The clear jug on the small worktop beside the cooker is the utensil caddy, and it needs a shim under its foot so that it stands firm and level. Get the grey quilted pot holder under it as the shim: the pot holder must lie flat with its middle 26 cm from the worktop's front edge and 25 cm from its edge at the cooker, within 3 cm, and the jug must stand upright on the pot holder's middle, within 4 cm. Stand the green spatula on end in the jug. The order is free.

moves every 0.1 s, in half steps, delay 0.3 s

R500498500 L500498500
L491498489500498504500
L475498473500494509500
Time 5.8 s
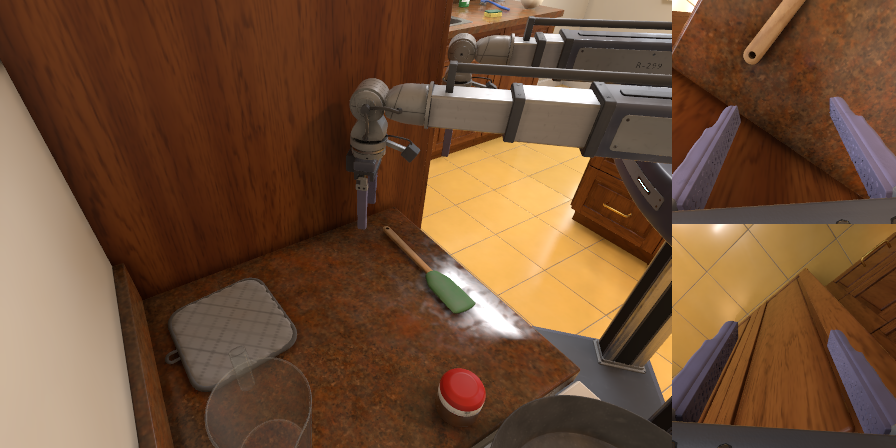C539 R570628491500600500472500404080e594565484 L513628419500600500472500404080e537565412

L456496451502488515500
L440494435498486522500
L430492425496486525500
L424488423495486528500
L423484424496488530500
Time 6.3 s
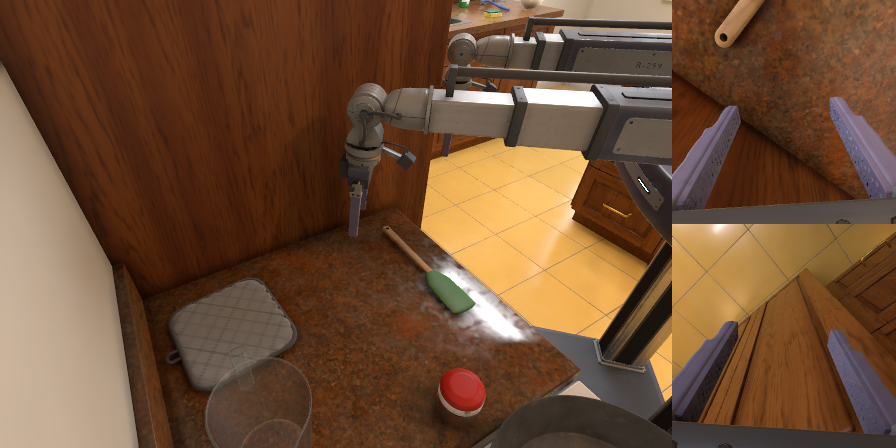C539 R570628491500600500472500404080e594565484 L506627412492600500478499402080e536565407

L422482427496488530500
L421478425496486530500
L424476426498486529500
L424472426500486528500
L424470426502484529500
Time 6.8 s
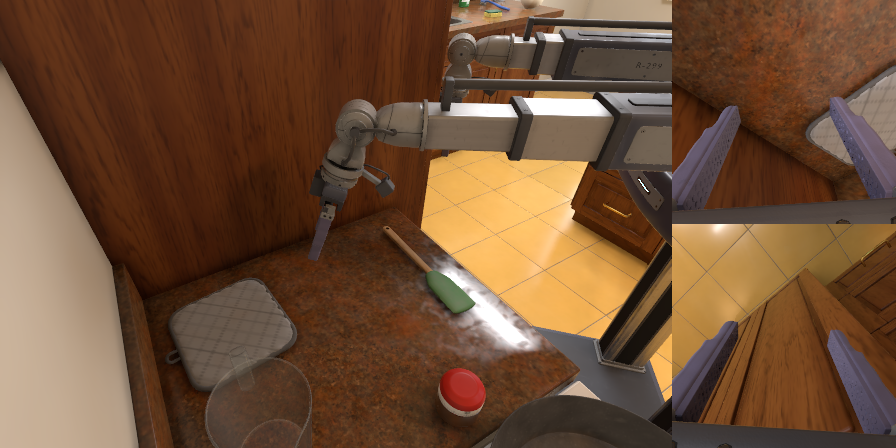C539 R570628491500600500472500404080e594565484 L485624391467594494492491401080e531565393

L425468428504484528500
L425468428504486528500
L434470436507488524500
L442472443506490519500
L454476455504492516500
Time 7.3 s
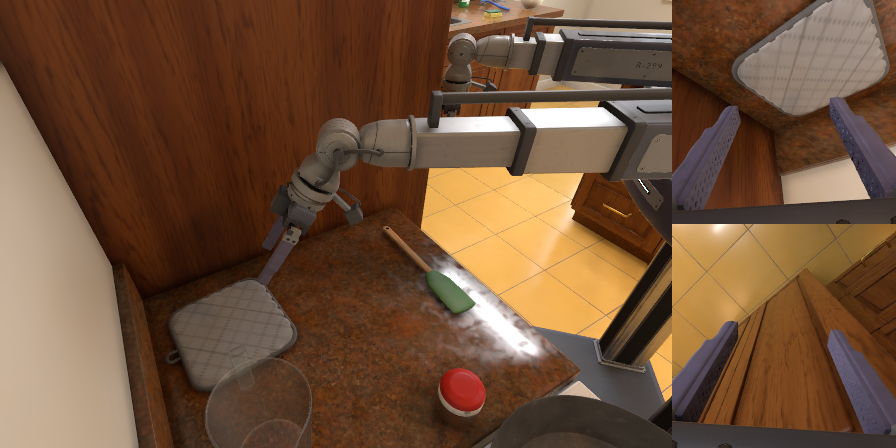C539 R570628491500600500472500404080e594565484 L464617372445583490508493401080e524565379

L467482470504494511500
L481488483501496506500
hold
L500496500
hold
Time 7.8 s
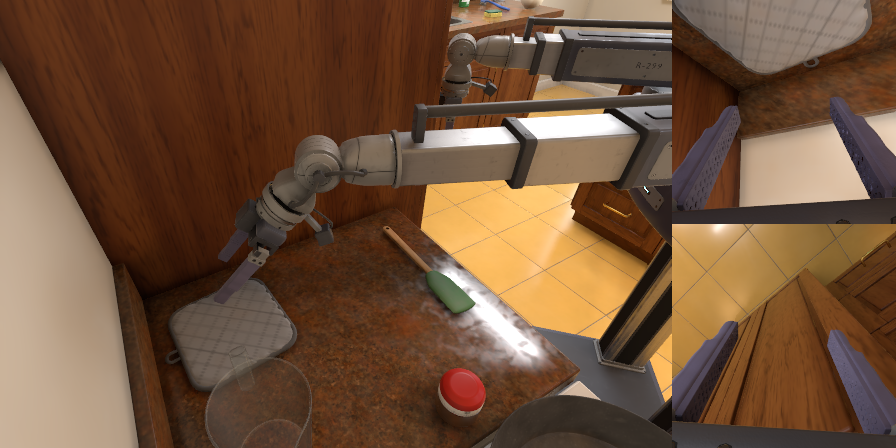C539 R570628491500600500472500404080e594565484 L451612359434575489516500401080e517565368

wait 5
R503500501 L501498502
R503508501e500510500 L501506502e501510502
R500524500e500524500 L501522502e503524501
R500540500e500538500 L503538501e500538500
R500552500e500546500 L502550499e497546499
R500556500e500544500 L500554500e492544498
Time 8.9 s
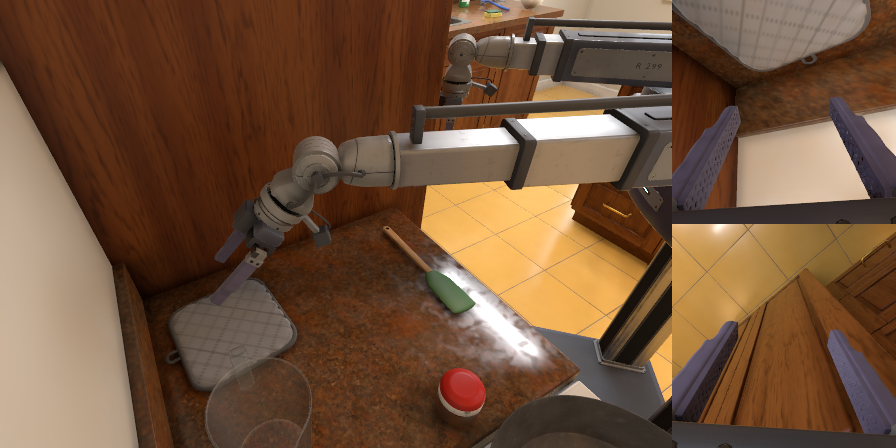C539 R570628491500600500472500404080e594565484 L450612359434574489517500401080e516565368

R500554500e500544500 L500552500501500502500e495544498
R501556502e500544500 L501550502e497544499
R503556501e500544500 L503548501e498544501
R502554499e500544500 L500546500e498544501
R500546500e500544500 L500540500e504544502
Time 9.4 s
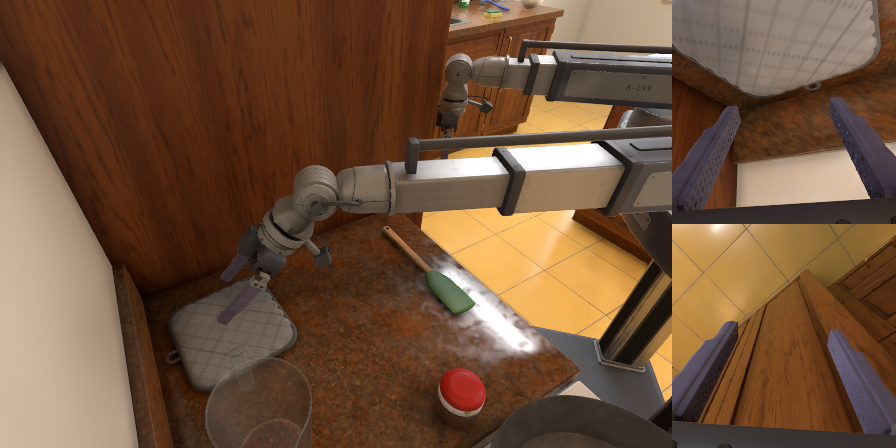C539 R570640491500600500472500404080e594577484 L450625359435575489517500401080e516577367

R500532500e500534500 L500526500e505534502
hold
hold
hold
hold
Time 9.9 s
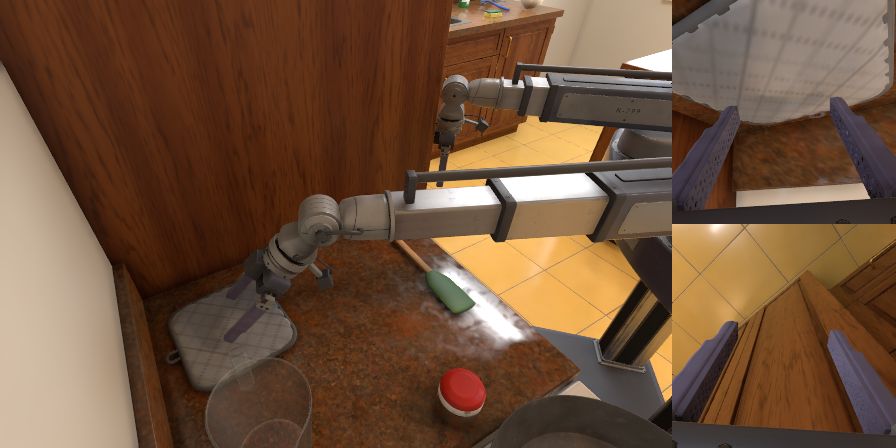C539 R570652491500600500472500404080e594589484 L450636359434574489517500401080e516589368

L497508499501500493500
L495520498501500486500
L494524497504500482500
L497522499504498482500
L503516501503498485500
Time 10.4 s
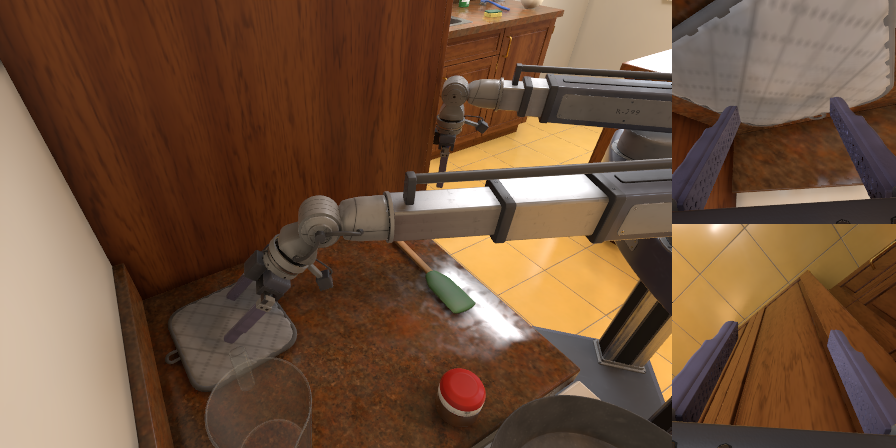C539 R570652491500600500472500404080e594589484 L450636359435576489517500401080e515589367

L510510501501500490500
L531510501500500491500
L554510502
L575510503
L587510503
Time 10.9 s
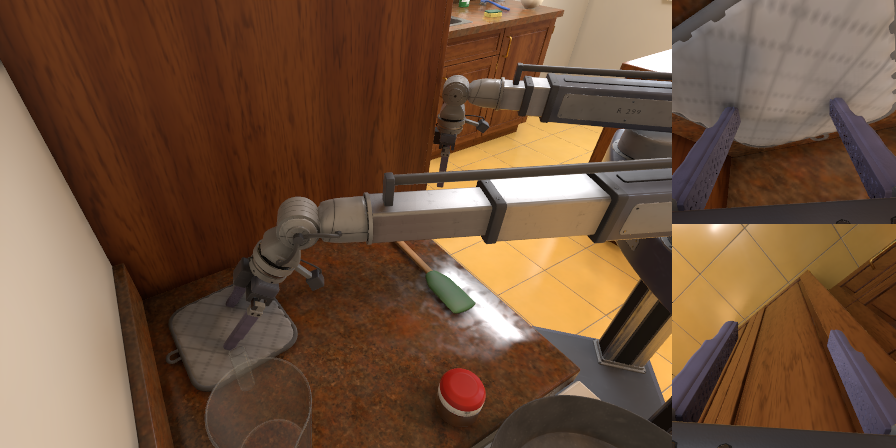C539 R570651491500600500472500404080e594589484 L449641359445583491517500402080e508589366

L594510504
L596510503
L594510504
L593510505
L594510504
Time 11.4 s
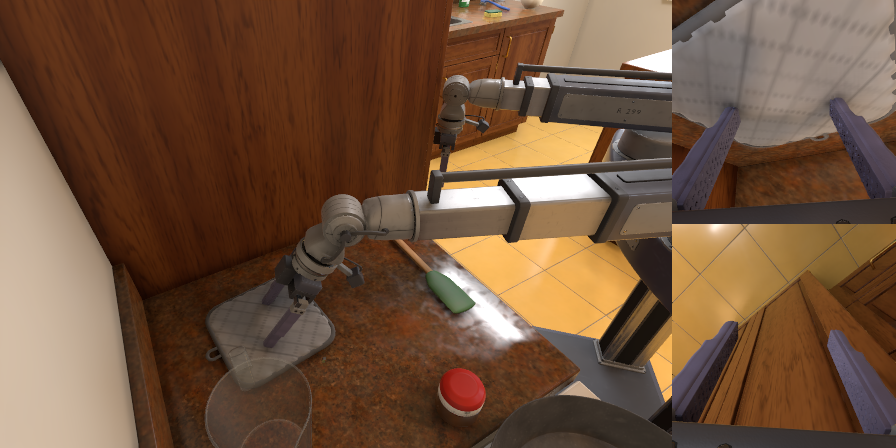C539 R570651491500600500472500404080e594589484 L468641360445583491517500402080e527589367

L593510502
L587510503
L580510503
L564510503
L547510501
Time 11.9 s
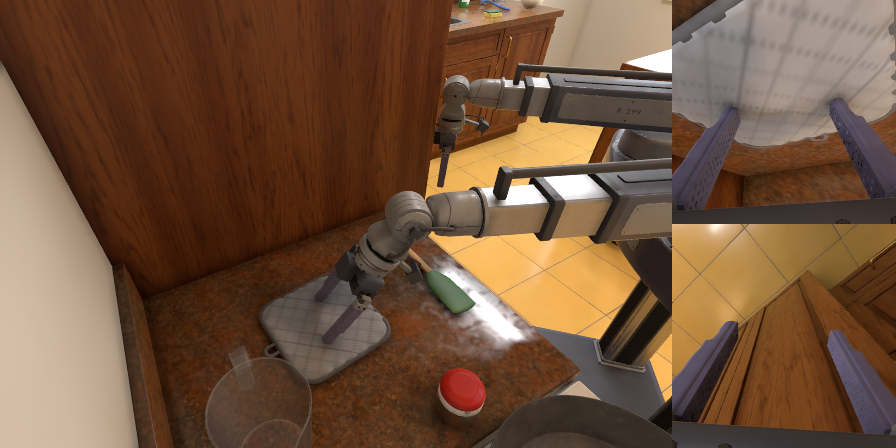C539 R570651491500600500472500404080e594589484 L492641361445583491517501402080e551589369

L527510499
hold
hold
hold
R497496499 L499506498
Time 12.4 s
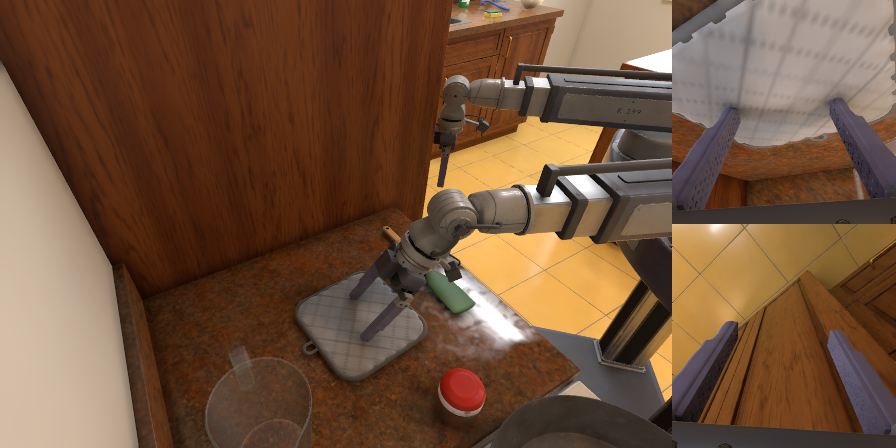C539 R571651491500600500472500404080e594589484 L506641362445583491517501402080e565589370

R497482499e500482500 L499492498e491482500
R497464499e500466500 L499472498e493466499
R498452501e500454500 L499454498e497454499
R501450502e500452500 L502450499e499452498
R500460500e500462500 L500460500e499462498
R500476500e500478500 L500476500e500478500
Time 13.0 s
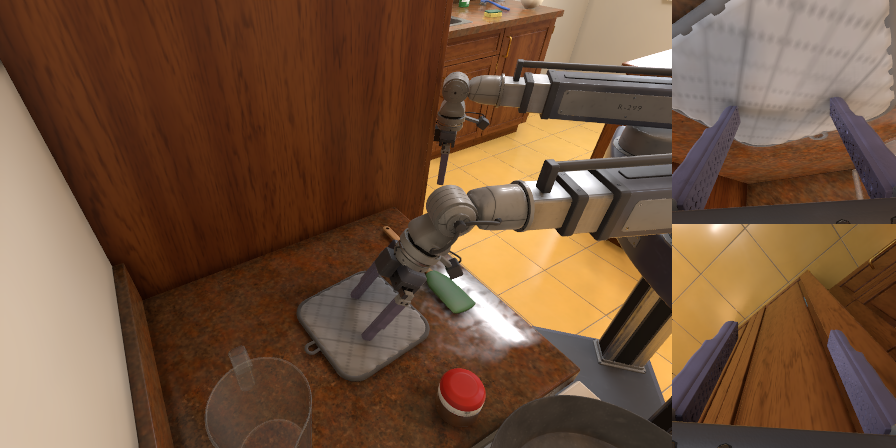C539 R570648491500600500472500404080e594585484 L506638362447584491517500402080e564585370

hold
hold
L480500486500496500460
L457498469500488500460
L436498449501482502460
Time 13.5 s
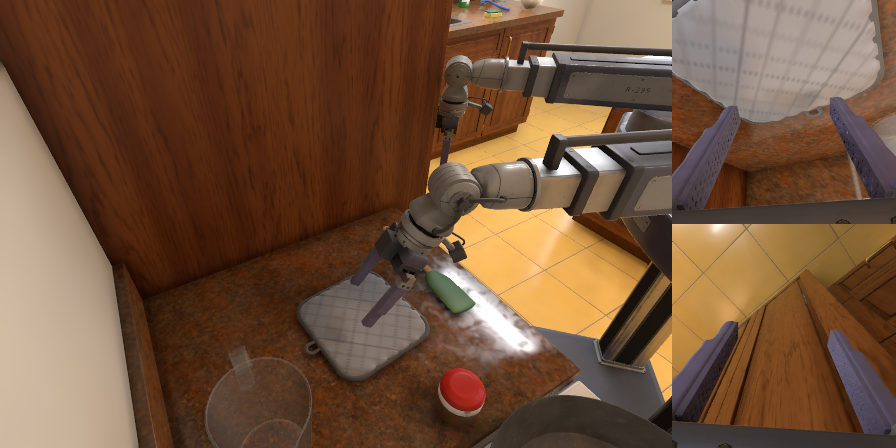C539 R570640491500600500472500404080e594577484 L506630361448585490517499402080e564577370

L424498435501476502460
L416496426499474503500
L418496425499474503500
L426496431499476503500
L438496443498482501500
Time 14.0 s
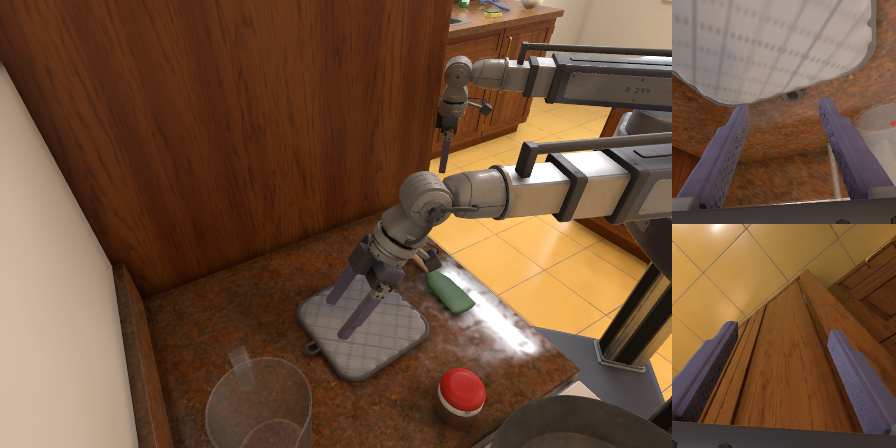C539 R570640491500600500472500404080e594577484 L494630351449585485530500404057e550577364

L451496459498488501500
L465496474
L483496487
hold
hold
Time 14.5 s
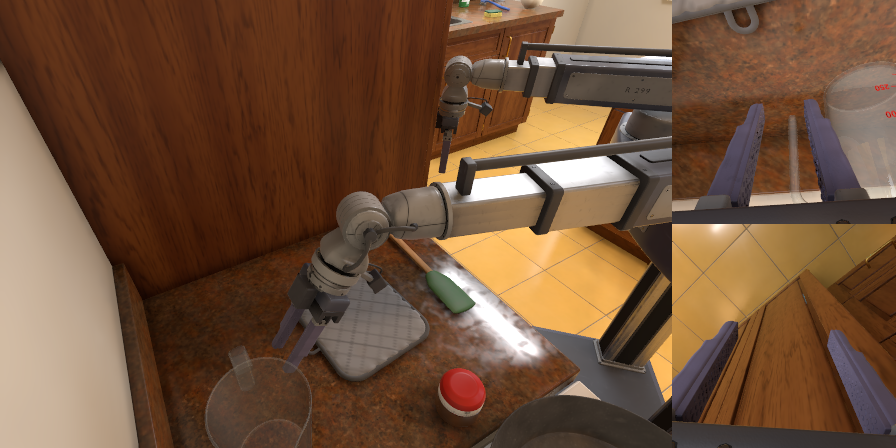C539 R570640491500600500472500404080e594577484 L475630335452584475547500412035e530577355

hold
L484498493498498501500
L468496484
L458498478
L457498476
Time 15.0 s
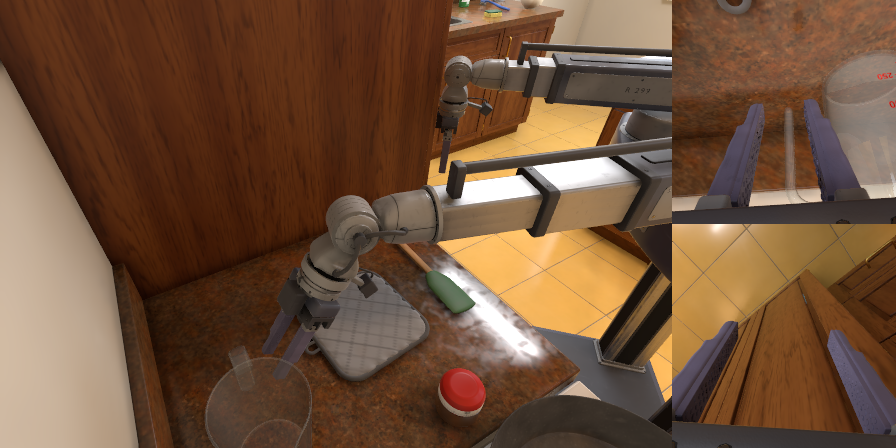C539 R570640491500600500472500404080e594577484 L473630333452584474547500412035e528577354

L463498480
L473498485
L486498492
hold
hold
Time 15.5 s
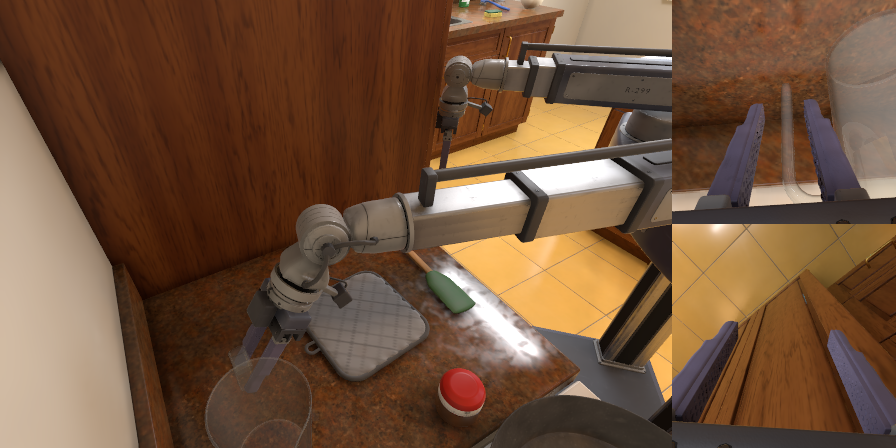C539 R570640491500600500472500404080e594577484 L463630328452584473548500412035e517577349

L501496502501498502465
hold
L501498502500500500500
hold
hold
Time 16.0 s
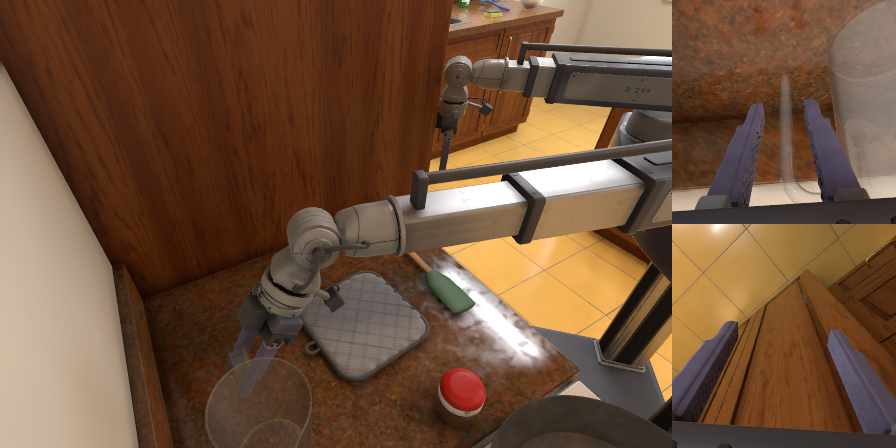C539 R570640491500600500472500404080e594577484 L461630326452583473549500413035e515577348

hold
hold
hold
hold
hold
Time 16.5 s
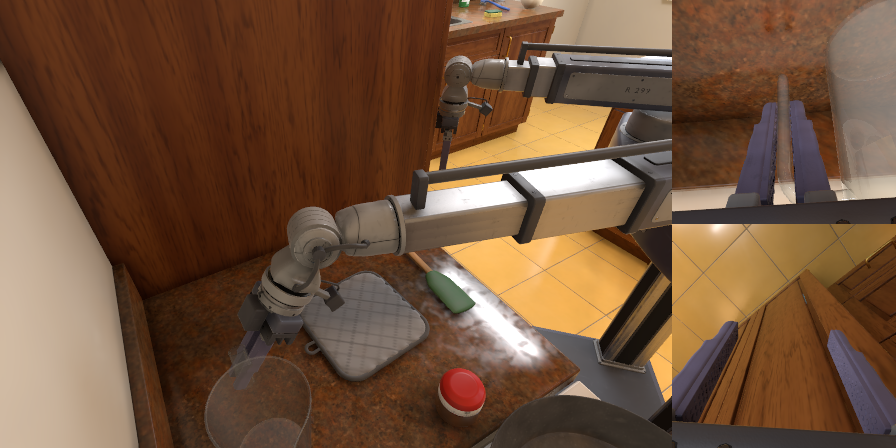C539 R570640491500600500472500404080e594577484 L461630327452583473549499413010e515577349

R500496500 L498496501
R500488500e500490500 L498486501e504490495
R500480500e500482500 L499480503e504482495
R502482499e500484500 L503482501e503484498
R503492501
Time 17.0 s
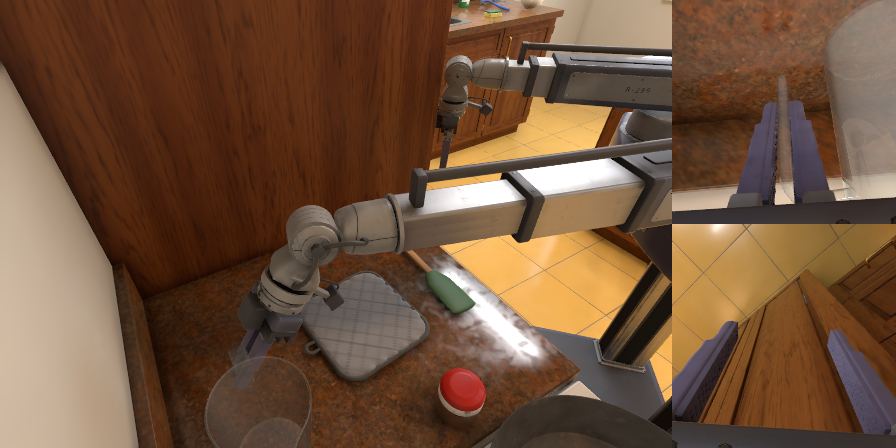C539 R570640491500600500472500404080e594577484 L461629326452583472549499413010e515577349

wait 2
L500496500
hold
L505490504495502503500
L509482508492502509500
L521470520488504516500
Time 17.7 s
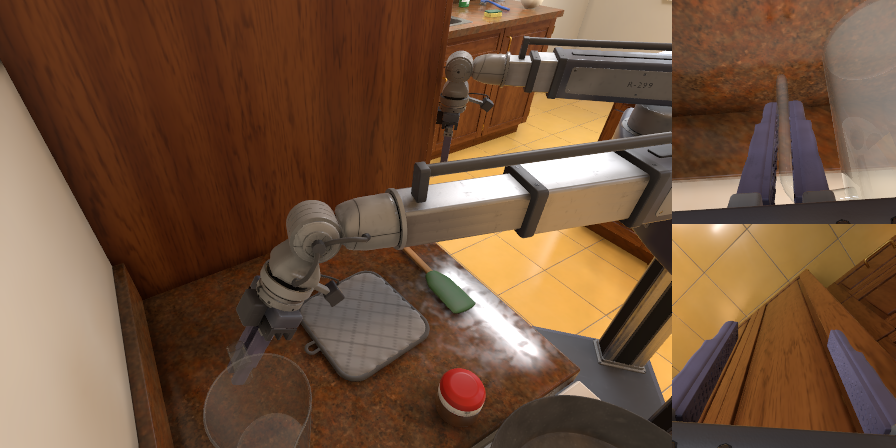C539 R570637491500600500472500404080e594574484 L461627327452583474549501413009e515574348

L535462538487508521500
L549464557489514520500
L558478573494518510500
L562492580498520504500
L563496582500522500500
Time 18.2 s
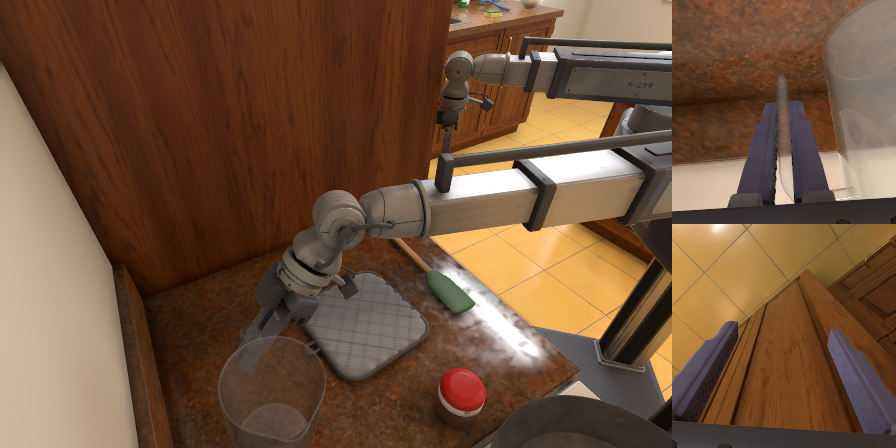C539 R570637491500600500472500404080e594574484 L465622331442575470545499411009e526574354

L564498584500524500500
L564498584500522500500
L564500584499522498500
L565500583499522498500
L566500584500524500500
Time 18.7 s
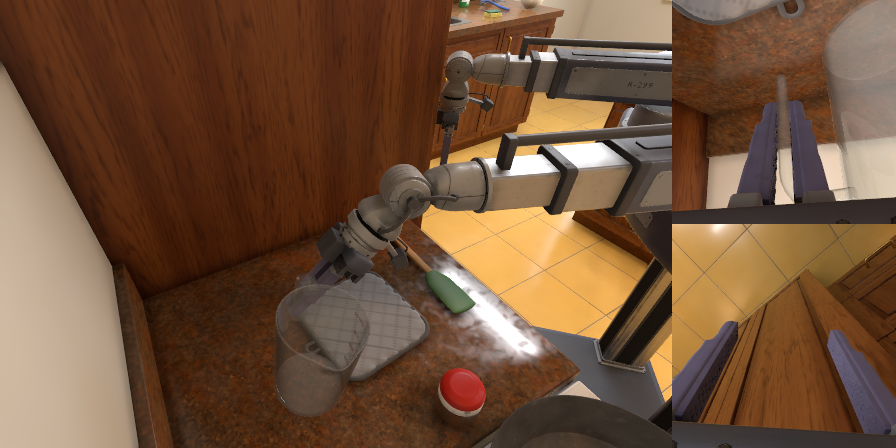C539 R570637491500600500472500404080e594574484 L481619352433571480528499404009e548574367

L565498583500524500500
L559504575500522496500
L549512566500518491500
L533518550499514487500
L514522524500508484500
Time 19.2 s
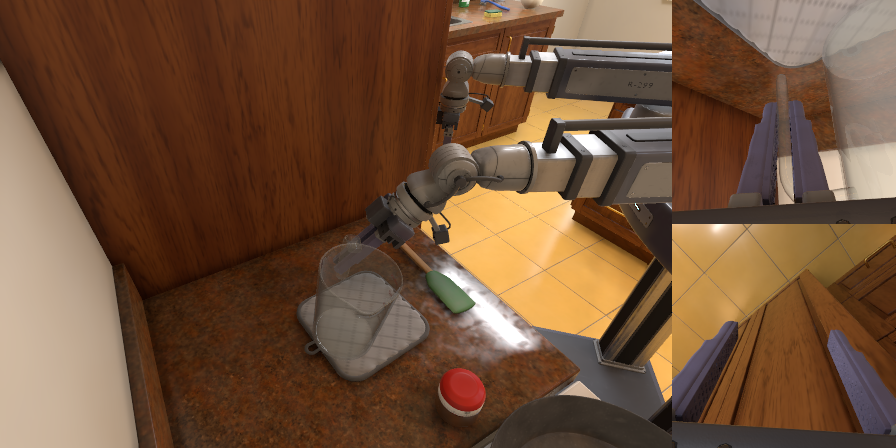C539 R570637491500600500472500404080e594574484 L499619374430571495507499400009e567574378

L500522509500504484500
L495518503498500485500
L494514501498500488500
L496510500499500489500
L497506499
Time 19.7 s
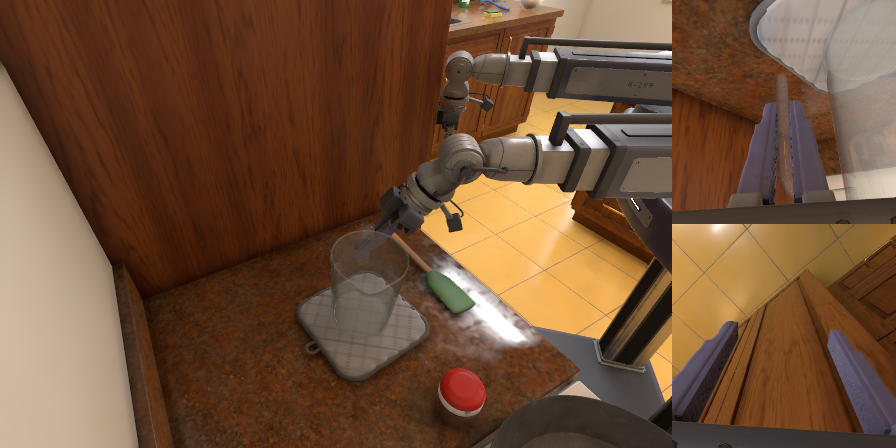C539 R570637491500600500472500404080e594574484 L506624385439579502496500400009e569574383

hold
hold
L500500500503500498520
hold
hold
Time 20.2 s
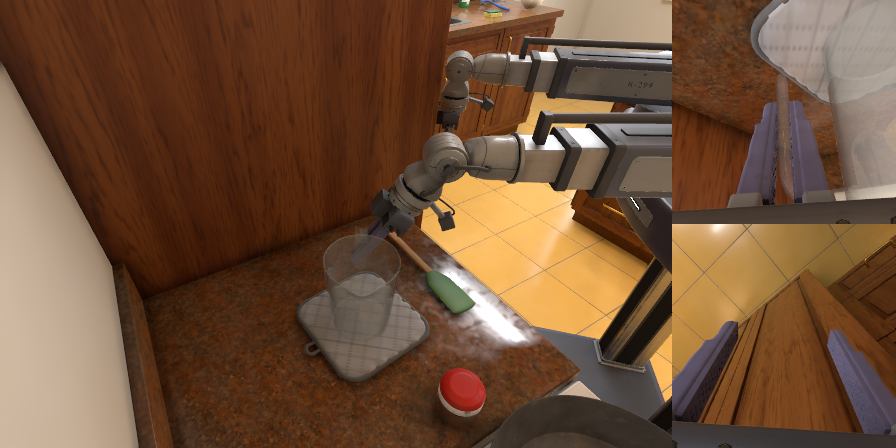C539 R570637491500600500472500404080e594574484 L505627385445583501496498400009e564574383

hold
hold
hold
L504498500
L525498500
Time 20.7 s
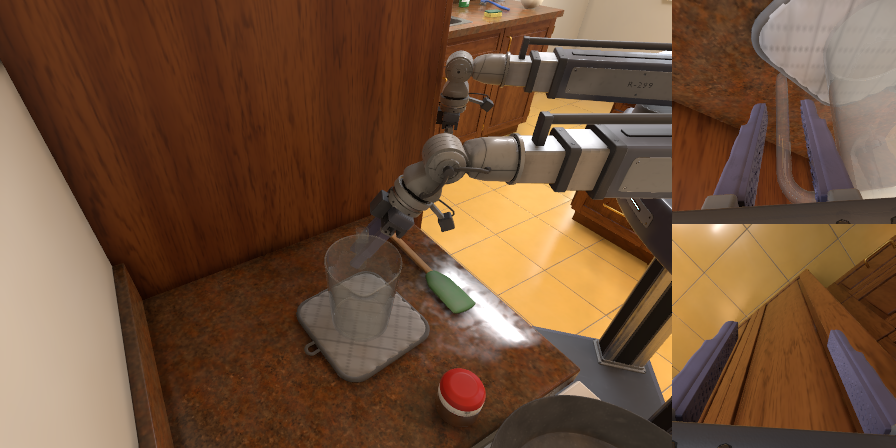C539 R570637491500600500472500404080e594574484 L505627385445584502496499400029e564574383

L547498498
L567500501497504499500
L569502504496512498517
L557506511497524495500
L541508516496532493500
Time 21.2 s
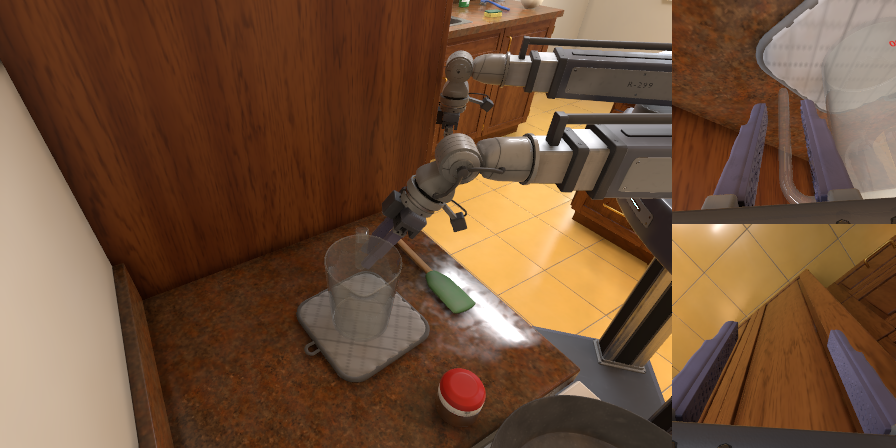C539 R570637491500600500472500404080e594574484 L511627385445584502496499400029e569574383

L530508517495536491500
L524508518496536493500
L523506519497538495500
L520504519498538497500
L520502519501538497500
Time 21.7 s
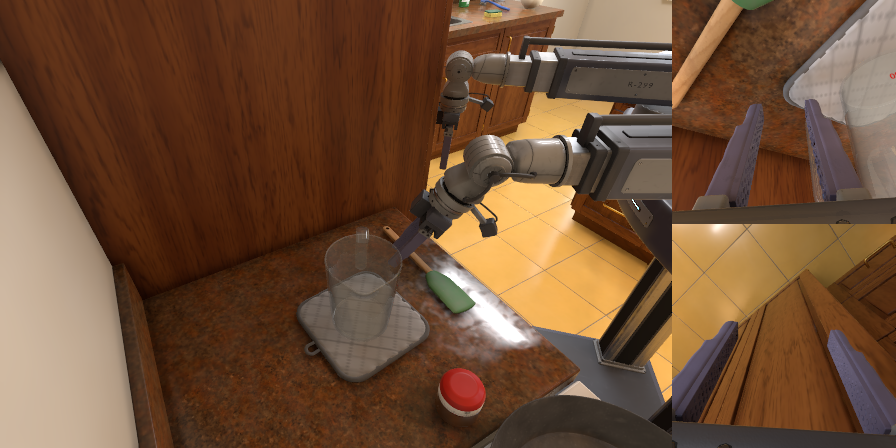C539 R570637491500600500472500404080e594574484 L524629389452587512470496405041e579574381

L519500517501538497500
L520498514502538499500
L522498510504538500500
L528496505506538499500
L532494500507538501500
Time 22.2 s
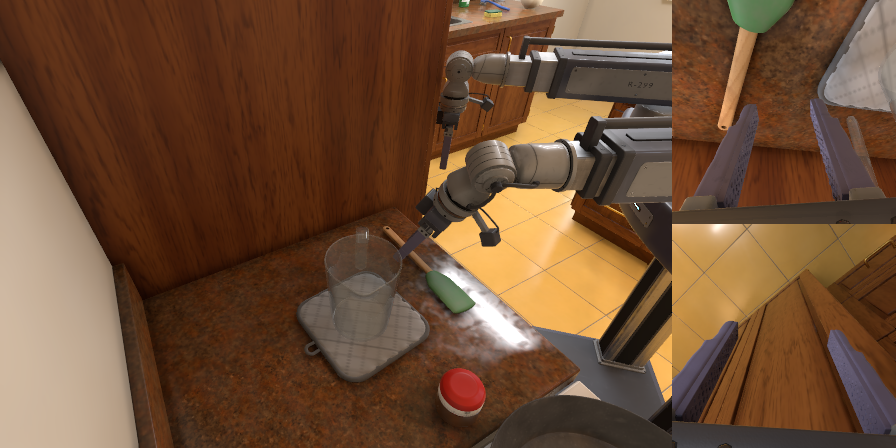C539 R570637491500600500472500404080e594574484 L530630393461588526439497421046e579574378

L535492496507534501500
L533492497505528502500
L523494501504522502500
L515496503502516503500
hold
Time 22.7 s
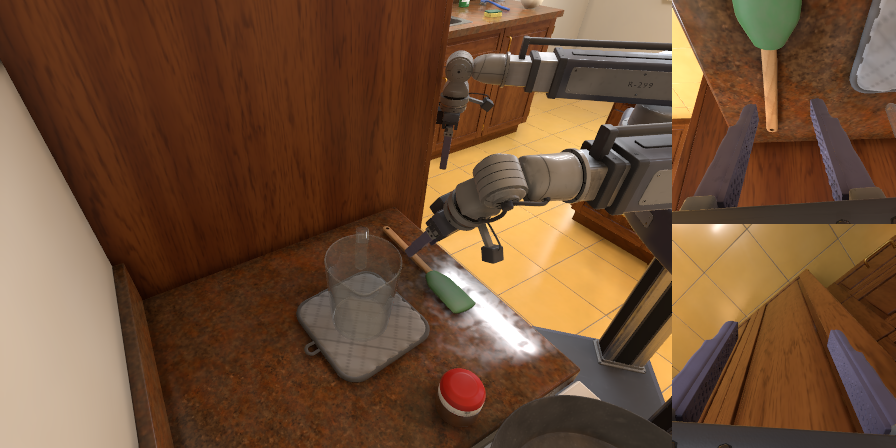C539 R570637491500600500472500404080e594574484 L538629394473586543416500446046e579574370

hold
L500498500
hold
R500500500 L500500500
R500510500e500510500 L500510500e497510499
R500526500e500526500 L500524500e498526501
R500540500e500538500 L500540500e498538501
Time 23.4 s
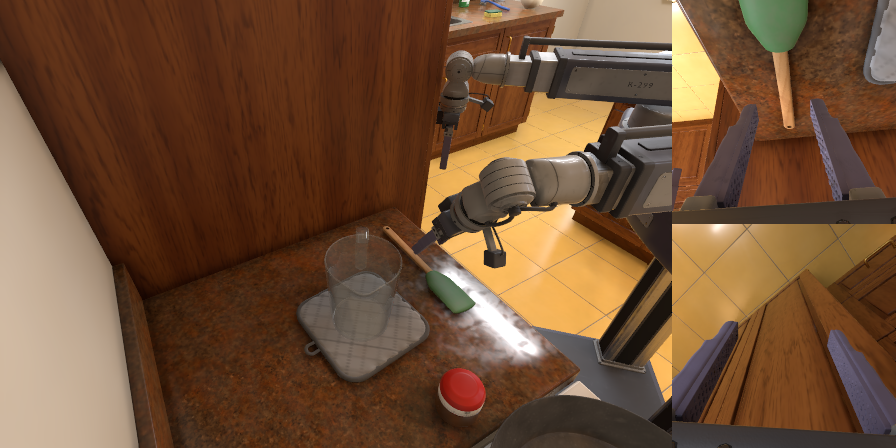C539 R570637491500600500472500404080e594574484 L541628394475585546411500454046e581574368

R500550500e500544500 L500550500e497544502
R500552500e500544500 L500552500e496544505
R500548500e500544500 L500546500e498544501
R500536500e500538500 L501534502e501538497
R500518500e500518500 Le501518497
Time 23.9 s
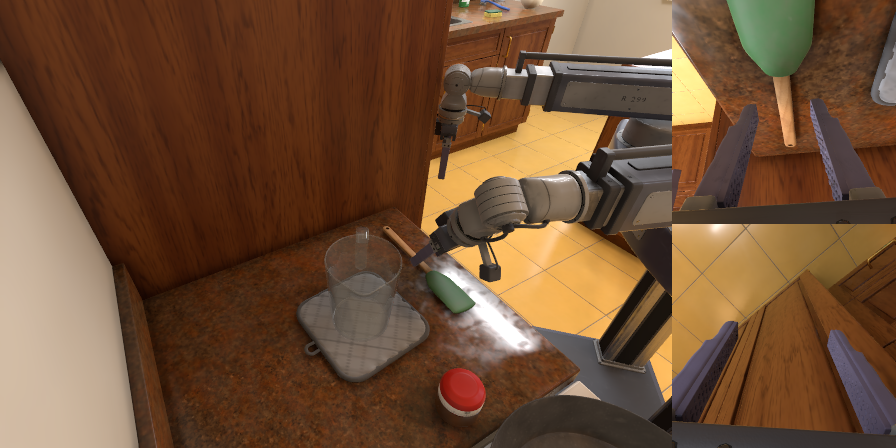C539 R570646491500600500472500404080e594582484 L541637394476586546411500454046e581582369

Re500504500 L500502500
hold
hold
hold
L500498500500500500460
L500498500500500500460
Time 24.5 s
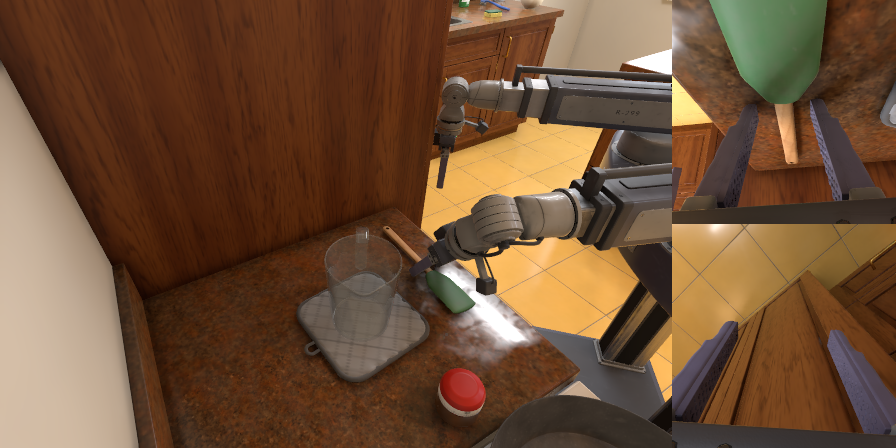C539 R570652491500600500472500404080e594590484 L541643394476585547411500454046e581590368

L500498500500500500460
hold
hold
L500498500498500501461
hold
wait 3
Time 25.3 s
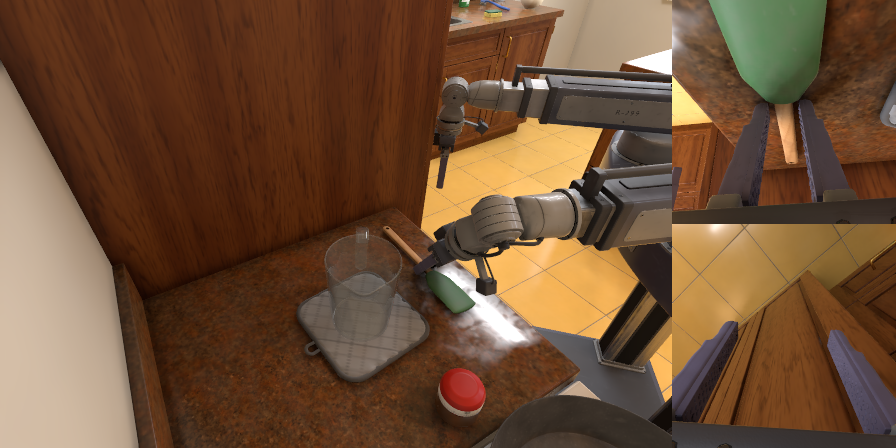C539 R570652491500600500472500404080e594590484 L541643394475585547411500454022e581590368

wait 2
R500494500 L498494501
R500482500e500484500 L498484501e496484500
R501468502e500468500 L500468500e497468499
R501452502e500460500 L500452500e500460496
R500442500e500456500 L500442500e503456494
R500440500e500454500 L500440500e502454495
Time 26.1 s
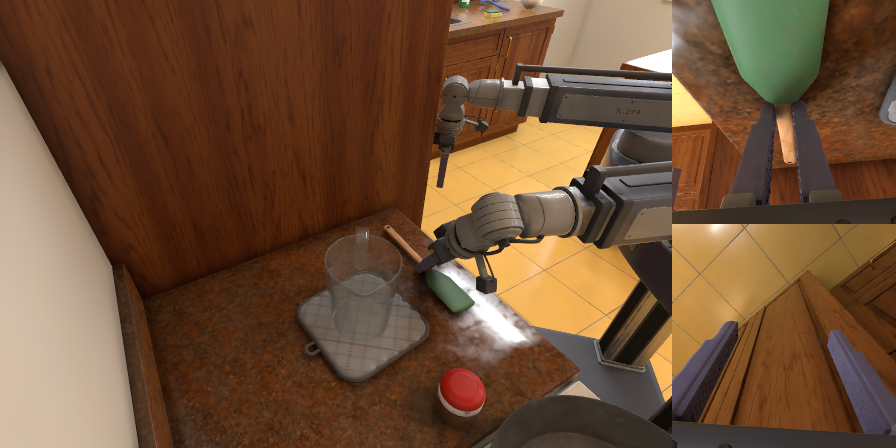C539 R570651491500600500472500404080e594588484 L540642394475585546411499454015e581588368

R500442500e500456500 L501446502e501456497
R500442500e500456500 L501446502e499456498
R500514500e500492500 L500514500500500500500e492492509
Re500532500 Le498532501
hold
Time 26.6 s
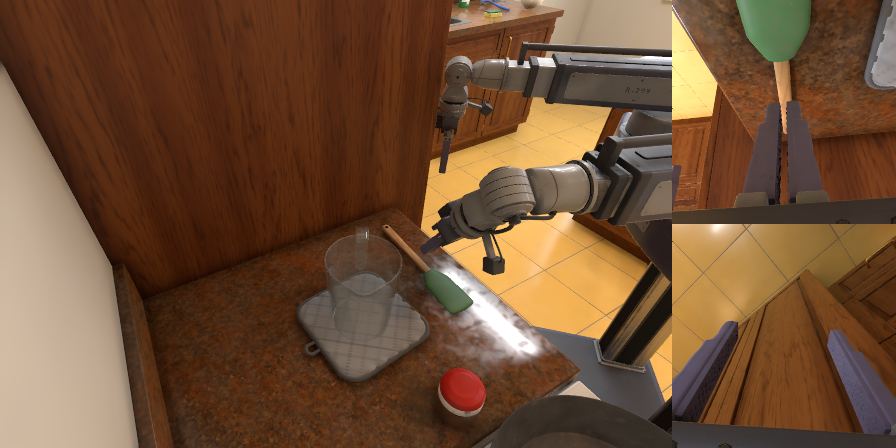C539 R570639491500600500472500404080e594576484 L540629394474584547411499454000e581576368

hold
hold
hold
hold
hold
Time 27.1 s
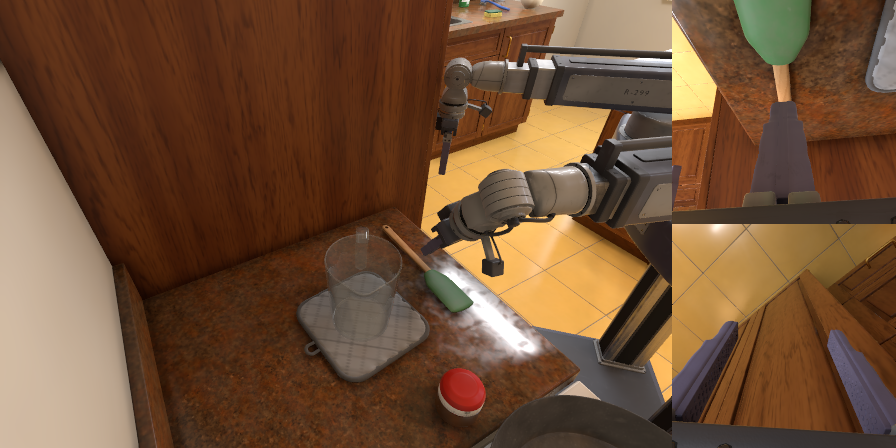C539 R570641491500600500472500404080e594578484 L540631394474584548411499454000e581578368

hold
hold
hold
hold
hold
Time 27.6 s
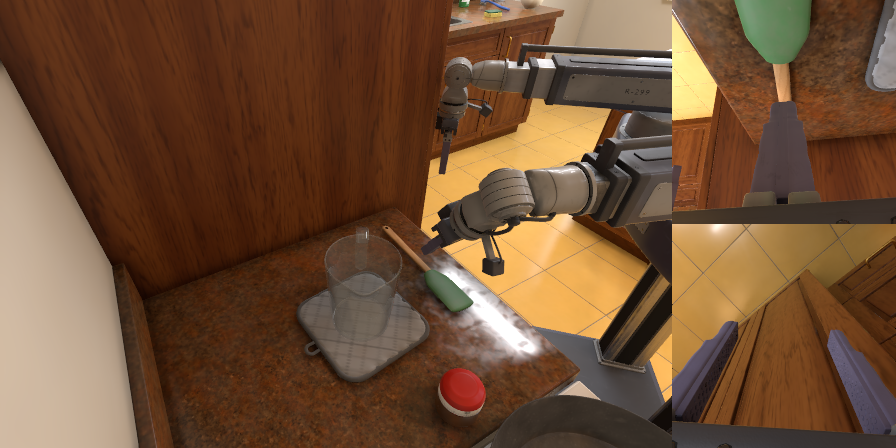C539 R570641491500600500472500404080e594578484 L540631394474584547411499454000e581578368

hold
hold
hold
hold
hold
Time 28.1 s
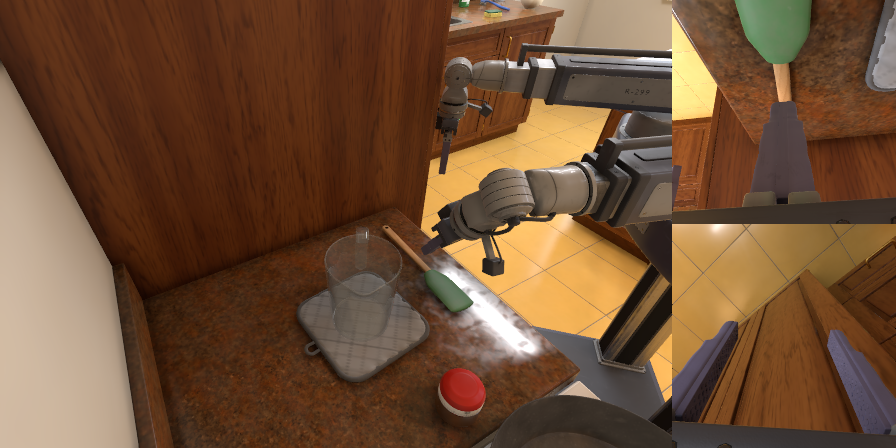C539 R570641491500600500472500404080e594578484 L540631394474584547411499454000e581578368

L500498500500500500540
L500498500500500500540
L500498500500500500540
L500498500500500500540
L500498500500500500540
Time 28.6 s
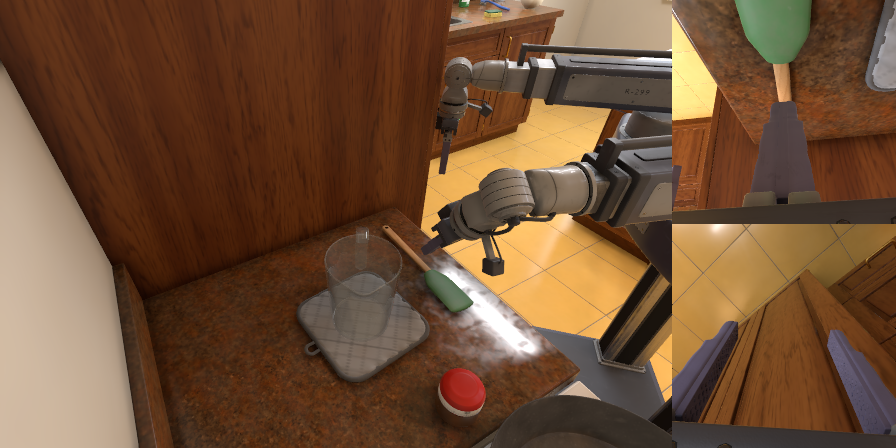C539 R570641491500600500472500404080e594578484 L540631394474584548411499454000e581578368

L500498500500500500539
hold
hold
hold
hold
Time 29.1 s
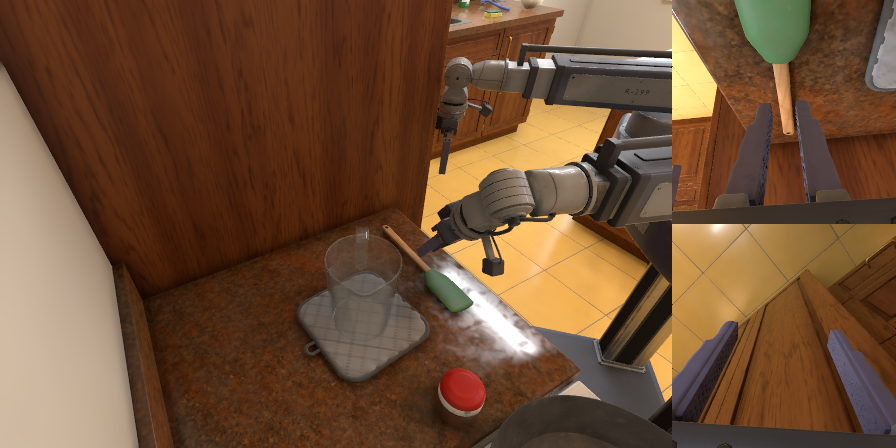C539 R570641491500600500472500404080e594578484 L540631394474584548411499454025e581578368

hold
hold
R500502500 L501502502
R500514500e500516500 L501514502e501516502
R500530500e500532500 L500530500e500532500
R500544500e500540500 L500544500e498540501
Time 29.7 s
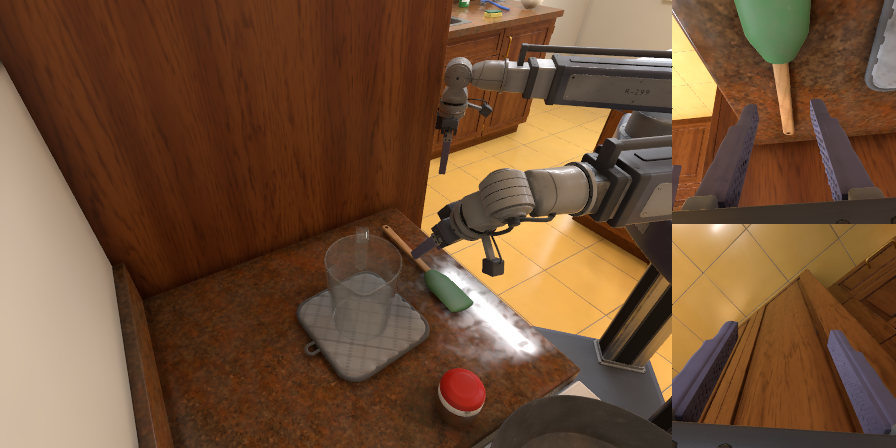C539 R570641491500600500472500404080e594578484 L540631394474584548411499454046e581578368

R501548502e500544500 L500548500e498544501
R501542502e500544500 L500542500e500544500
R500528500e500530500 L500526500e502530499
hold
hold
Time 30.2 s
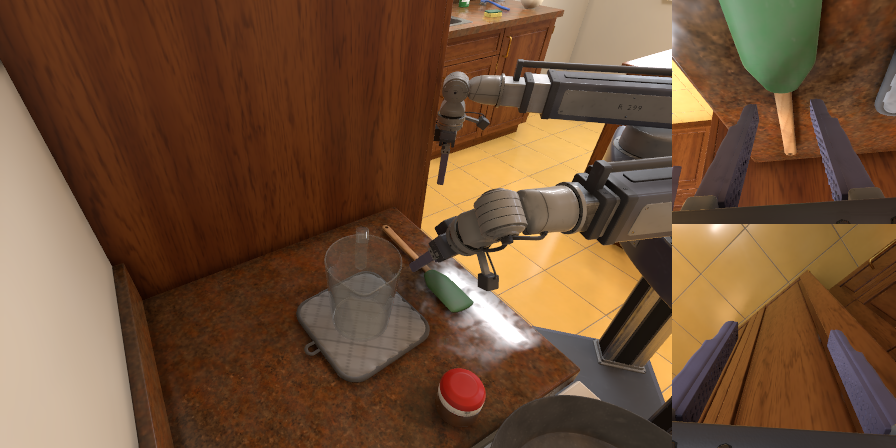C539 R570650491500600500472500404080e594587484 L540641394475584547411499454046e581587368

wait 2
L500500500498500501460
L500500500498500501460
L500500500500500500460
hold
L500500500498500501460
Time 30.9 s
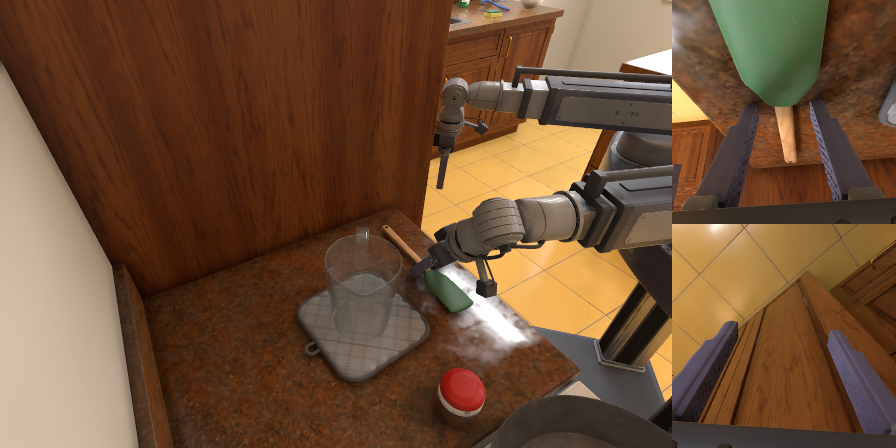C539 R570653491500600500472500404080e594590484 L540643394474584548411500453046e581590367

L498500501498500501466
hold
hold
hold
hold
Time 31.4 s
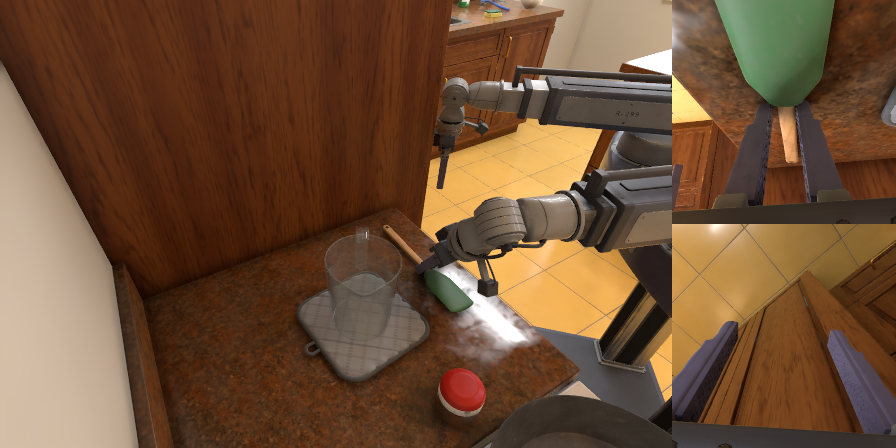C539 R570653491500600500472500404080e594590484 L541643394475584548411500454017e581590368

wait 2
R500496500 L495498498
R498488501e500488500 L495488498e500488500
R498472501e500472500 L498472501e500472500
R500456500e500462500 L503456501e502462499
R502444499e500456500 L503444501e504456495
R502438499e500454500 L500438500e503454494
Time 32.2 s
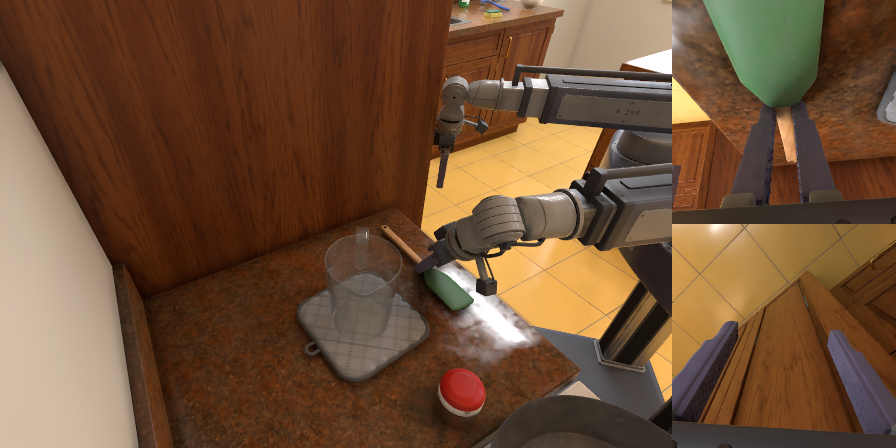C539 R570651491500600500472500404080e594589484 L540641394474584548411499453015e581589368

R500440500e500456500 L500442500e502456496
R501442502e500456500 L500446500e500456500
R501442502e500456500 L500448500e500456500
R500442500e500456500 L500446500e500456500
R500444500e500456500 L501450502e500456500
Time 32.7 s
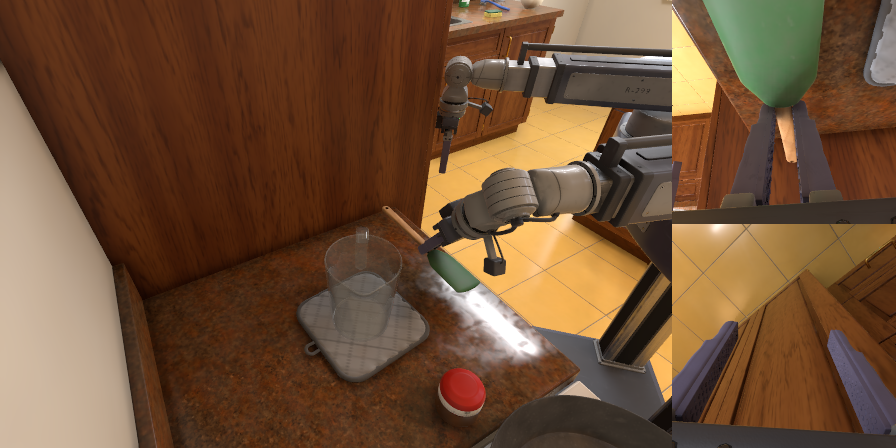C539 R570639491500600500472500404080e594577484 L540628394473583549411499453015e582577367

R500454500e500456500 L501460502e496456505
R500472500e500472500 L500476500e498472504
L500492500
hold
hold
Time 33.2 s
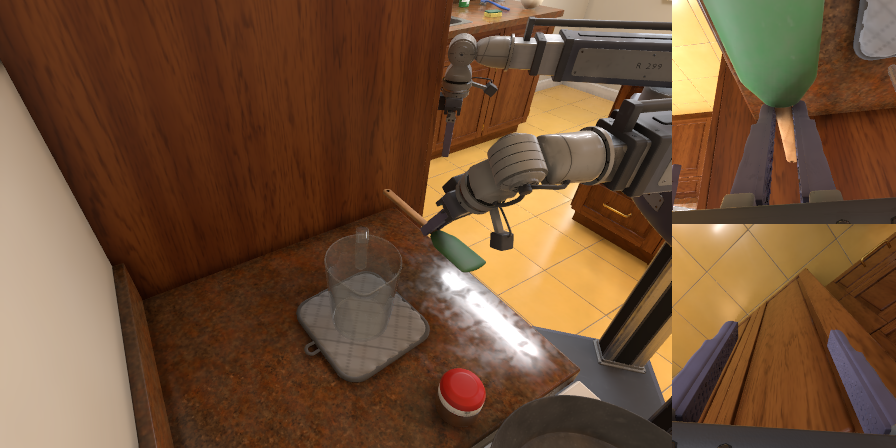C539 R570627491500600500472500404080e594565484 L540617394474584547411499453015e581565368

hold
R501498502 L500494500504496495500
L497492499510490490500
L495490498516484484500
L496486498519482480500
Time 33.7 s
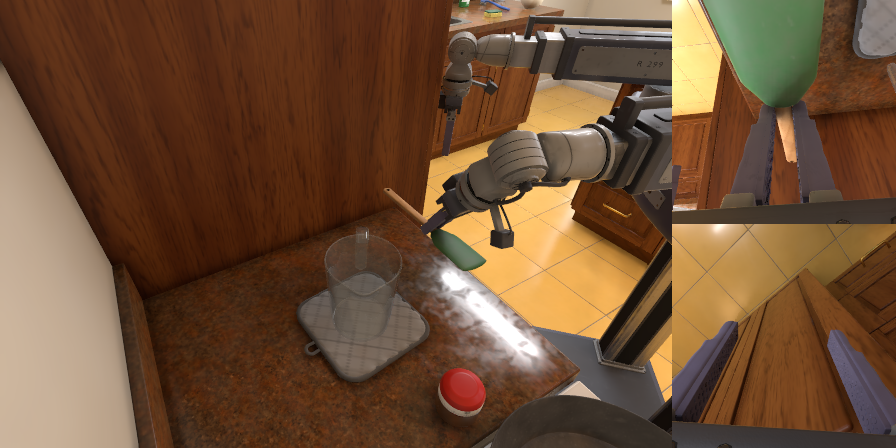C539 R570627491500600500472500404080e594564484 L540617394474584548412500453015e581564368

L495484496520480479500
L494482497522478478500
L494482497521478476500
L493480495521480476500
L493480495521480476500
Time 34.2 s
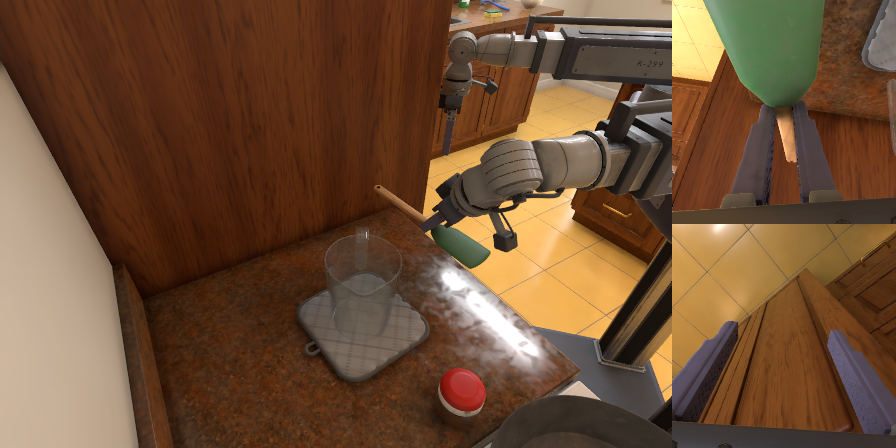C539 R570627491500600500472500404080e594564484 L539614393480579557422522442015e577564363

L494478494521480476500
L494478494520480475500
L492476493520482475500
L491476492520482475500
L491474492520482475500
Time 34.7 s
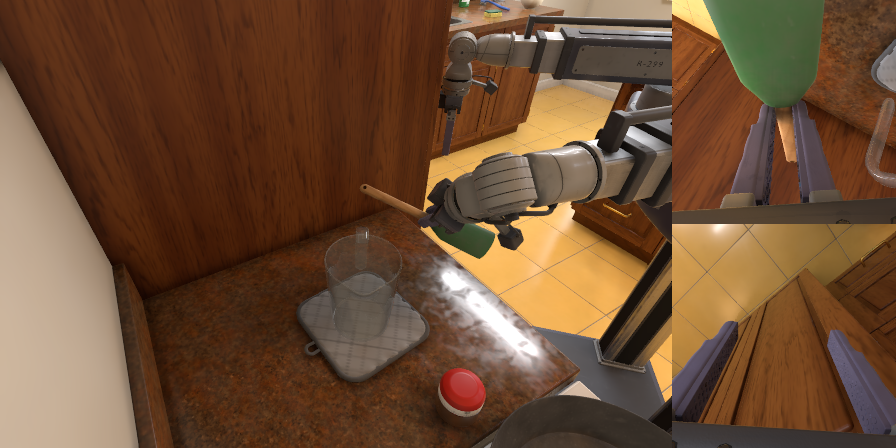C539 R570627491500600500472500404080e594564484 L537609392484571569443550435015e572564356

L491474492520482475500
L491474492520482475500
L491472489520480475500
L490470487520480475500
R500498500 L490470487519482473500
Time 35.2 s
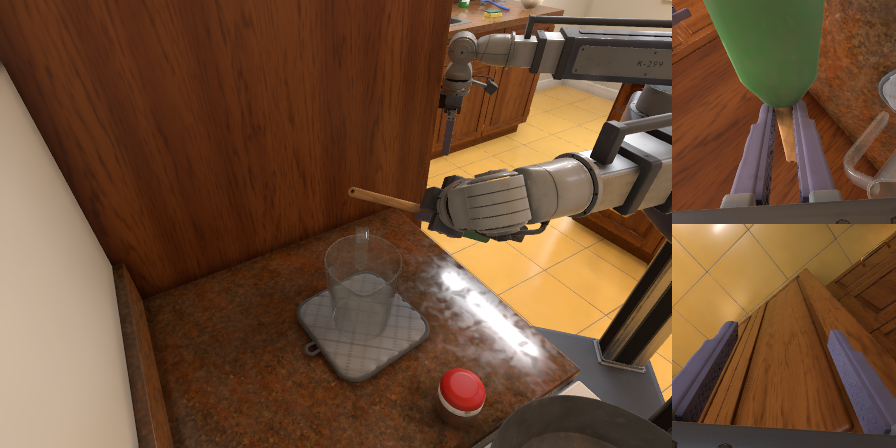C539 R570627491500600500472500404080e594564484 L535602390488561578469572439015e567564349

L489470488519484473500
L489468488519484473500
L489468485520482475500
L490468483520482475500
L488468484519484473500
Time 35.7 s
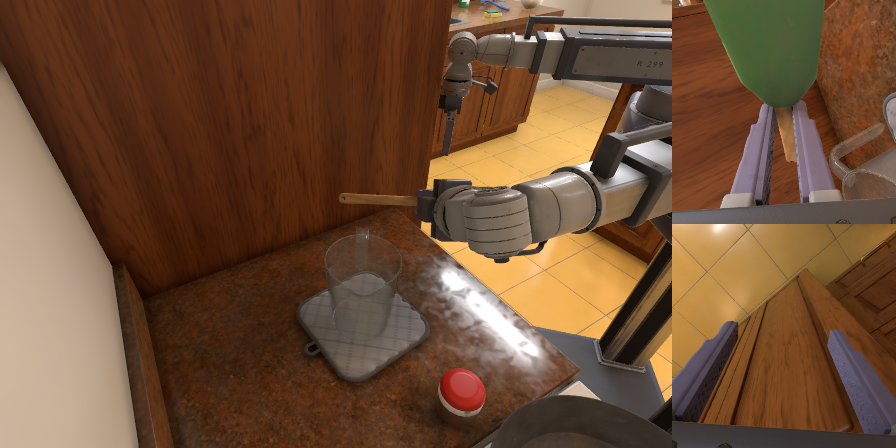C539 R570627491500600500472500404080e594564484 L532595386487549586499587450015e563564342

L488468484519484473500
L487468482519484473500
L489468481521484472500
L488466479521484472500
L488468479520484475500
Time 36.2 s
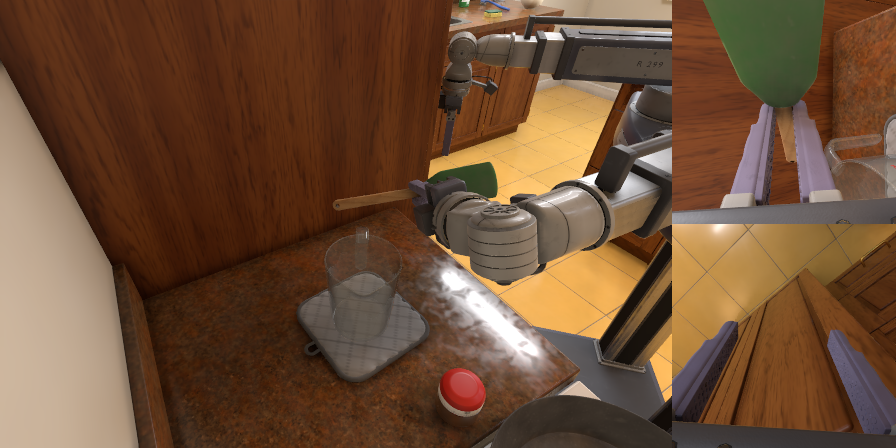C539 R570627491500600500472500404080e594564484 L528587381483536592528591469015e562564335

L489468476519484473500
L488470475519484473500
L488470475521484472500
L488472475521486472500
L490474474521486472500
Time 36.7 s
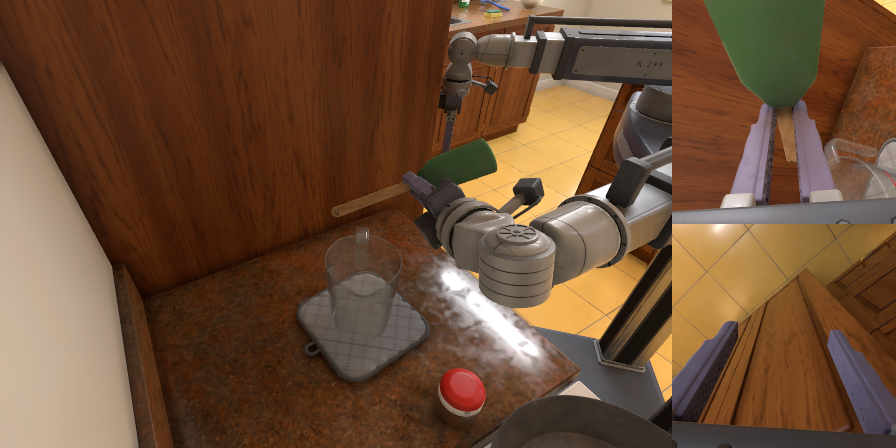C539 R570627491500600500472500404080e594564484 L525579375477524594554584492015e561564328

L489474472521486472500
L490476471519486473500
L489478469519486473500
L489480469520486470500
L489482469520486470500
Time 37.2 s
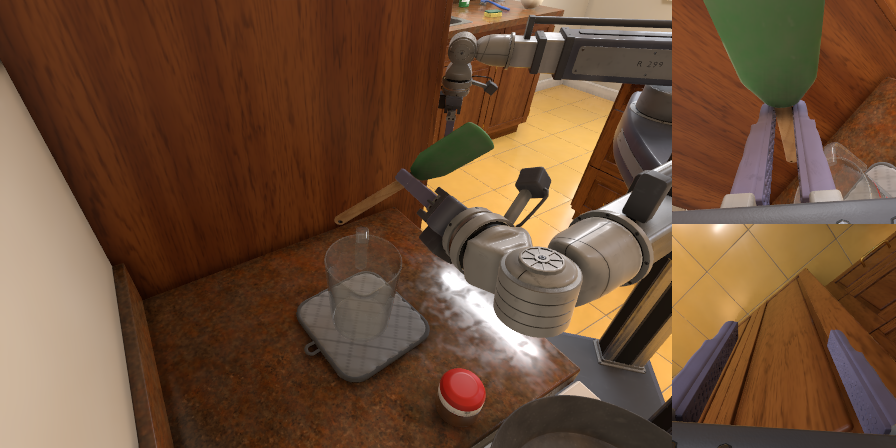C539 R570627491500600500472500404080e594564484 L522572367469513594574566515015e562564322

L490482466518486471500
L490484466518488471500
L490488466518488471500
L490490466518488471500
L491492468518488471500
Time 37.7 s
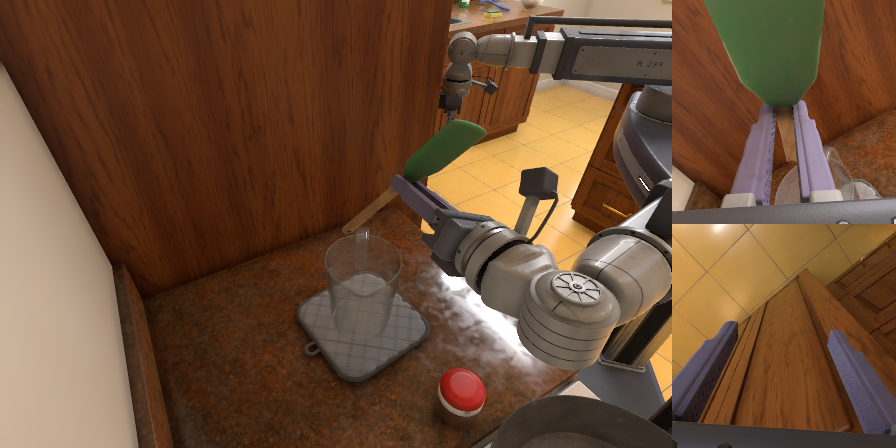C539 R570627491500600500472500404080e594564484 L519568358460506591585539535015e565564316

L492496470516488472500
L494498473512490477500
L495500480509492483500
L497500486506494487500
hold
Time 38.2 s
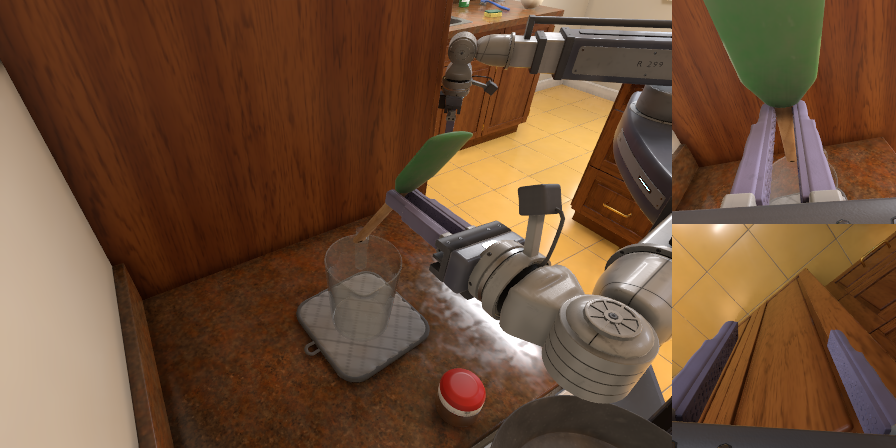C539 R570627491500600500472500404080e594564484 L516567349451503587587509548015e567564310

hold
L501498502
hold
L499500503499500498500
L496514509494500497500
L491530521487500494500
L483546535481500488500
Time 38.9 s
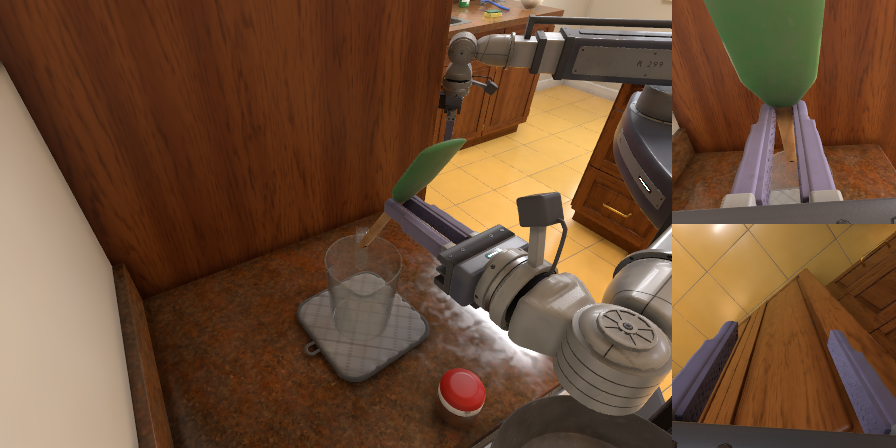C539 R570627491500600500472500404080e594564484 L516567347448504586586500552015e568564308

L477560545475500484500
L473568550471500482500
L471570551471500482500
L470568549470500483500
L474566547470500483500
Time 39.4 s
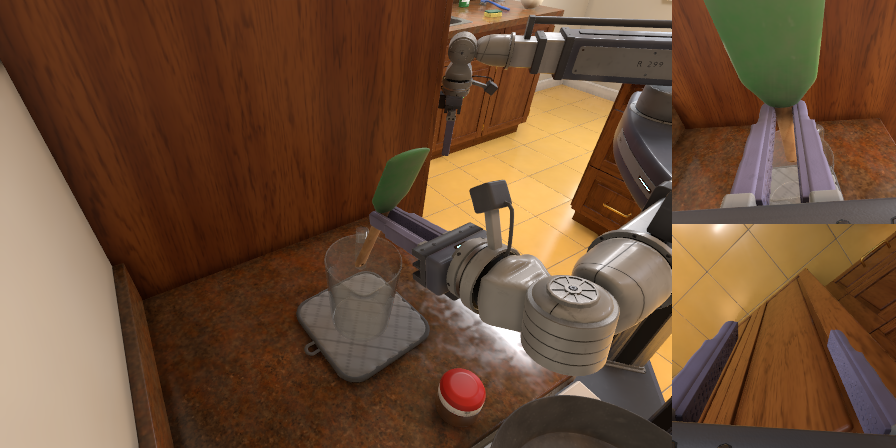C539 R570627491500600500472500404080e594564484 L511578355450523584586500551015e564564315

L476560543472500484500
L480552537475500484500
L482544533479500487500
L485534527482500489500
L489526520486500492500
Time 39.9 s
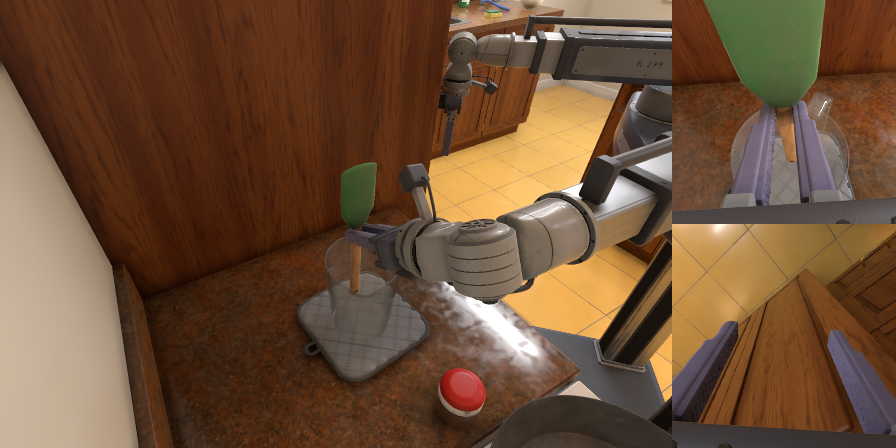C539 R570627491500600500472500404080e594564484 L504596367456551574586500551015e555564330

L493518516488500495500
L496508509494500497500
hold
hold
hold
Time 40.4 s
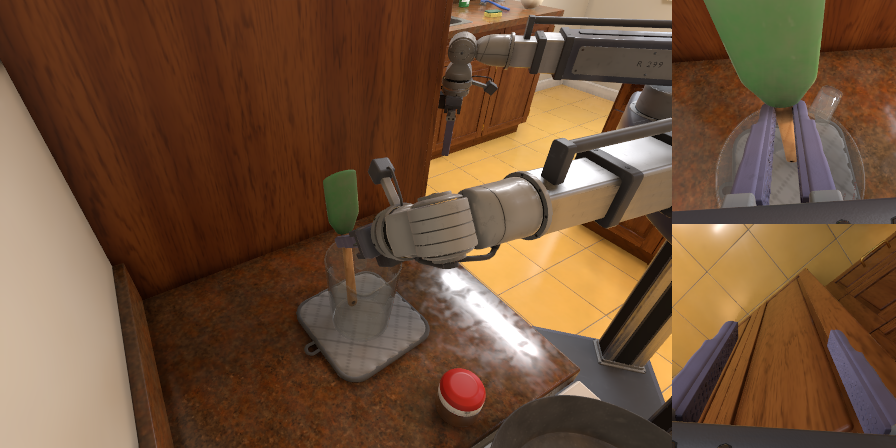C539 R570627491500600500472500404080e594564484 L501604373461564566586500551015e549564340

L501500502500500500511
hold
hold
hold
L500498500
L500498500500500500500
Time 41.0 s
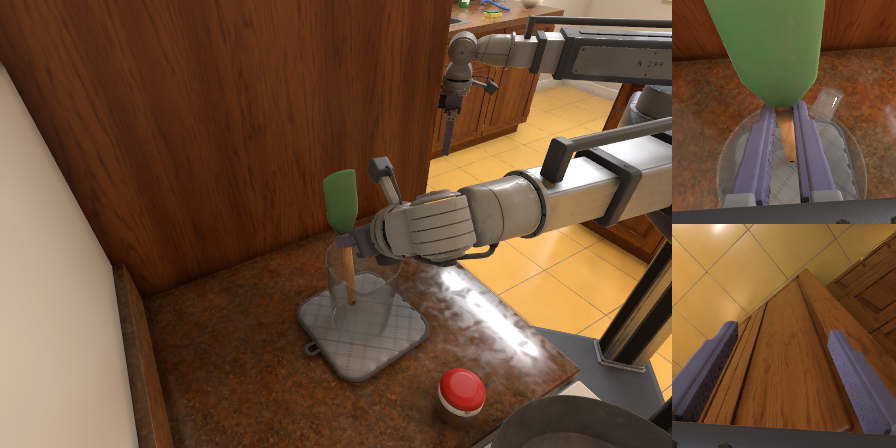C539 R570627491500600500472500404080e594564484 L501604373461564566586500551015e549564340

L505492493503500501540
L511480480509500504540
L523470459514500508540
L535466441517500509537
L542466428514500508500
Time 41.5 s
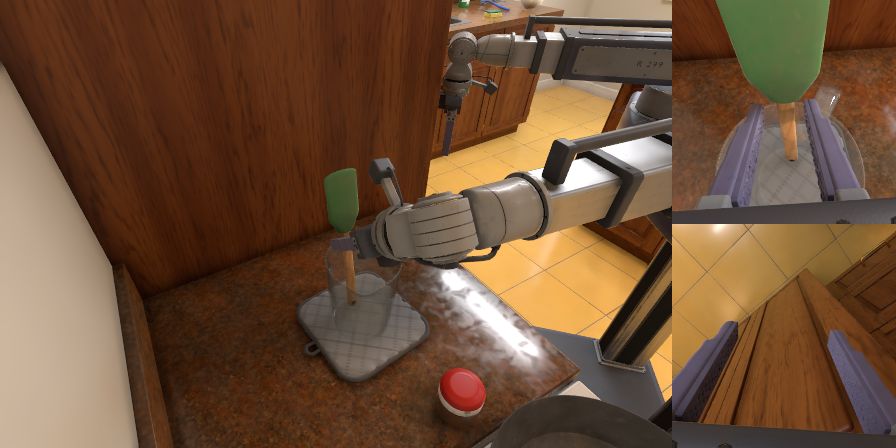C539 R570627491500600500472500404080e594564484 L501604372460563567586499551039e549564339

L544470424511500507500
L545476429510500506500
L541482438507500505500
L532488452
L526492465501500502500
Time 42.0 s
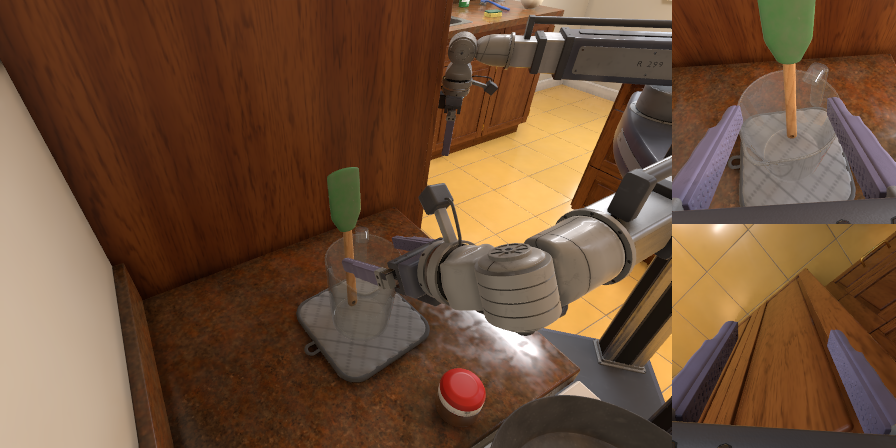C539 R570627491500600500472500404080e594564484 L511596354456551574586499552080e559564323

L516494479501500502500
L507496492
hold
hold
hold
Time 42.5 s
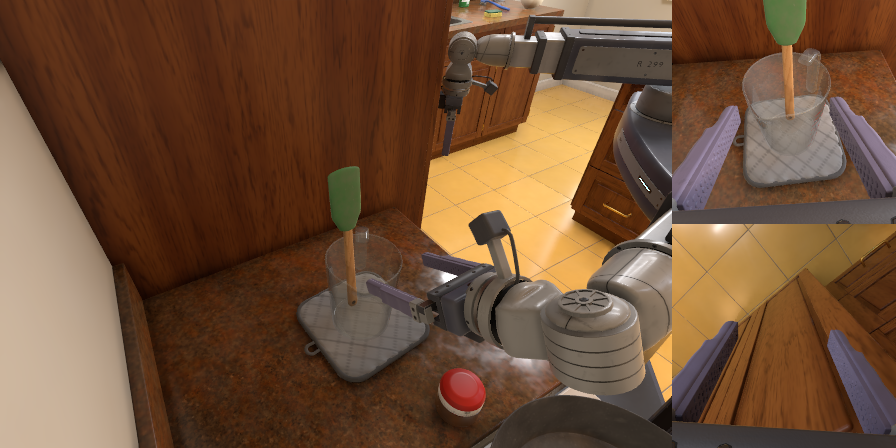C539 R570627491500600500472500404080e594564484 L518594344454547576586500552080e567564312

hold
hold
L499498503
hold
hold
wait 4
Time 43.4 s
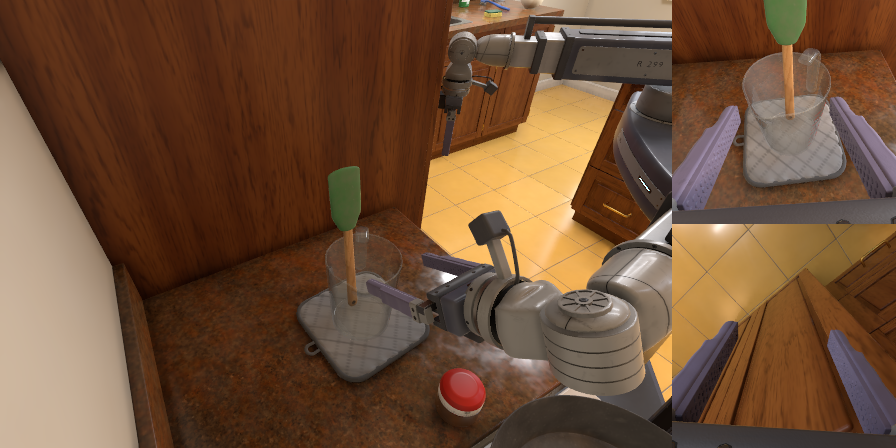C539 R570627491500600500472500404080e594564484 L518594344454547576586500552080e567564312

hold
hold
hold
hold
hold
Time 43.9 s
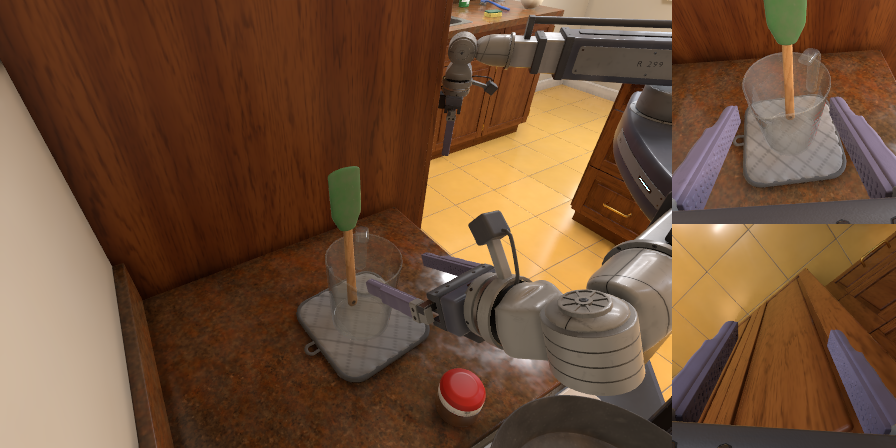C539 R570627491500600500472500404080e594564484 L518594344454547576586500552080e567564312

done
